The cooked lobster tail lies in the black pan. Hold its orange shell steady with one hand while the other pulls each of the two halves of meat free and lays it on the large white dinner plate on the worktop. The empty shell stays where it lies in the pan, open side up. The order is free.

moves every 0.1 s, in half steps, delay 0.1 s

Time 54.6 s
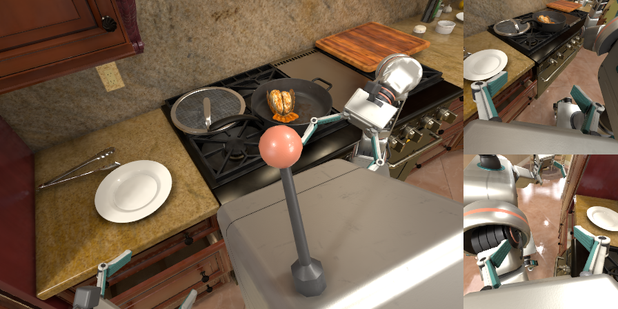C546 R549619362436552443426479564144e601669409 L456631303531553579588514455144e402663212

hold
R501494498 L501492498e498482486
R503480497501500503500e492482503 L503476497501500503500e499450460
R506460496e490462502 L503456497e501416439
R506442496e492444503 L505438498e507394433
R503432499e497432501 L503432499e511390437
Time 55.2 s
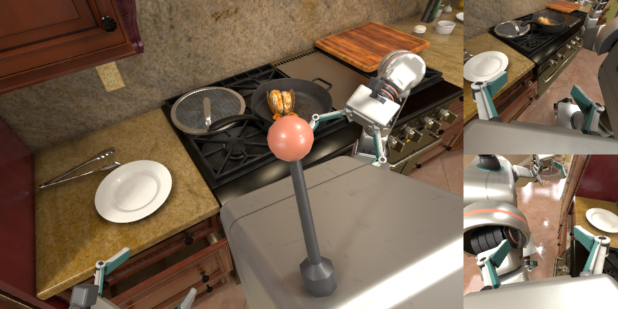C546 R550616361435551443426478564143e600666410 L456626303531553579588516455144e402656208

R499436502e501434498 L500436500e514400445
R497440503e503438497 L496442500e515412452
R497446503e504444495 L496448500e515422458
R497452503499500497500e503450493 L497454503499500497500e513428462
R495464502e501462489 L495466502e514436460
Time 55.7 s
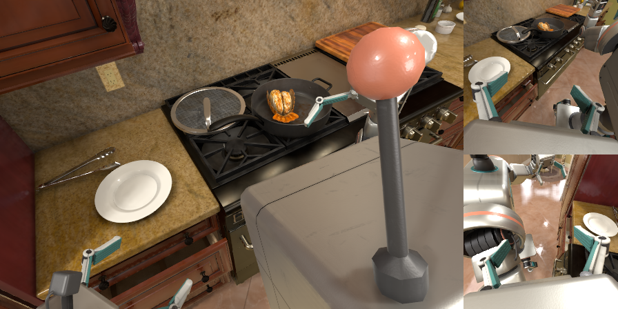C546 R550603362436551443426478564143e600654410 L457614303531553579588516455144e404637197

L497482503e510458469
R497492501 Le505476478
hold
hold
hold
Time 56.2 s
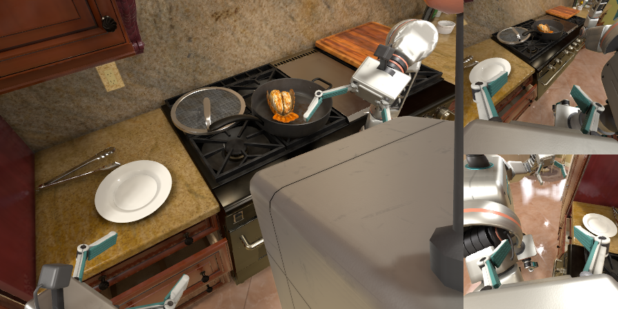C546 R549600362436552443426479564143e600649408 L456611303531553579588514455144e406629192

hold
hold
R486502516498506486460 L500500500
R472506531496510470460 L500500500
R462508544493514457460
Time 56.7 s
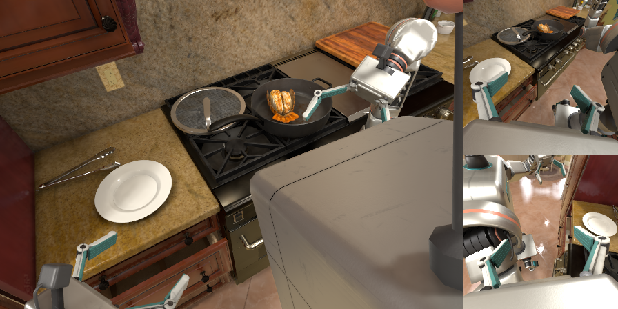C546 R548600363437554444426482565143e601649408 L456611303531553579588515455144e406628192

R457510551494516451460
R459510552494516451460
R459510552494516451460
R460510550494516451460
R460510550494516451466
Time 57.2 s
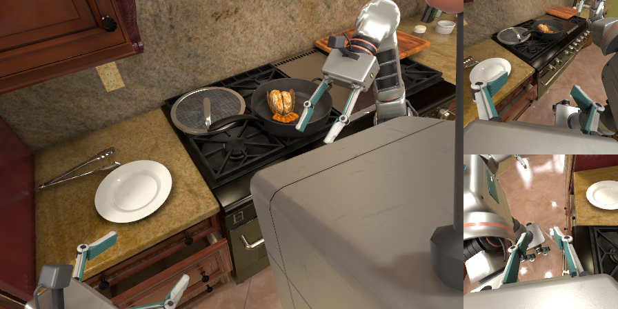C546 R540602372452569446431509572057e609634409 L456611303531553579588515455144e406628192

R460508550496518452500
R461508552496518452500
R464510559496520452500
R468512565497522453500
R477514575499526453500
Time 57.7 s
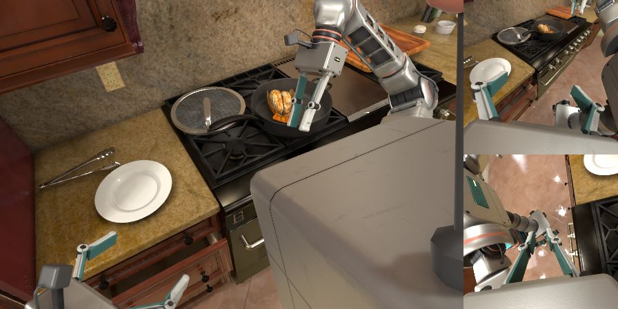C546 R533604383472580447446533578027e613610409 L456611303531553579588515455144e406628192

R484516587502530457500
R496520601505534460500
R506522613508536464500
R517526622512540468500
R529526630517542473500
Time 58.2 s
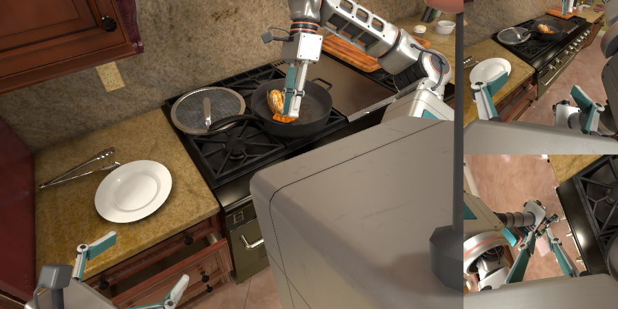C546 R531607401485586452475543586027e611592407 L456611303531553579588515455144e406628192

R539528636522544477500e507454479
R548528641524544482500e515460476
R556528642527544488500
R562530643530544492500
R568530641531544494500
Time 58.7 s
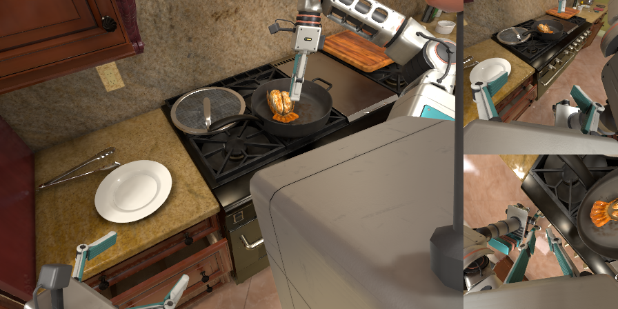C546 R539613428485594468506533594027e612584404 L456611303531553579588515455144e406628192

R568530639533544495500e526530496
R570528635534542498500e527542499
R571528634535542501500e528554502
R571528634536542503500
R571528634536540503500
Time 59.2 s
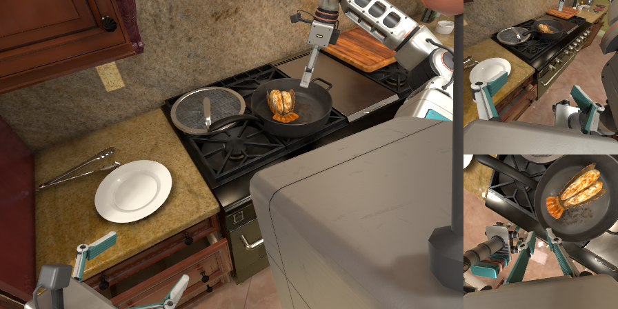C546 R552618454481598493535513593027e617589403 L456611303531553579588515455144e406628192

R571528634537540501500
R571528634537540501500
R573528634537540501500e511550505
R574528637536540503500
R574528637536540503500
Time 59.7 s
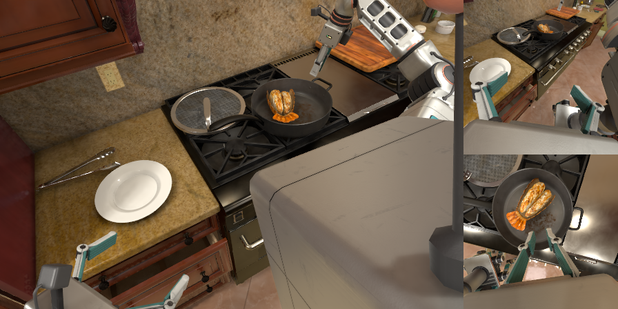C546 R567624480481596521559494581027e621599403 L456611303531553579588515455144e406628192

R571528638536540503500
R572526636536540503500
R568524630534536502500
R550516598525526503500
hold
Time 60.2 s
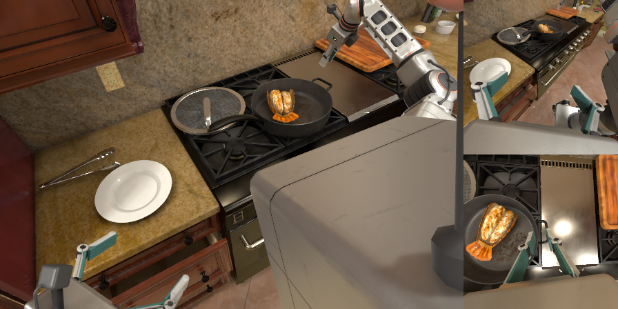C546 R582630505488588545577480560027e621605404 L456611303531553579588515455144e406628192

hold
hold
hold
hold
hold
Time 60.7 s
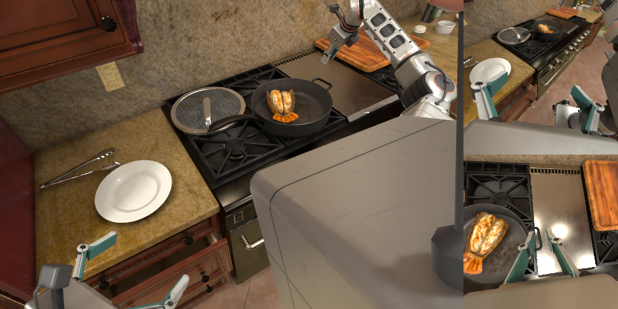C546 R584630510489586550580477556027e620606405 L456611303531553579588515455144e406628192

hold
hold
R497500501
hold
hold
hold
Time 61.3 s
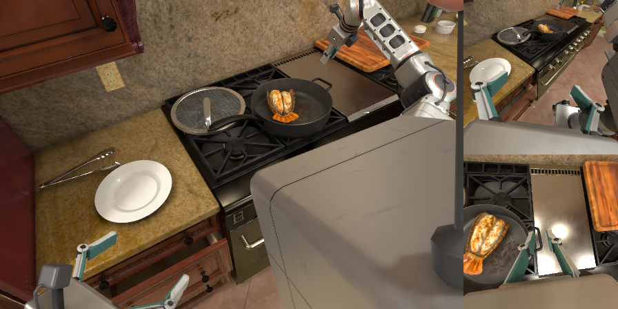C546 R584630510489586550580477556027e619606405 L456611303531553579588515455144e406628192

hold
R500506500 L500506500
R500520500e502498495 L497520501e496512494
R499538502499500497500e505496489 L497540501499500497500e493528492
R497558501e505494485 L497560503e490544493
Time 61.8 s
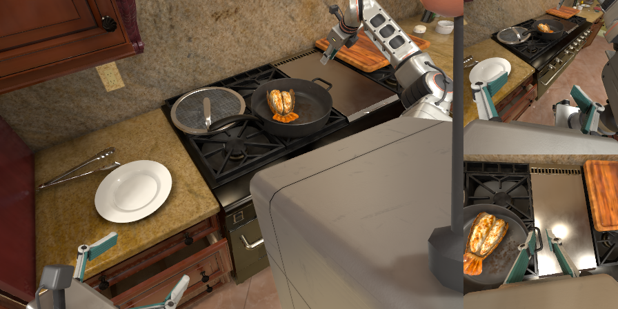C546 R584632510489586550580477556027e620606405 L456613303531553579588515455144e406629192

R495572502e505490480 L497572503e488556492
R496568500e500492480 L497572501e486560498
R498566499e496494480 L498566499e484560501
R500556500e491492481 L500558500e480554506
R500544500e485488480 L503544499e477544512
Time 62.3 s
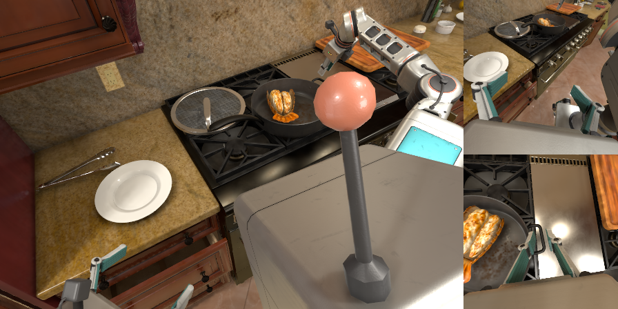C546 R584645510491586550580477556027e620605402 L455626303532553578588513455144e404639190

R503524499501500503500e485480480 L505524498501500503500e482526511
R503506497e490480484 Le488510508
L503500497
hold
hold
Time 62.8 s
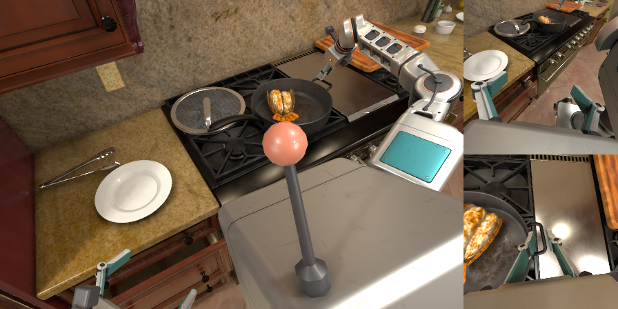C546 R584648510490586550580477556027e618602398 L456630303531553579588515455144e401644192

R499504502
hold
R502504501
R505520504
R510538507
R514554508500502500500
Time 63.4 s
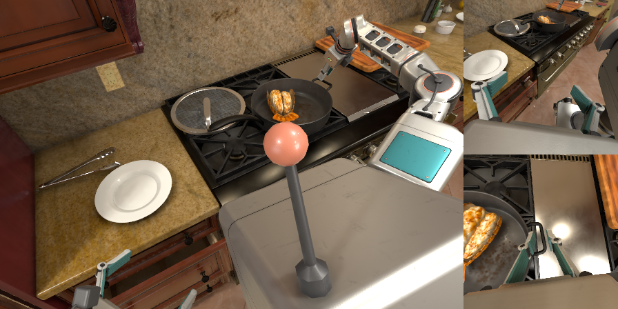C546 R584649510490586550580477556027e618602398 L456630303531553579588515455144e401644192

R516560509
R512548508
hold
hold
hold
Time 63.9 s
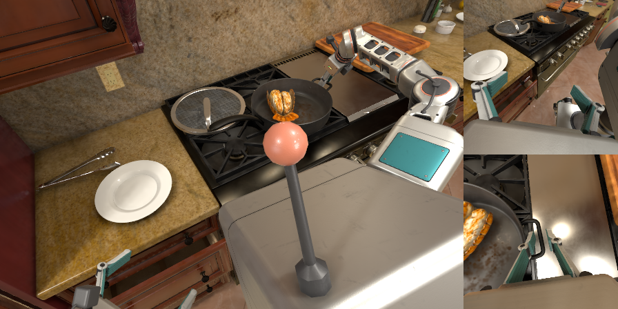C546 R587658512490586550580477555027e619606399 L456630303531553579588515455144e401644192

hold
R500502500500500500472
hold
hold
hold
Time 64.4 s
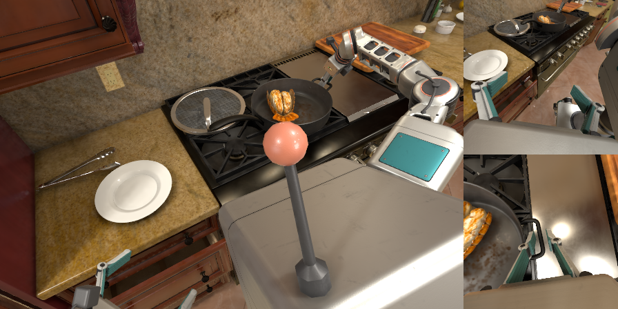C546 R587659512490586550580477555020e620606399 L456630303531553579588515455144e401644192

hold
hold
hold
hold
R499498502500498500500
R490500513500488500500
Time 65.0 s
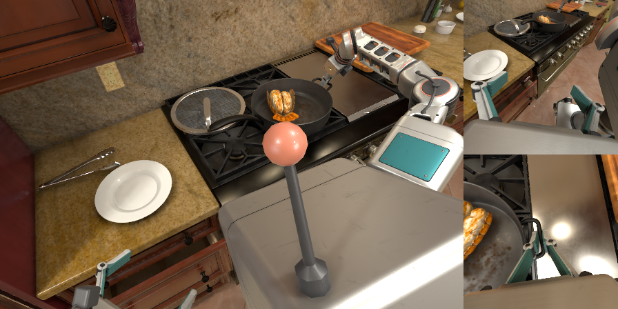C546 R587659512490586550580477555009e620606399 L456630303531553579588515455144e401644192

R477500527500476500500
R464500536500466500500
R458500540500462500500
R459500536500464500500
R461500533502470501500
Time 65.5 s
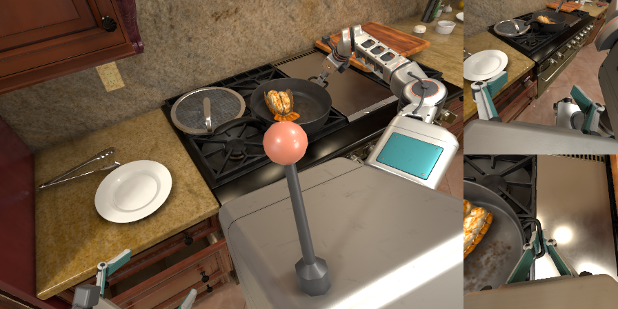C546 R582659517483586548572478565009e615610404 L456630303531553579588515455144e401644192

R459500523502472501500
R452500513502474501500
R454500494500480500500
R458500476500486500500
R470500460e535504481
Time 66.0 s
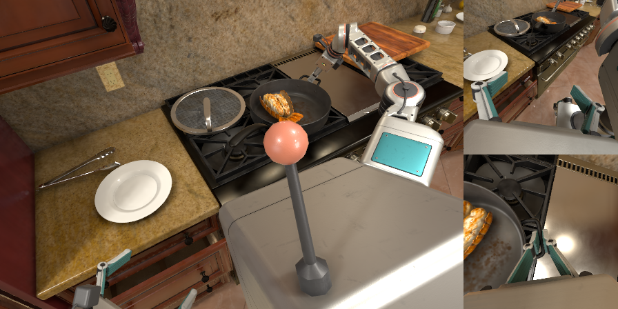C546 R574659521474586544559478578009e607615410 L456630303531553579588515455144e401644192

R478502448500498500500
R485502436500504500500
R489502423500508500500
R491502410497512501500
R491502399497516501500
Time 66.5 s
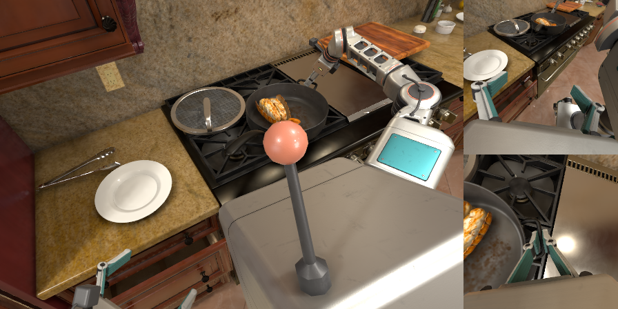C546 R569659512475586545559476577009e616612404 L456630303531553579588515455144e401644192

R488502391497518501500
R485502388497518501500
R477502386497518501500e540456437
R469500385496516500500
R460500385496516500500
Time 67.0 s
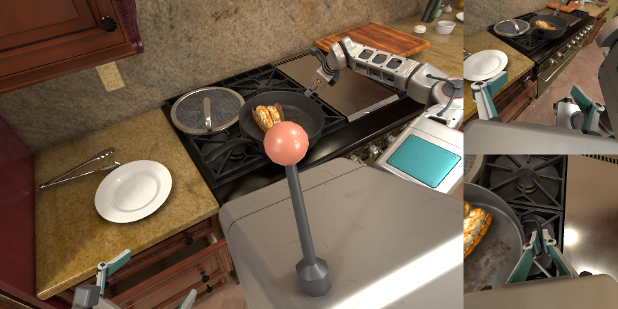C546 R567659493481585549569476568009e626602391 L456630303531553579588515455144e401644192

R453500386496516500500
R448500388497516501500
R444500391497516501500
R441500394497516501500e495472482
R436500394497514501500e490476493
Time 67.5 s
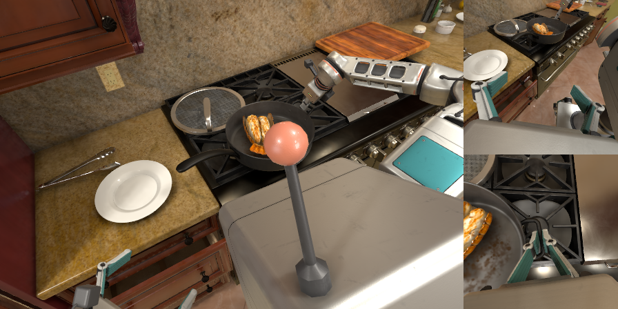C546 R558659471487585551577477559009e629594382 L456630303531553579588515455144e401644192

R433500397497514501500e484478501
R430500398497514501500e476478509
R428500401497514501500e465478519
R427498405497514501500e460478526
R445498429498510499500e465486524
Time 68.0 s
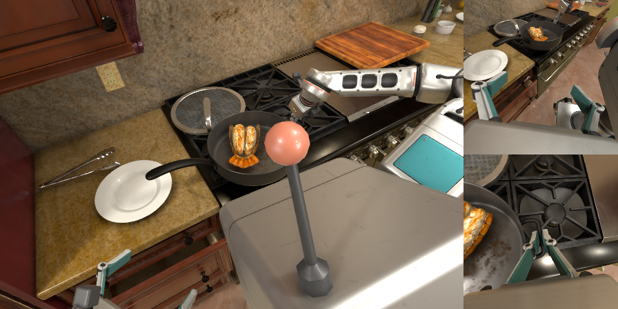C546 R546659451493586551584477549009e625588382 L456630303531553579588515455144e401644192

R466498458e480494515
R486498483e493500506
Re499500502
hold
hold
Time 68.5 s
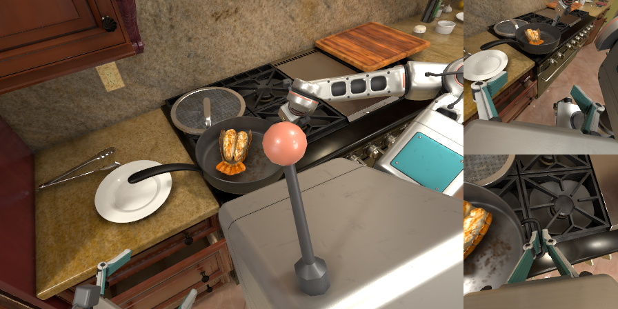C546 R539659443496586551586477545009e620586385 L456630303531553579588515455144e401644192

R480498480499502502500
R466498463499506502500
R452500447499508502500
R447500443500510500500
R450500446500508500500
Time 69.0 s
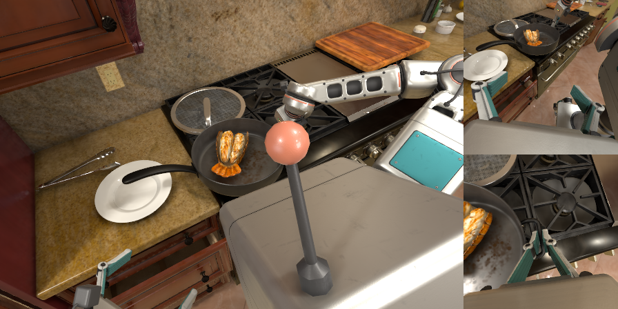C546 R535659438498586551588477542009e617585387 L456630303531553579588515455144e401644192

R453500450500508500500
R454500452499508502500
R457500454499508502500
R467500467
R480500480500502500518
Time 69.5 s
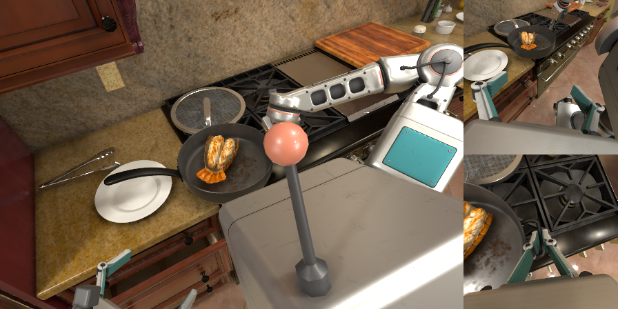C546 R526659428502586551591477535009e606581392 L456630303531553579588515455144e401644192

hold
hold
hold
hold
hold
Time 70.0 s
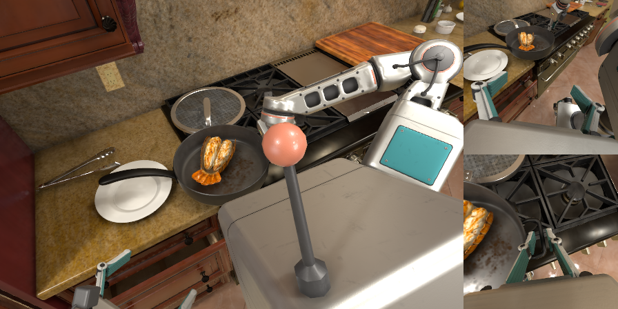C546 R523659426502586552591477534027e603579393 L456630303531553579588515455144e401644192

hold
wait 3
R504500502
hold
hold
hold
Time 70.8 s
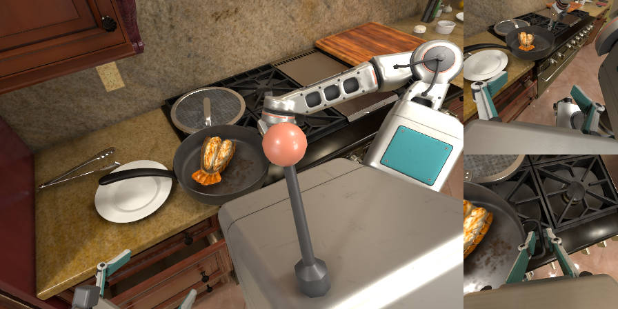C546 R524659426502586551591477534027e604580393 L456630303531553579588515455144e401644192

hold
R493472497 L503506546501496498460
R486442496499500502500 L508510589501492498460
R479414497497506503500 L510514628502490496460
R472406498491514505540 L510514641503488497460
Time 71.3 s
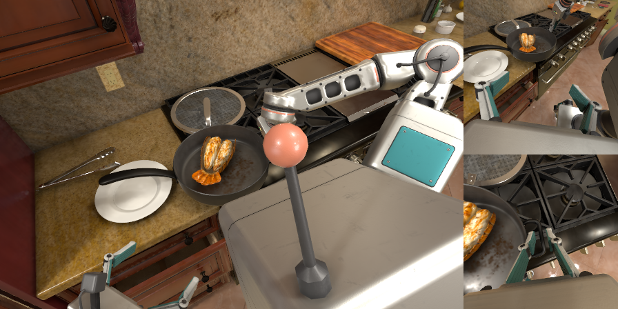C546 R523654426502586551591478534027e604578392 L457631310530553579589514457129e400644197

R461424500485526509540 L511516646503486497460
R448454498482536511540 L511516646503486497460
R440480501478542514540 L512516648503486497460
R437492502478544514540 L512516648505486498460
R436496501477544516540 L512516648505484498478
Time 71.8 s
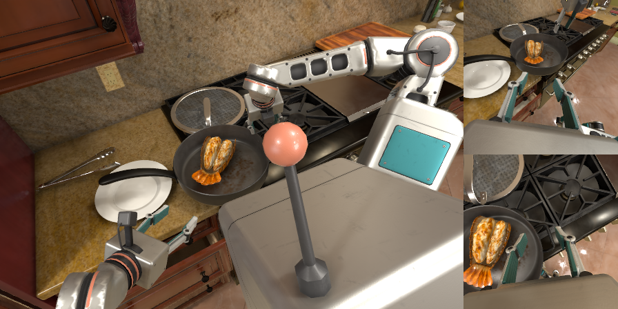C546 R514643426506591541598486517078e595572390 L459634338525551582593512464058e400642222

R434498501477544516500 L512516646505484498500
R431502502477544516500 L512516648503484497500
R428506503477544516500 L512516648503486497500
R425508501477544516500 L512516648503486497500
R422510502477544516500 L512518648504486500500
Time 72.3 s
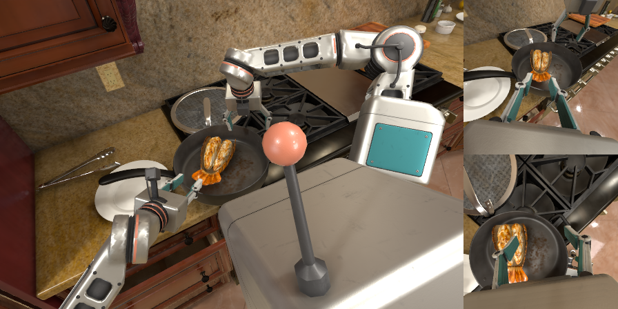C546 R501643426507597525599496488110e581571395 L461637367518550585596511473042e407641245

R418512502477544516500 L512520646504486500500
R413516502477544516500e431532536 L512526646504488500500
R410520501477544516500e433544542 L516534644503490497500
R410526501477546516500e437548542 L520544639503492499500
R420544501477544516500 L524556634503494499500e585512587
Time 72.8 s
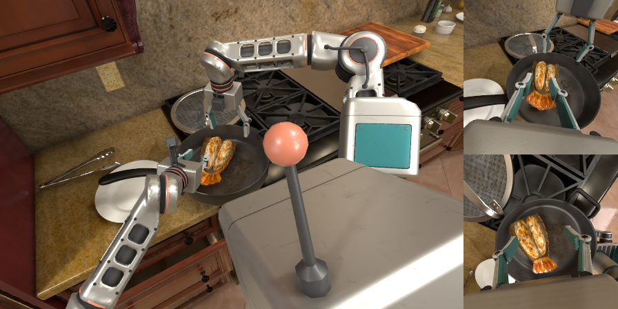C546 R485645426502600509591502459110e567575400 L464642395512548587598510481042e420641266

R436560501480542515500 L525560624e583504578
R458552501486530511500 L518548590
R478534501
hold
R497502497498502504500
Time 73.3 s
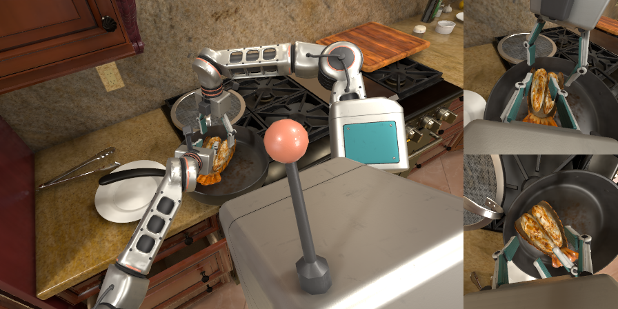C546 R474654427496600498580502440110e559583406 L468651414511548587598510483042e434642280

hold
R502502501
R500502500500500500500
R500500500
R502512501 L502510505
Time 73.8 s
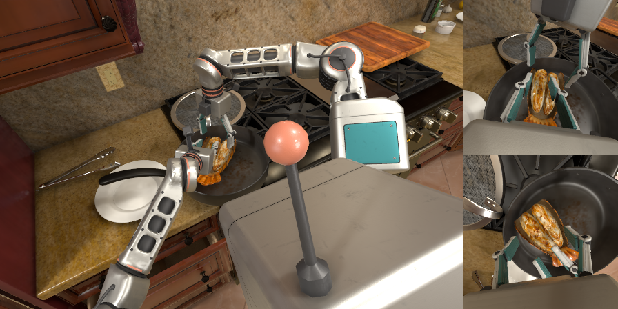C546 R474654426495600498579503439110e559584407 L468651414511547587598510483042e434642280

R502538505500502500500 L503528517500502500500
R504550506 L505542522
R502548505500502500500 L506546520e509508509
R501530503 L504542515e505502504
L503538508
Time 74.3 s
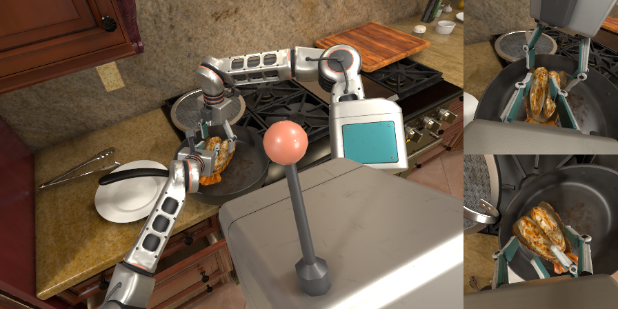C546 R475661427495600498579503438110e559586408 L468657417511548587598510482042e436644281

L502532505
R500502500
hold
hold
hold
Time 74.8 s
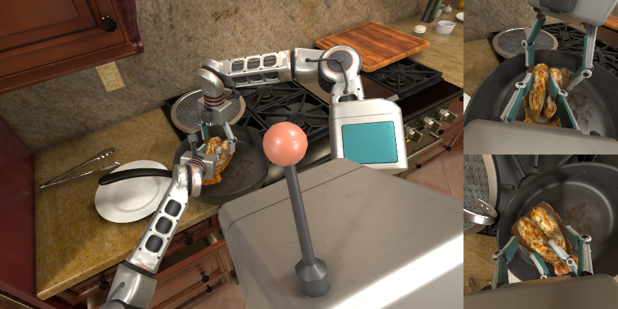C546 R475662427495600498579503438110e560587409 L469662418511547588598510482042e436645282

L499504502500500500476
hold
hold
hold
hold
hold
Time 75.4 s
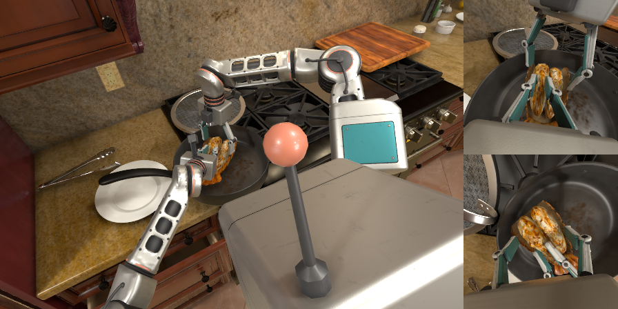C546 R475662427495600498579503438110e560587409 L469662418511547588598510482022e436646282

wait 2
R500502500 L500502500498500499492
R500504500 L500500500
R500506500 L500490500
L501480498
L499468497
L500460496
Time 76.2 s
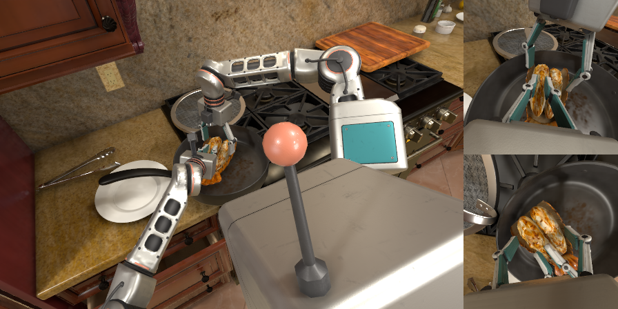C546 R475663427495600498579503438110e560587409 L468660418511547587598510482018e436645282

L499454493
L498450490
L499448488
L499440484
L498430471
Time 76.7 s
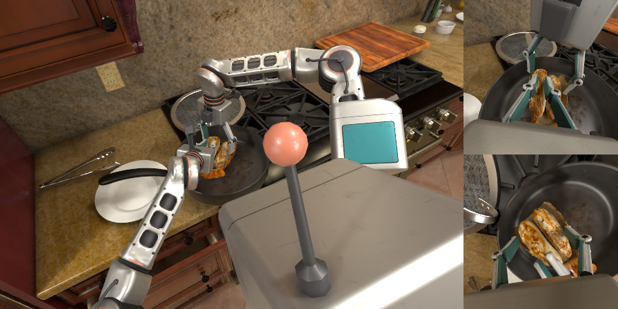C546 R474662427494600498579503439109e560586409 L468652417511548587598510482016e436640282

L495434463
L495452467
L498472481
hold
hold
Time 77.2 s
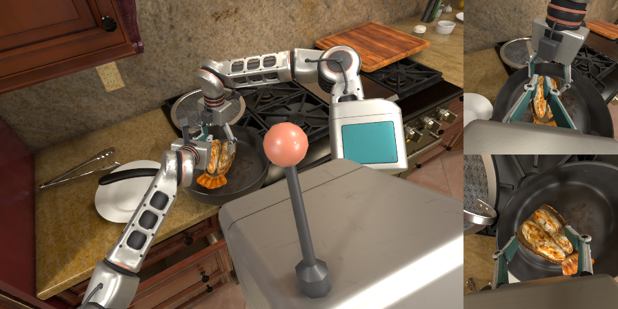C546 R475663427495600498579503438110e559587409 L468642411511547587598510482014e432634278

hold
R500492500 L504514502499496502528
R500484496500498500500 L507528503500492504500
R500482480500488500500 L513542506500488504500
R501486463499480502500 L515544507500486504500
R501494463499480502500 L515546507500486504500e513502510
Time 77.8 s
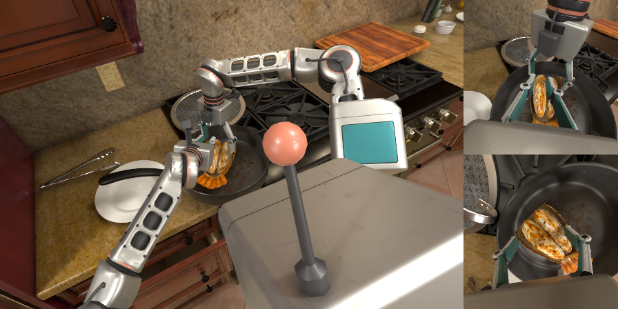C546 R475661426495600498580503439110e559586408 L468645412508548588598511485039e432634279

R503500475 L513544506500488504500e511490509
R502504490500494500500 L509534504498490504500
hold
hold
hold
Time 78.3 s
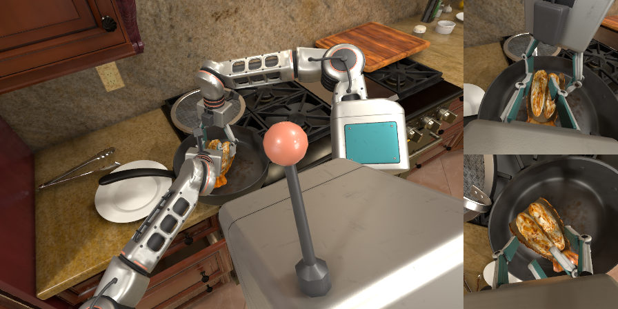C546 R475661422495600497585503447110e561585408 L471652413500548588599514493042e434634280

hold
hold
R498502499500500500496 L501510503
R498506499 L500520504
R498510499 L500528509500502500500
R500514500 L499528511
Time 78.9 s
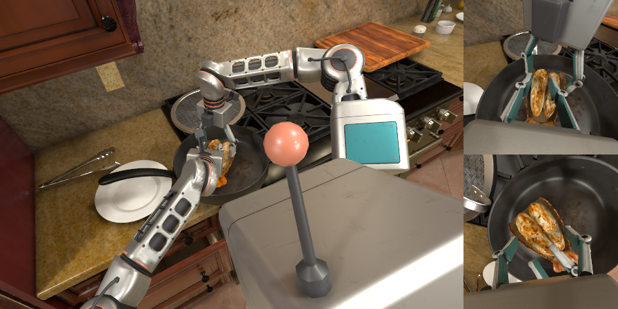C546 R475661422495600497585503447107e561585408 L471654413499548588599514493042e435634281

R500512500 L500522509
hold
hold
hold
hold
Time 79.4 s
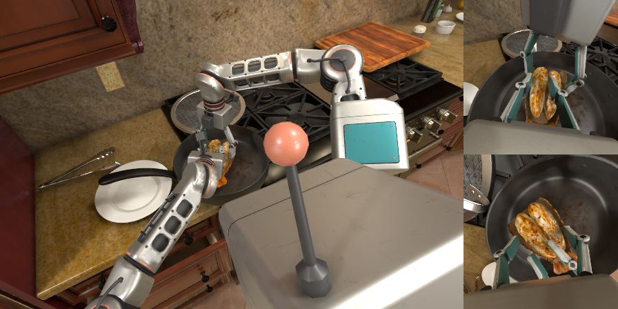C546 R475663422495600497585503447106e560586408 L471658414500548588599514492042e435637281

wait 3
L499512502
R500504500 L500524504
L499536506
L501538507
L500530504
hold
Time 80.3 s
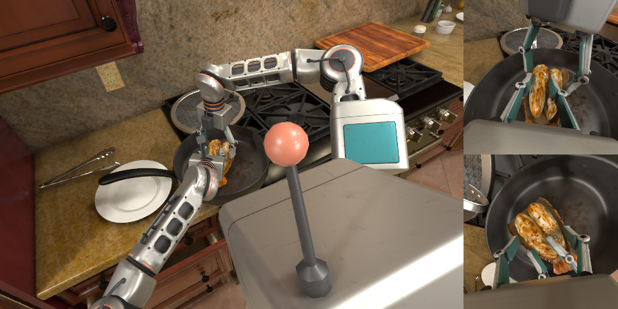C546 R475663422495600497585503447106e560586408 L471662415500548588599514492042e436639282

L501512503
hold
hold
L501508503497500501477
hold
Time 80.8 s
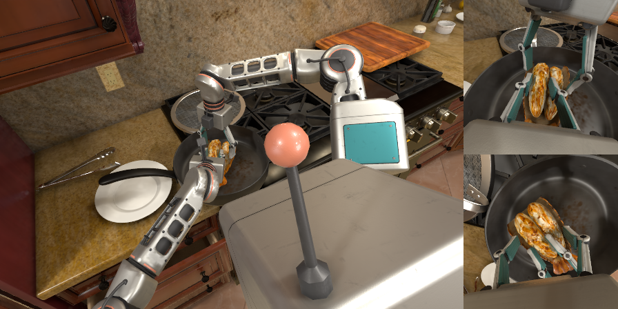C546 R475663422495600497585502447106e560586408 L471663415500548588599514492042e436641282

hold
hold
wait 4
L499506502500500500490
L499502502
L498496499503500499500
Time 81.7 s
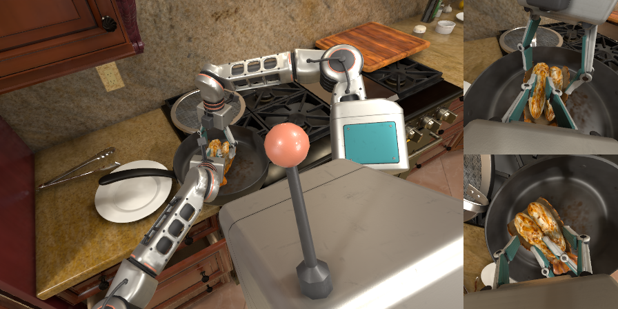C546 R475663422495600497585502447106e560586408 L471663416500548588599514492023e436641282

L498488499
L498480499505500498500
L500472500507500499493
L500474500507500499504
hold
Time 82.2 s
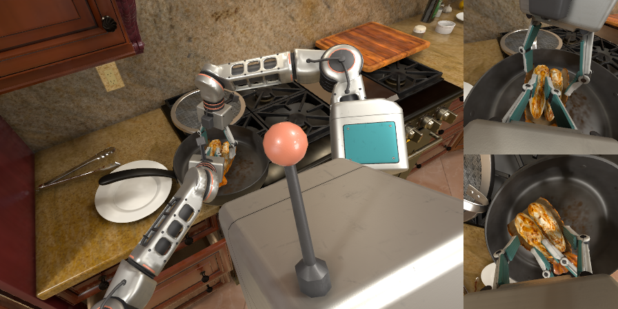C546 R475663422495600497585502447106e560586408 L471661415500546589599514493018e435641281

hold
hold
R500504500
R500504500500500500497
R500504500500500500509 L501494498
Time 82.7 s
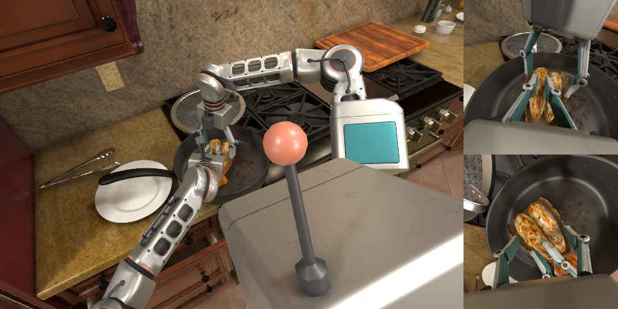C546 R475663422495600497585503447106e561586408 L471659416500544590599514493018e435640281

hold
hold
L501496498
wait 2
L501496498502500501490
L501492498
L501488498503500499500
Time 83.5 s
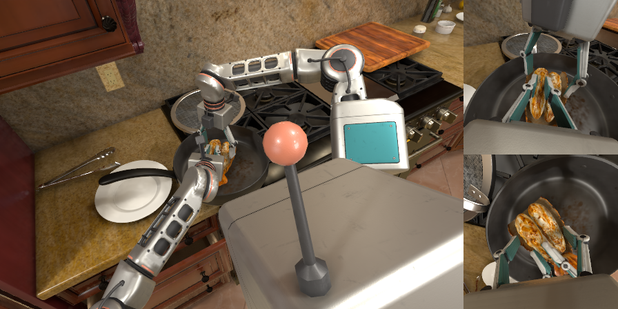C546 R475662422495600497585503447106e561586408 L471658415500544590599514493016e435640281

L501482498504500500500
L501476498507500499500
L501474498
L501478498505500498504
hold
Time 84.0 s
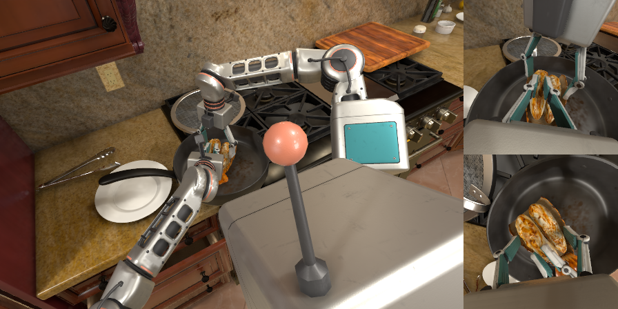C546 R475662422494600497585504447105e561586408 L471655415500542591599513493015e434640281

L499498497
hold
hold
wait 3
L497474483504500502500
L494446464506500501500
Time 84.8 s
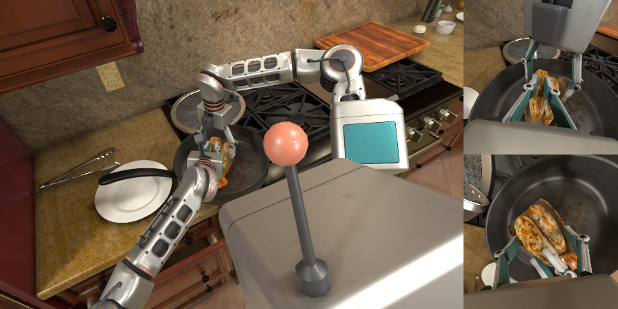C546 R475663422495600497585503447105e560586408 L471654415501541591599513494016e434640280

L485424442509500500500
L476422427507500499500
L459430411
L446436396
L433444386501500498500e417472398
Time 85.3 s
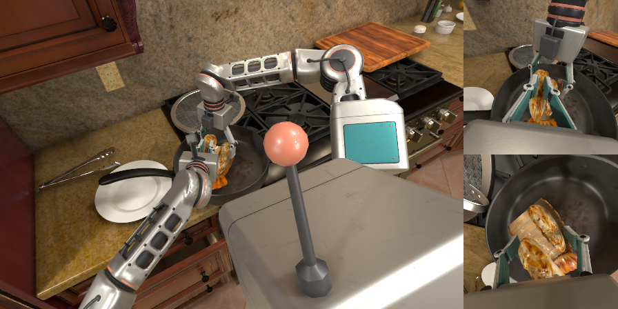C546 R475663422495600497585503447105e560586408 L468642405500537593599513494016e425636273

L428452379500502496500e419478388
L422464377499502493500e422488381
R500500500 L419478375499502488500e428504373
R500488500500498500500 L416498376498500486500
R500476500500494500500 L412512379498500481500
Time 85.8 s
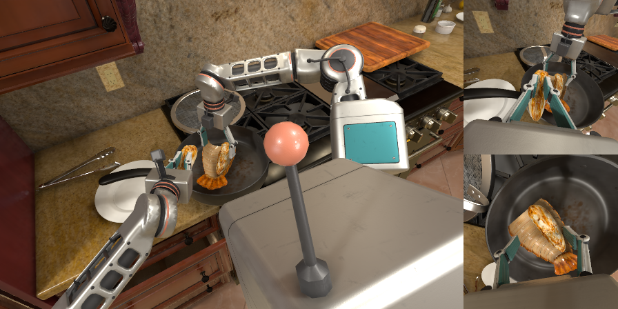C546 R475663422495600497585503447105e560586408 L454634382502537593599510494016e410632252

R501474498501480498500 L410528384497500479500
R501480498501466498500 L406540393496502474500
R501490498502454496500 L397558413495502473500
R503494499502450496500e492500498 L389570440495502473500
R503496499504448495500 L387580477496500474500
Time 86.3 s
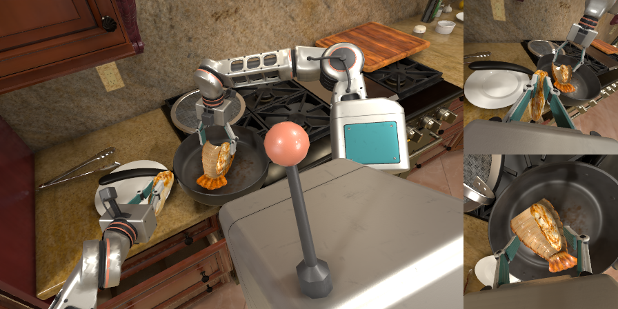C546 R475659421496600497592502460105e560584407 L436639360507538592600496494016e401641226

R503496499503446497500 L389584511497500477500
R501498498504446495500 L395582547498500475500
R501498498502446496500 L401576572498500475500
R503500499502448495500 L412564596498498471500
R503500499502448495500 L426552609496498470500
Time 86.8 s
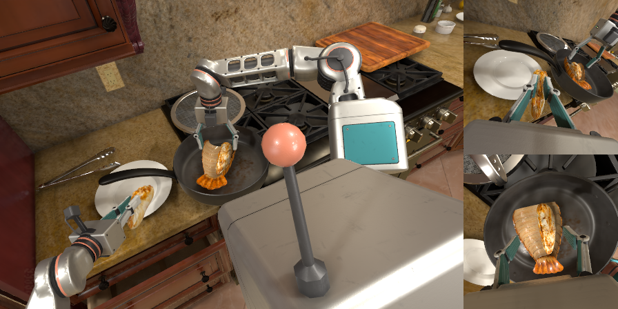C546 R475658421500600498600500495105e558584407 L415654362515539591597479493015e401653222

R503500499502448495500 L446546609497498472500
R503498499502450496500 L466542599497498479500
R503498499501464498500 L483540580
R501498498501478498500 L497540565499498493500
L506540553
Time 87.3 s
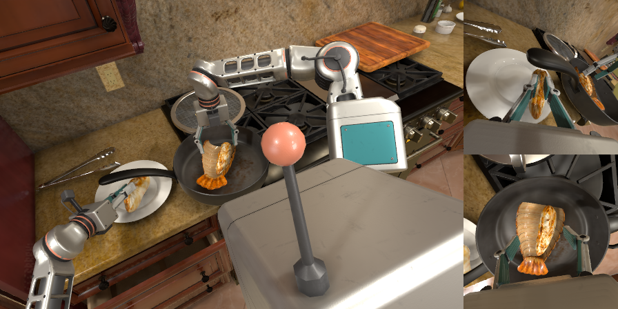C546 R476658421503600500596497528105e556582406 L404664382522538590592463494015e408657242

L511538544
L507528532
L505516518500500500530
R500500500 L503506508
hold
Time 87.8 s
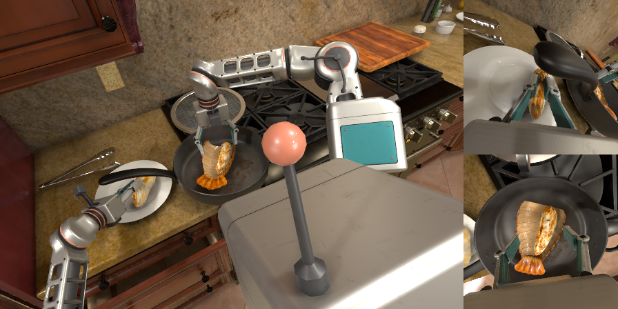C546 R476658421503600501595497532105e556582405 L405670390522538590592461494015e412659251

hold
L500500500
hold
hold
hold
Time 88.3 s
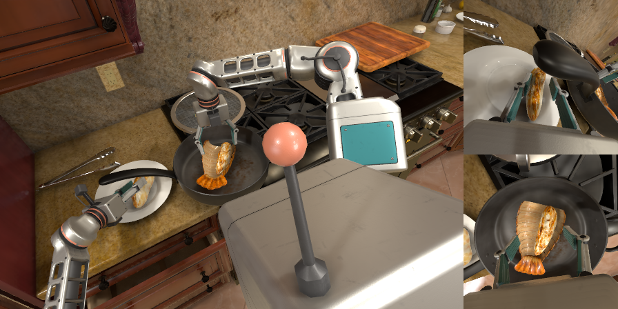C546 R476658421503600501595497532105e556582405 L406670391522538590592461494046e413659251

hold
L494480460
L494458422499502502500
L521440406496504509500
L561432416493506515500
L601430443492508518500
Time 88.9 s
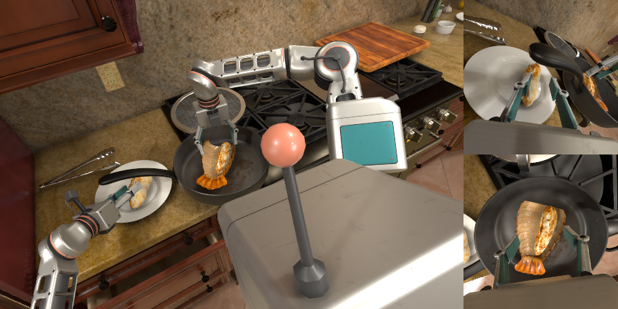C546 R476658421503600501595497532105e556582405 L406664380521539590593463494046e408657243

R502504501 L621432465490508517500
R498512499e503510508 L632436485490508517500
R496522498 L637444503491506516496
R496526500 L641458523493506515500
R497524501 L641472538494506513500
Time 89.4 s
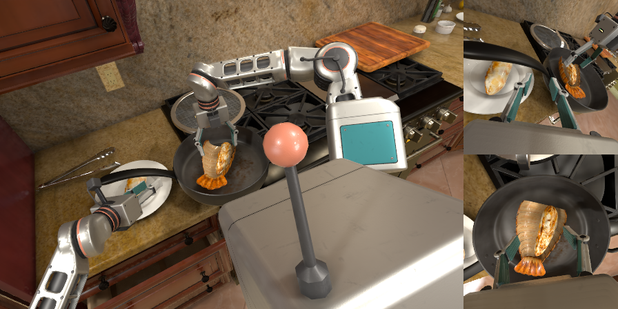C546 R475660421504600501595496532105e556583406 L430652375520547586596474492045e404645238

R497516501 L640486551494506513500
L637494560494504513500
L636504569494504513500
L630510577495504511500
L620514588496504509500
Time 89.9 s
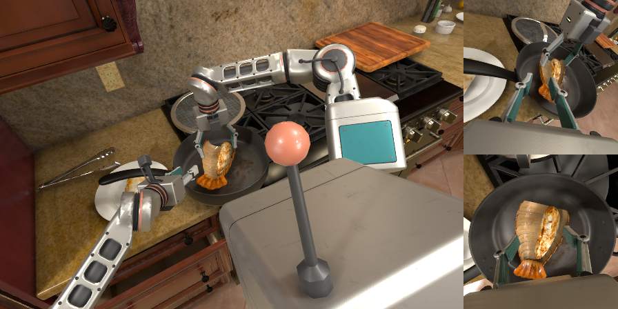C546 R475663421503600501595497532105e555584407 L456650386518552583598482489042e411635254

L608516600497502507500
L591522614
L573524619
L547520590
R500502500500500500500 L524512553502500501500
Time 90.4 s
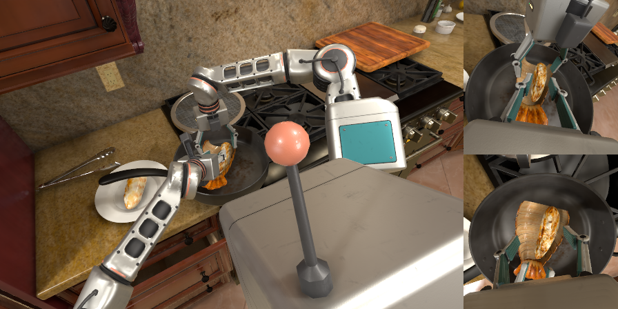C546 R475663421503600501595497532105e555585407 L476653406518555582598486488042e428632275

hold
hold
hold
hold
hold
L500500500
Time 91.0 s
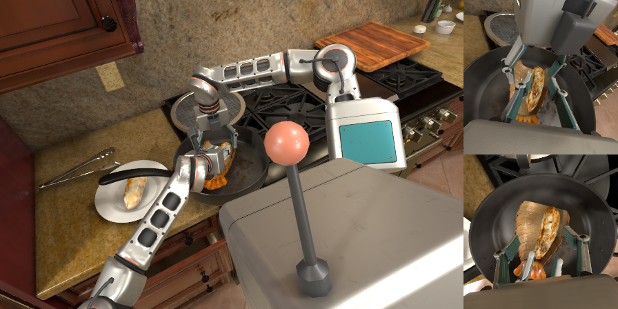C546 R475663421503600501595497532105e556585407 L478654411517554582598486488042e434633280

L499512506500502500497
R500502500 L497532516500504500500
L497548521500506500500
L498552519
L499550513
L500546509
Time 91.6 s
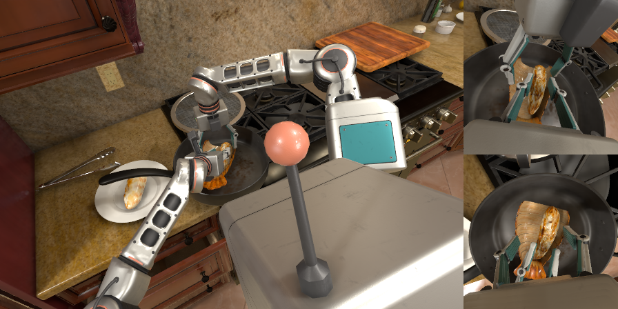C546 R475663421503600501595497532105e556585407 L477660413519554582598486486039e435637281

L499538506
L500524504
hold
hold
hold
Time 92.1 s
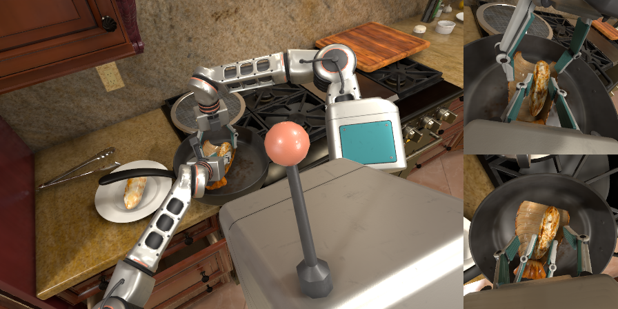C546 R475663421503600501595497532105e556585407 L477666414520554582598486485039e436641282

L498504499500500500490
L498504499500500500490
L498504499498500499490
L499504502497500501490
L499504502497500501490
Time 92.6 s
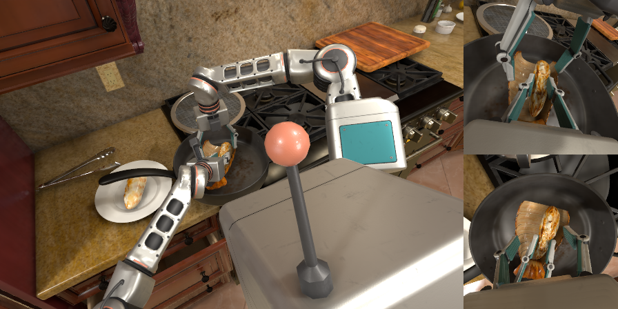C546 R475663421503600501595497532105e556585407 L477666414520553582598486485030e436641282

hold
hold
hold
L500502500500500500490
L500500500500500500490
L500494500502500501490
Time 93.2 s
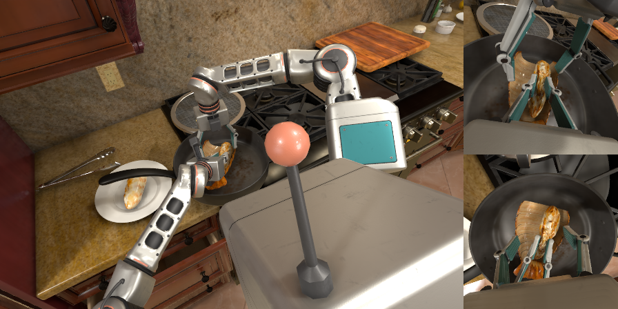C546 R475663421503600501595497532105e556585407 L477666414520554582598486485019e436641282

L500488500503500499500
L501482498504500500500
L499476497507500499500
L498472499
L498468499507500499500
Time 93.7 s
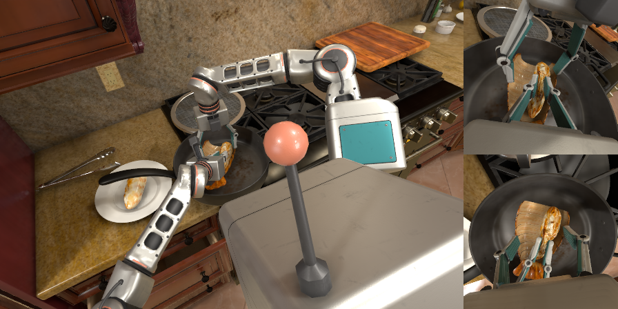C546 R475663421503600501595497532105e556585407 L477664414520552583598486485016e435641281

L498464499509500500500
L499464497509500500500
L499462497512500499500
L499466497
L501476498507500499500
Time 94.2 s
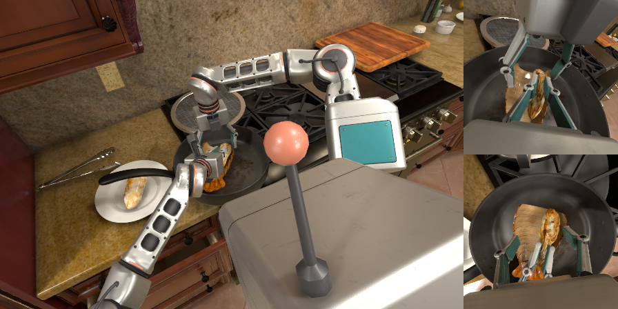C546 R475663421503600501595497532105e555584407 L477658414520548586598487484015e434640280

hold
hold
hold
hold
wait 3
L498476479
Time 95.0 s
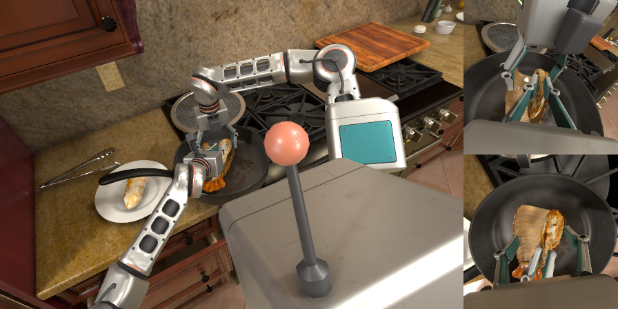C546 R475663421503600501595497532105e556585407 L477655414520545587598487484015e433640280

L495452458503500499500
L489432438504500500500
L485428423504500500500
L471438405
L456450390e422476411
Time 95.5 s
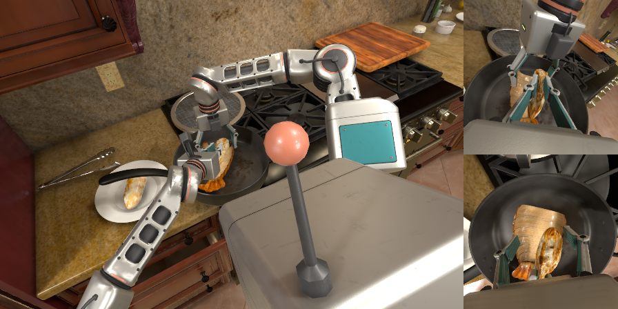C546 R475663421503600501595497532105e556585407 L475646404520543588598487484015e427636274

L439462378e416484396
L428472375e418490386
L417480379e425498380
L405488386499500497500e433504377
R500498500 L393498398499498497500
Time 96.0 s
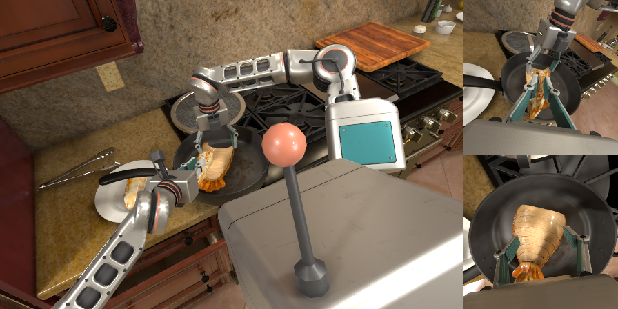C546 R475663421503600501595497532105e556585407 L463639381520542588598487484015e412633255

R498494499 L381508408
R495492491 L374514419501498498500
R491494485 L369518425501496498500
R491500485 L366522432
R493508490 L365526440501496498500
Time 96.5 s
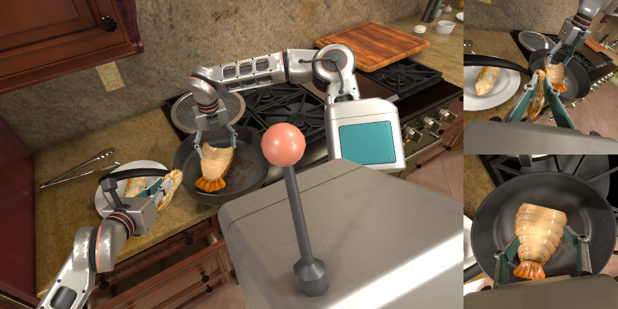C546 R474662419503600501595497532105e555584407 L439640364519542589598486486015e402637232

L360532456499494497500
R500506500500502500500 L361536472499494497500
R500502504500504500500 L363544501499492497500
R502502510500506500500 L370548529501492498500
R501502516500508500500 L380554560501492498500
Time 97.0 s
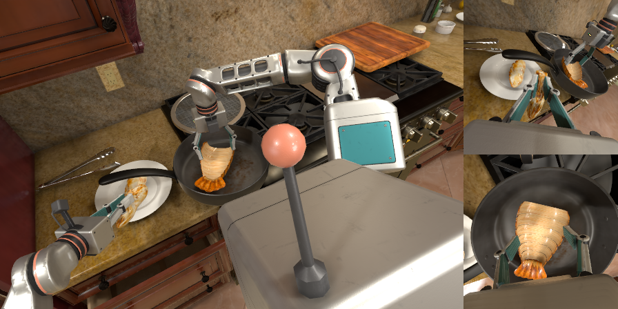C546 R474663419503600501595497531105e554584407 L413647358517542589598484489015e400643219

R502502521500510500500 L390556582501490498500
R503502523500510500500 L400558595502488496500
R503502523500512500500 L410560602502488496500
R502502521500510500500 L426560600502488496500
R501502518500510500500 L445558591501488498500
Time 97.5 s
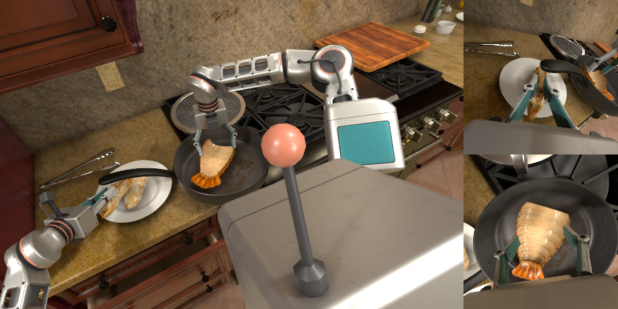C546 R474663423503600500597497525105e554585407 L392658374513542590598481495015e403648233

L467554577
R501500507 L484546563
R501494503 L497544554
R499486502 L503540546
R500486500 L505530533
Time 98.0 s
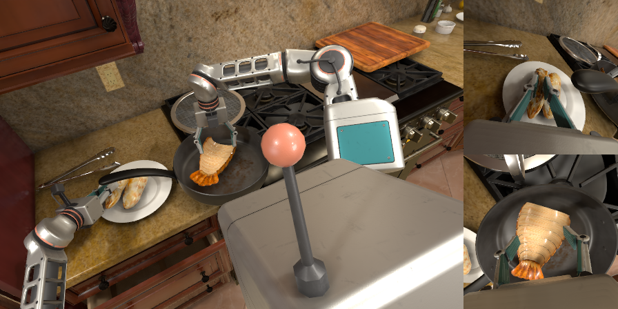C546 R474663425503600500598497521105e554585407 L387668388509541591598481499015e410651250

L502518519500500500530
hold
L503504503
hold
hold
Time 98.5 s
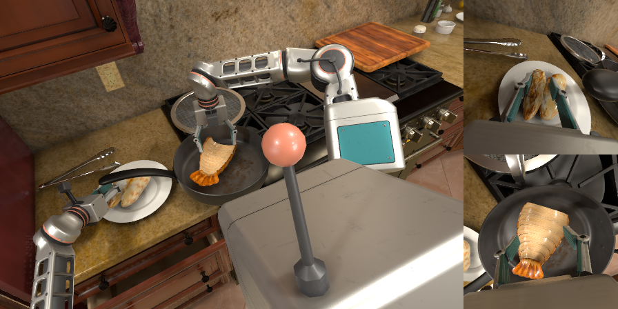C546 R474661425503600500598497521105e554584407 L387671392509541591598481499045e413653255

hold
hold
hold
R504462500503500499500 L496478461
R515426500505498498460 L494456422
R545410503514494498460 L494438387
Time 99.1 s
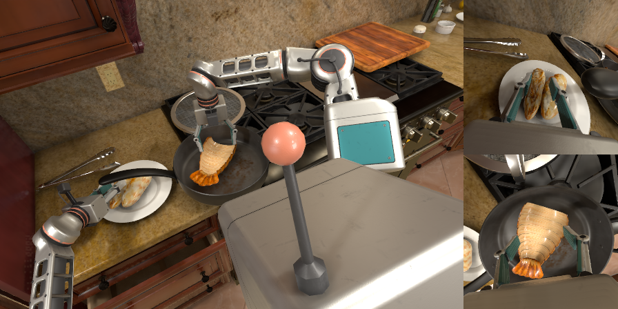C546 R475659425503600501598497521105e554584406 L387670389509542591598481499045e413653254

R580420503523490497460e583460476 L502434371
R608446510532488497460e612472481 L510438368
R622464512537486497460 L514440368
R626476509539484496463 L515440366
R627484505540484494500 L513442370
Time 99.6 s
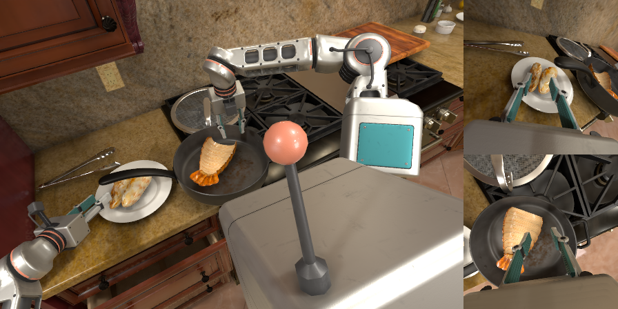C546 R491646426503598519596492527037e570577402 L387658365508541591598481500045e402650228

R629494506540484494500 L510456406
R627506505540484494500 L509476447
R618524506537484495500
R603538505533488495500e606544485
R571536504524492496500
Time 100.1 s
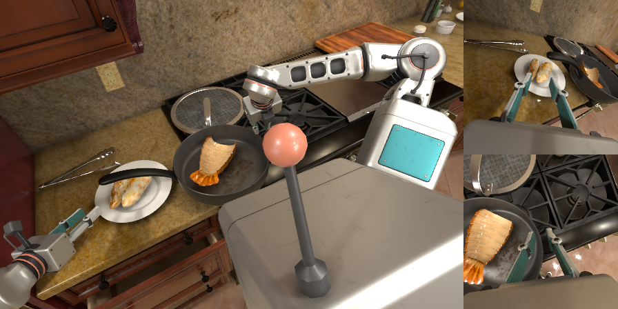C546 R515646427502590544592482534028e596579397 L389651351509541591598481499045e400647212

hold
L498500499
R504504500501500498500
hold
hold
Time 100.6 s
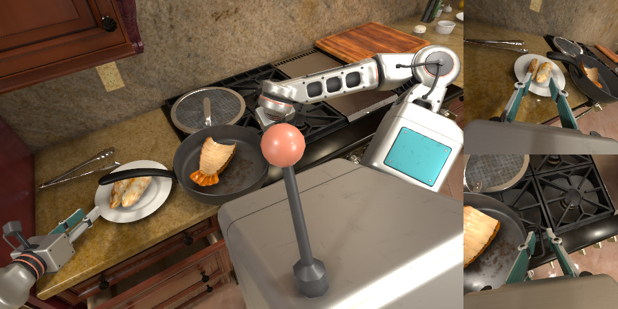C546 R522650428502586551591477535028e605584395 L389651350509541591598481499045e400647212

R504518500
R507536499
R512550499
R513552500
R509538500
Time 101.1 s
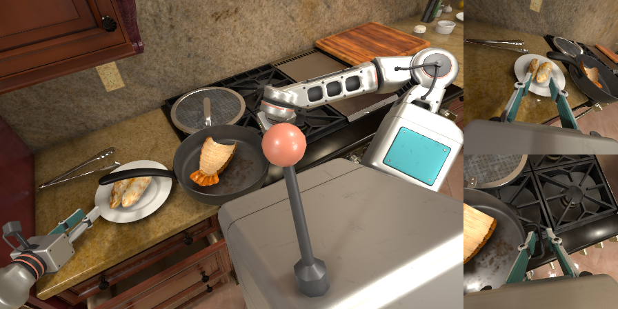C546 R523655428502586551591477535028e605586397 L389651350509541591598481499045e400647212

R505524498
hold
R501504498500500500472
hold
R500500500
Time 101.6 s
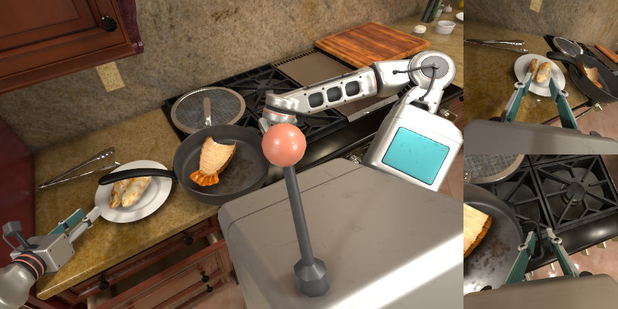C546 R524659427502586551591478535026e606588398 L389651350509541591598481499045e400647212

hold
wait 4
R502498501
R509500509500498500500
R519500517500496500500
R530500527500494500500
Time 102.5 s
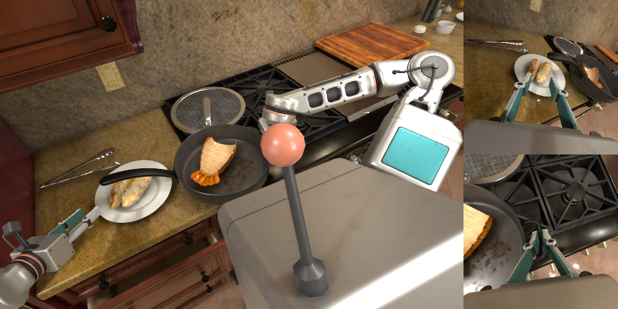C546 R524659428502586551591478534009e606588398 L388651350509541591598481499045e400647212

R537500534500492500500
R547498546500490500500
R558498557501488498500
R567498570501486498500 L502500501
R572498579503486499500
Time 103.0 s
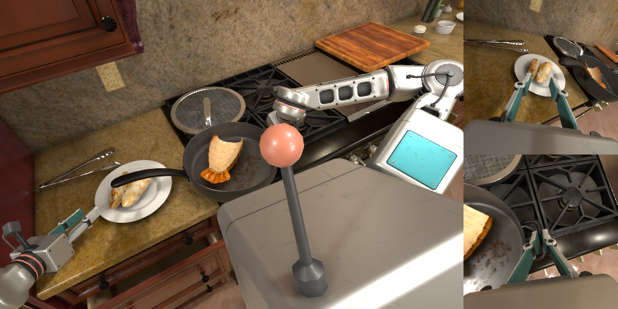C546 R531659435498586550589478541009e616593394 L388651350509541591598481499045e400647212

R571498585503486499500
R571498590503486499500
R569496591503486499500
R566496592503486499500
R564496595502484501500
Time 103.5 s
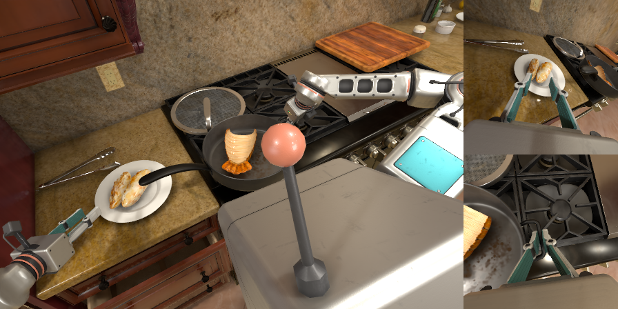C546 R544659450493587550583478551009e627596386 L389651350509541591598481499045e400647212

R561496598502484501500
R558496599502484501500
R554496599503484499500
R549496599503486499500e500526520
R547498600503486499500
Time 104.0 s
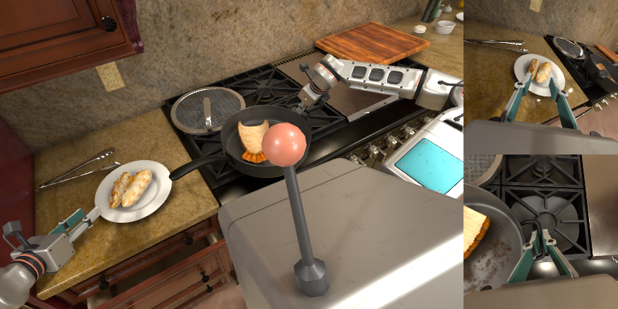C546 R556659469486587548576479561009e630600384 L389651350509541591598481499045e400647212

R544498601503488499500
R541498602503488499500
R536498604504488500500
R535498606504488500500
R530500608504488502500
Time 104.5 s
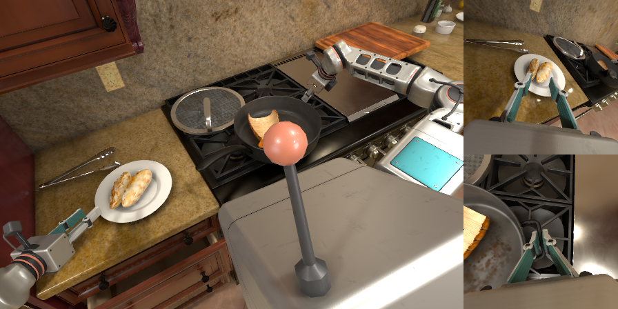C546 R564659488481587546569478569009e628605391 L388651350509541591598481499045e400647212

R525498608502490501500
R522498602503490499500
R519498594504492500500e444550560
R518498581e450552552
R516496567504498502500e453550545
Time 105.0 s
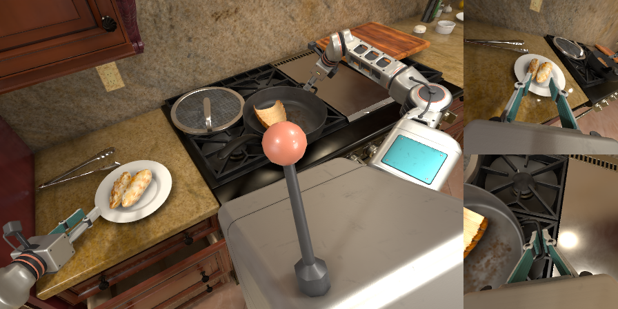C546 R568660508477587544562478575009e618614403 L389651351509541591598481499045e400647212

R513494554e457538536
R512494545
R516494538
R517494534502506501500
R532494532502512501500e476500513
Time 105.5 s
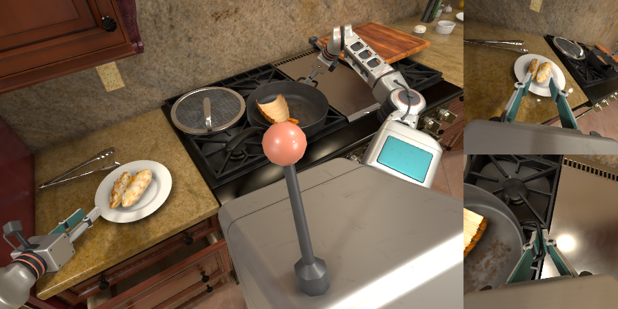C546 R571660519476586544560478577009e609621410 L389651351509541591598481499045e400647212

R540494527502518501500
R544494515502520501500
R536494503502520501500
R527492493502520501500
R524494487502518501500
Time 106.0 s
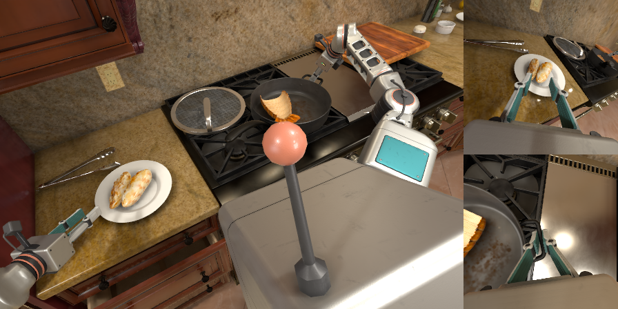C546 R578660523480586546566477571009e607622412 L389651351509541591598481499045e400647212

R522494481502520501500
R527496475499522502500
R532494468499526502500
R536494464499530502500
R529494469500526500500
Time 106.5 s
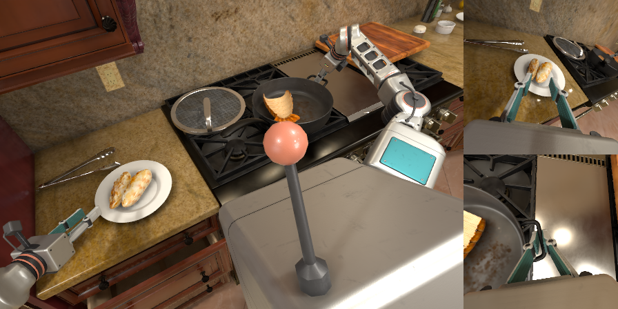C546 R583660520485586548574477564009e613621408 L389651351509541591598481499045e400647212

hold
hold
hold
hold
hold
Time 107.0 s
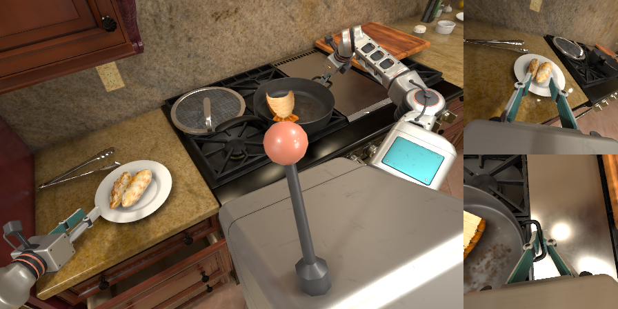C546 R587660516489586549579477557009e618617404 L389651351509541591598481499045e400647212

R500494504502506501500
R501496512
R501496516
R502496519
hold
R502496510502504501518
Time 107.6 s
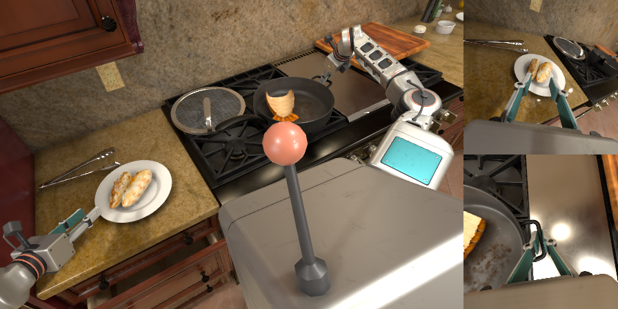C546 R587660518490586549579477557009e616618406 L389651351509541591598481499045e400647212

R500494504502496501500
R499494502502490501500
R500496500502488501500
hold
hold
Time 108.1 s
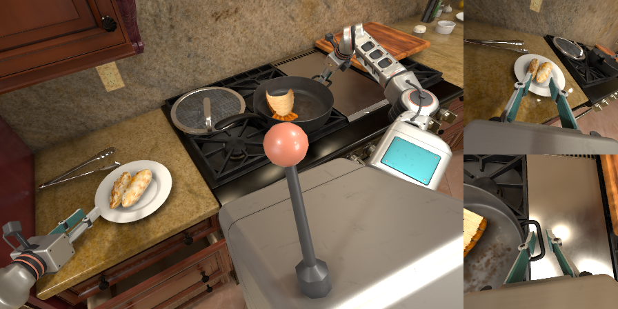C546 R587658519488586549577477559027e615619406 L389651350509541591598481499045e400647212

hold
hold
hold
hold
hold
R494470495
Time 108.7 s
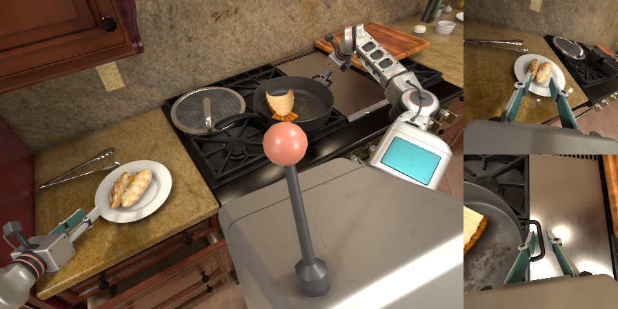C546 R587659519487586549576477561027e616619406 L389651350509541591598481499045e400647212

R489440491
R492408483
R501392474500500500540
R513396453500500500540e517436468
R523410429500500500540e545438446
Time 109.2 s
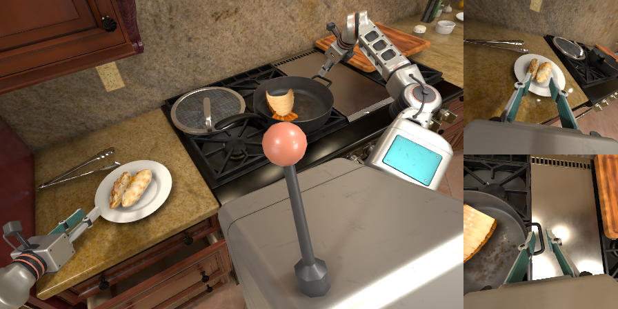C546 R586645516487586549576477560030e615615406 L389651351509541591598481499045e400647212

R533424409499500502531
R538436403
R531458426
R518480456
hold
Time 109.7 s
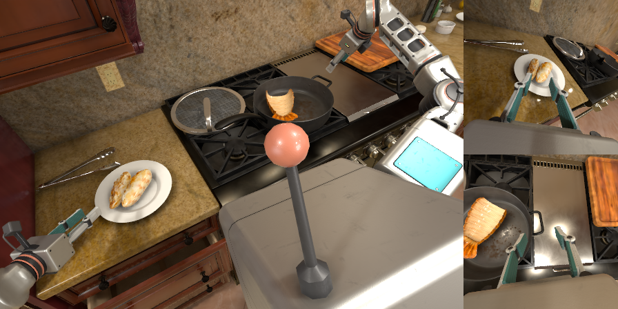C546 R592632501486585550576477560069e625605393 L389651350509541591598481499045e400647212

hold
R501500498
hold
hold
hold
hold
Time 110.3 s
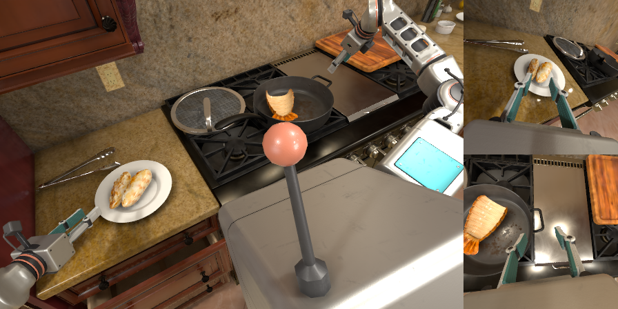C546 R592632499486586549576478561069e626604392 L389651351509541591598481499045e400647212

hold
hold
R497500501
hold
hold
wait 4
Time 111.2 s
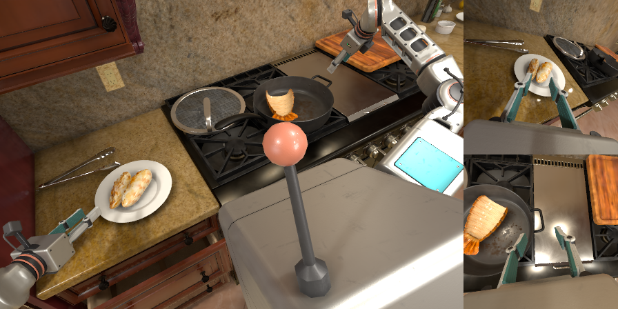C546 R592631499486586549576478561069e626604392 L389651350509541591598481499045e400647212

hold
hold
hold
hold
hold
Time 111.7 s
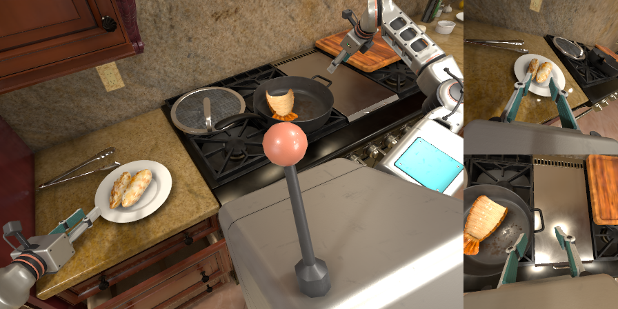C546 R592631499486586549576478561069e626604392 L389651350509541591598481499045e400647212

done
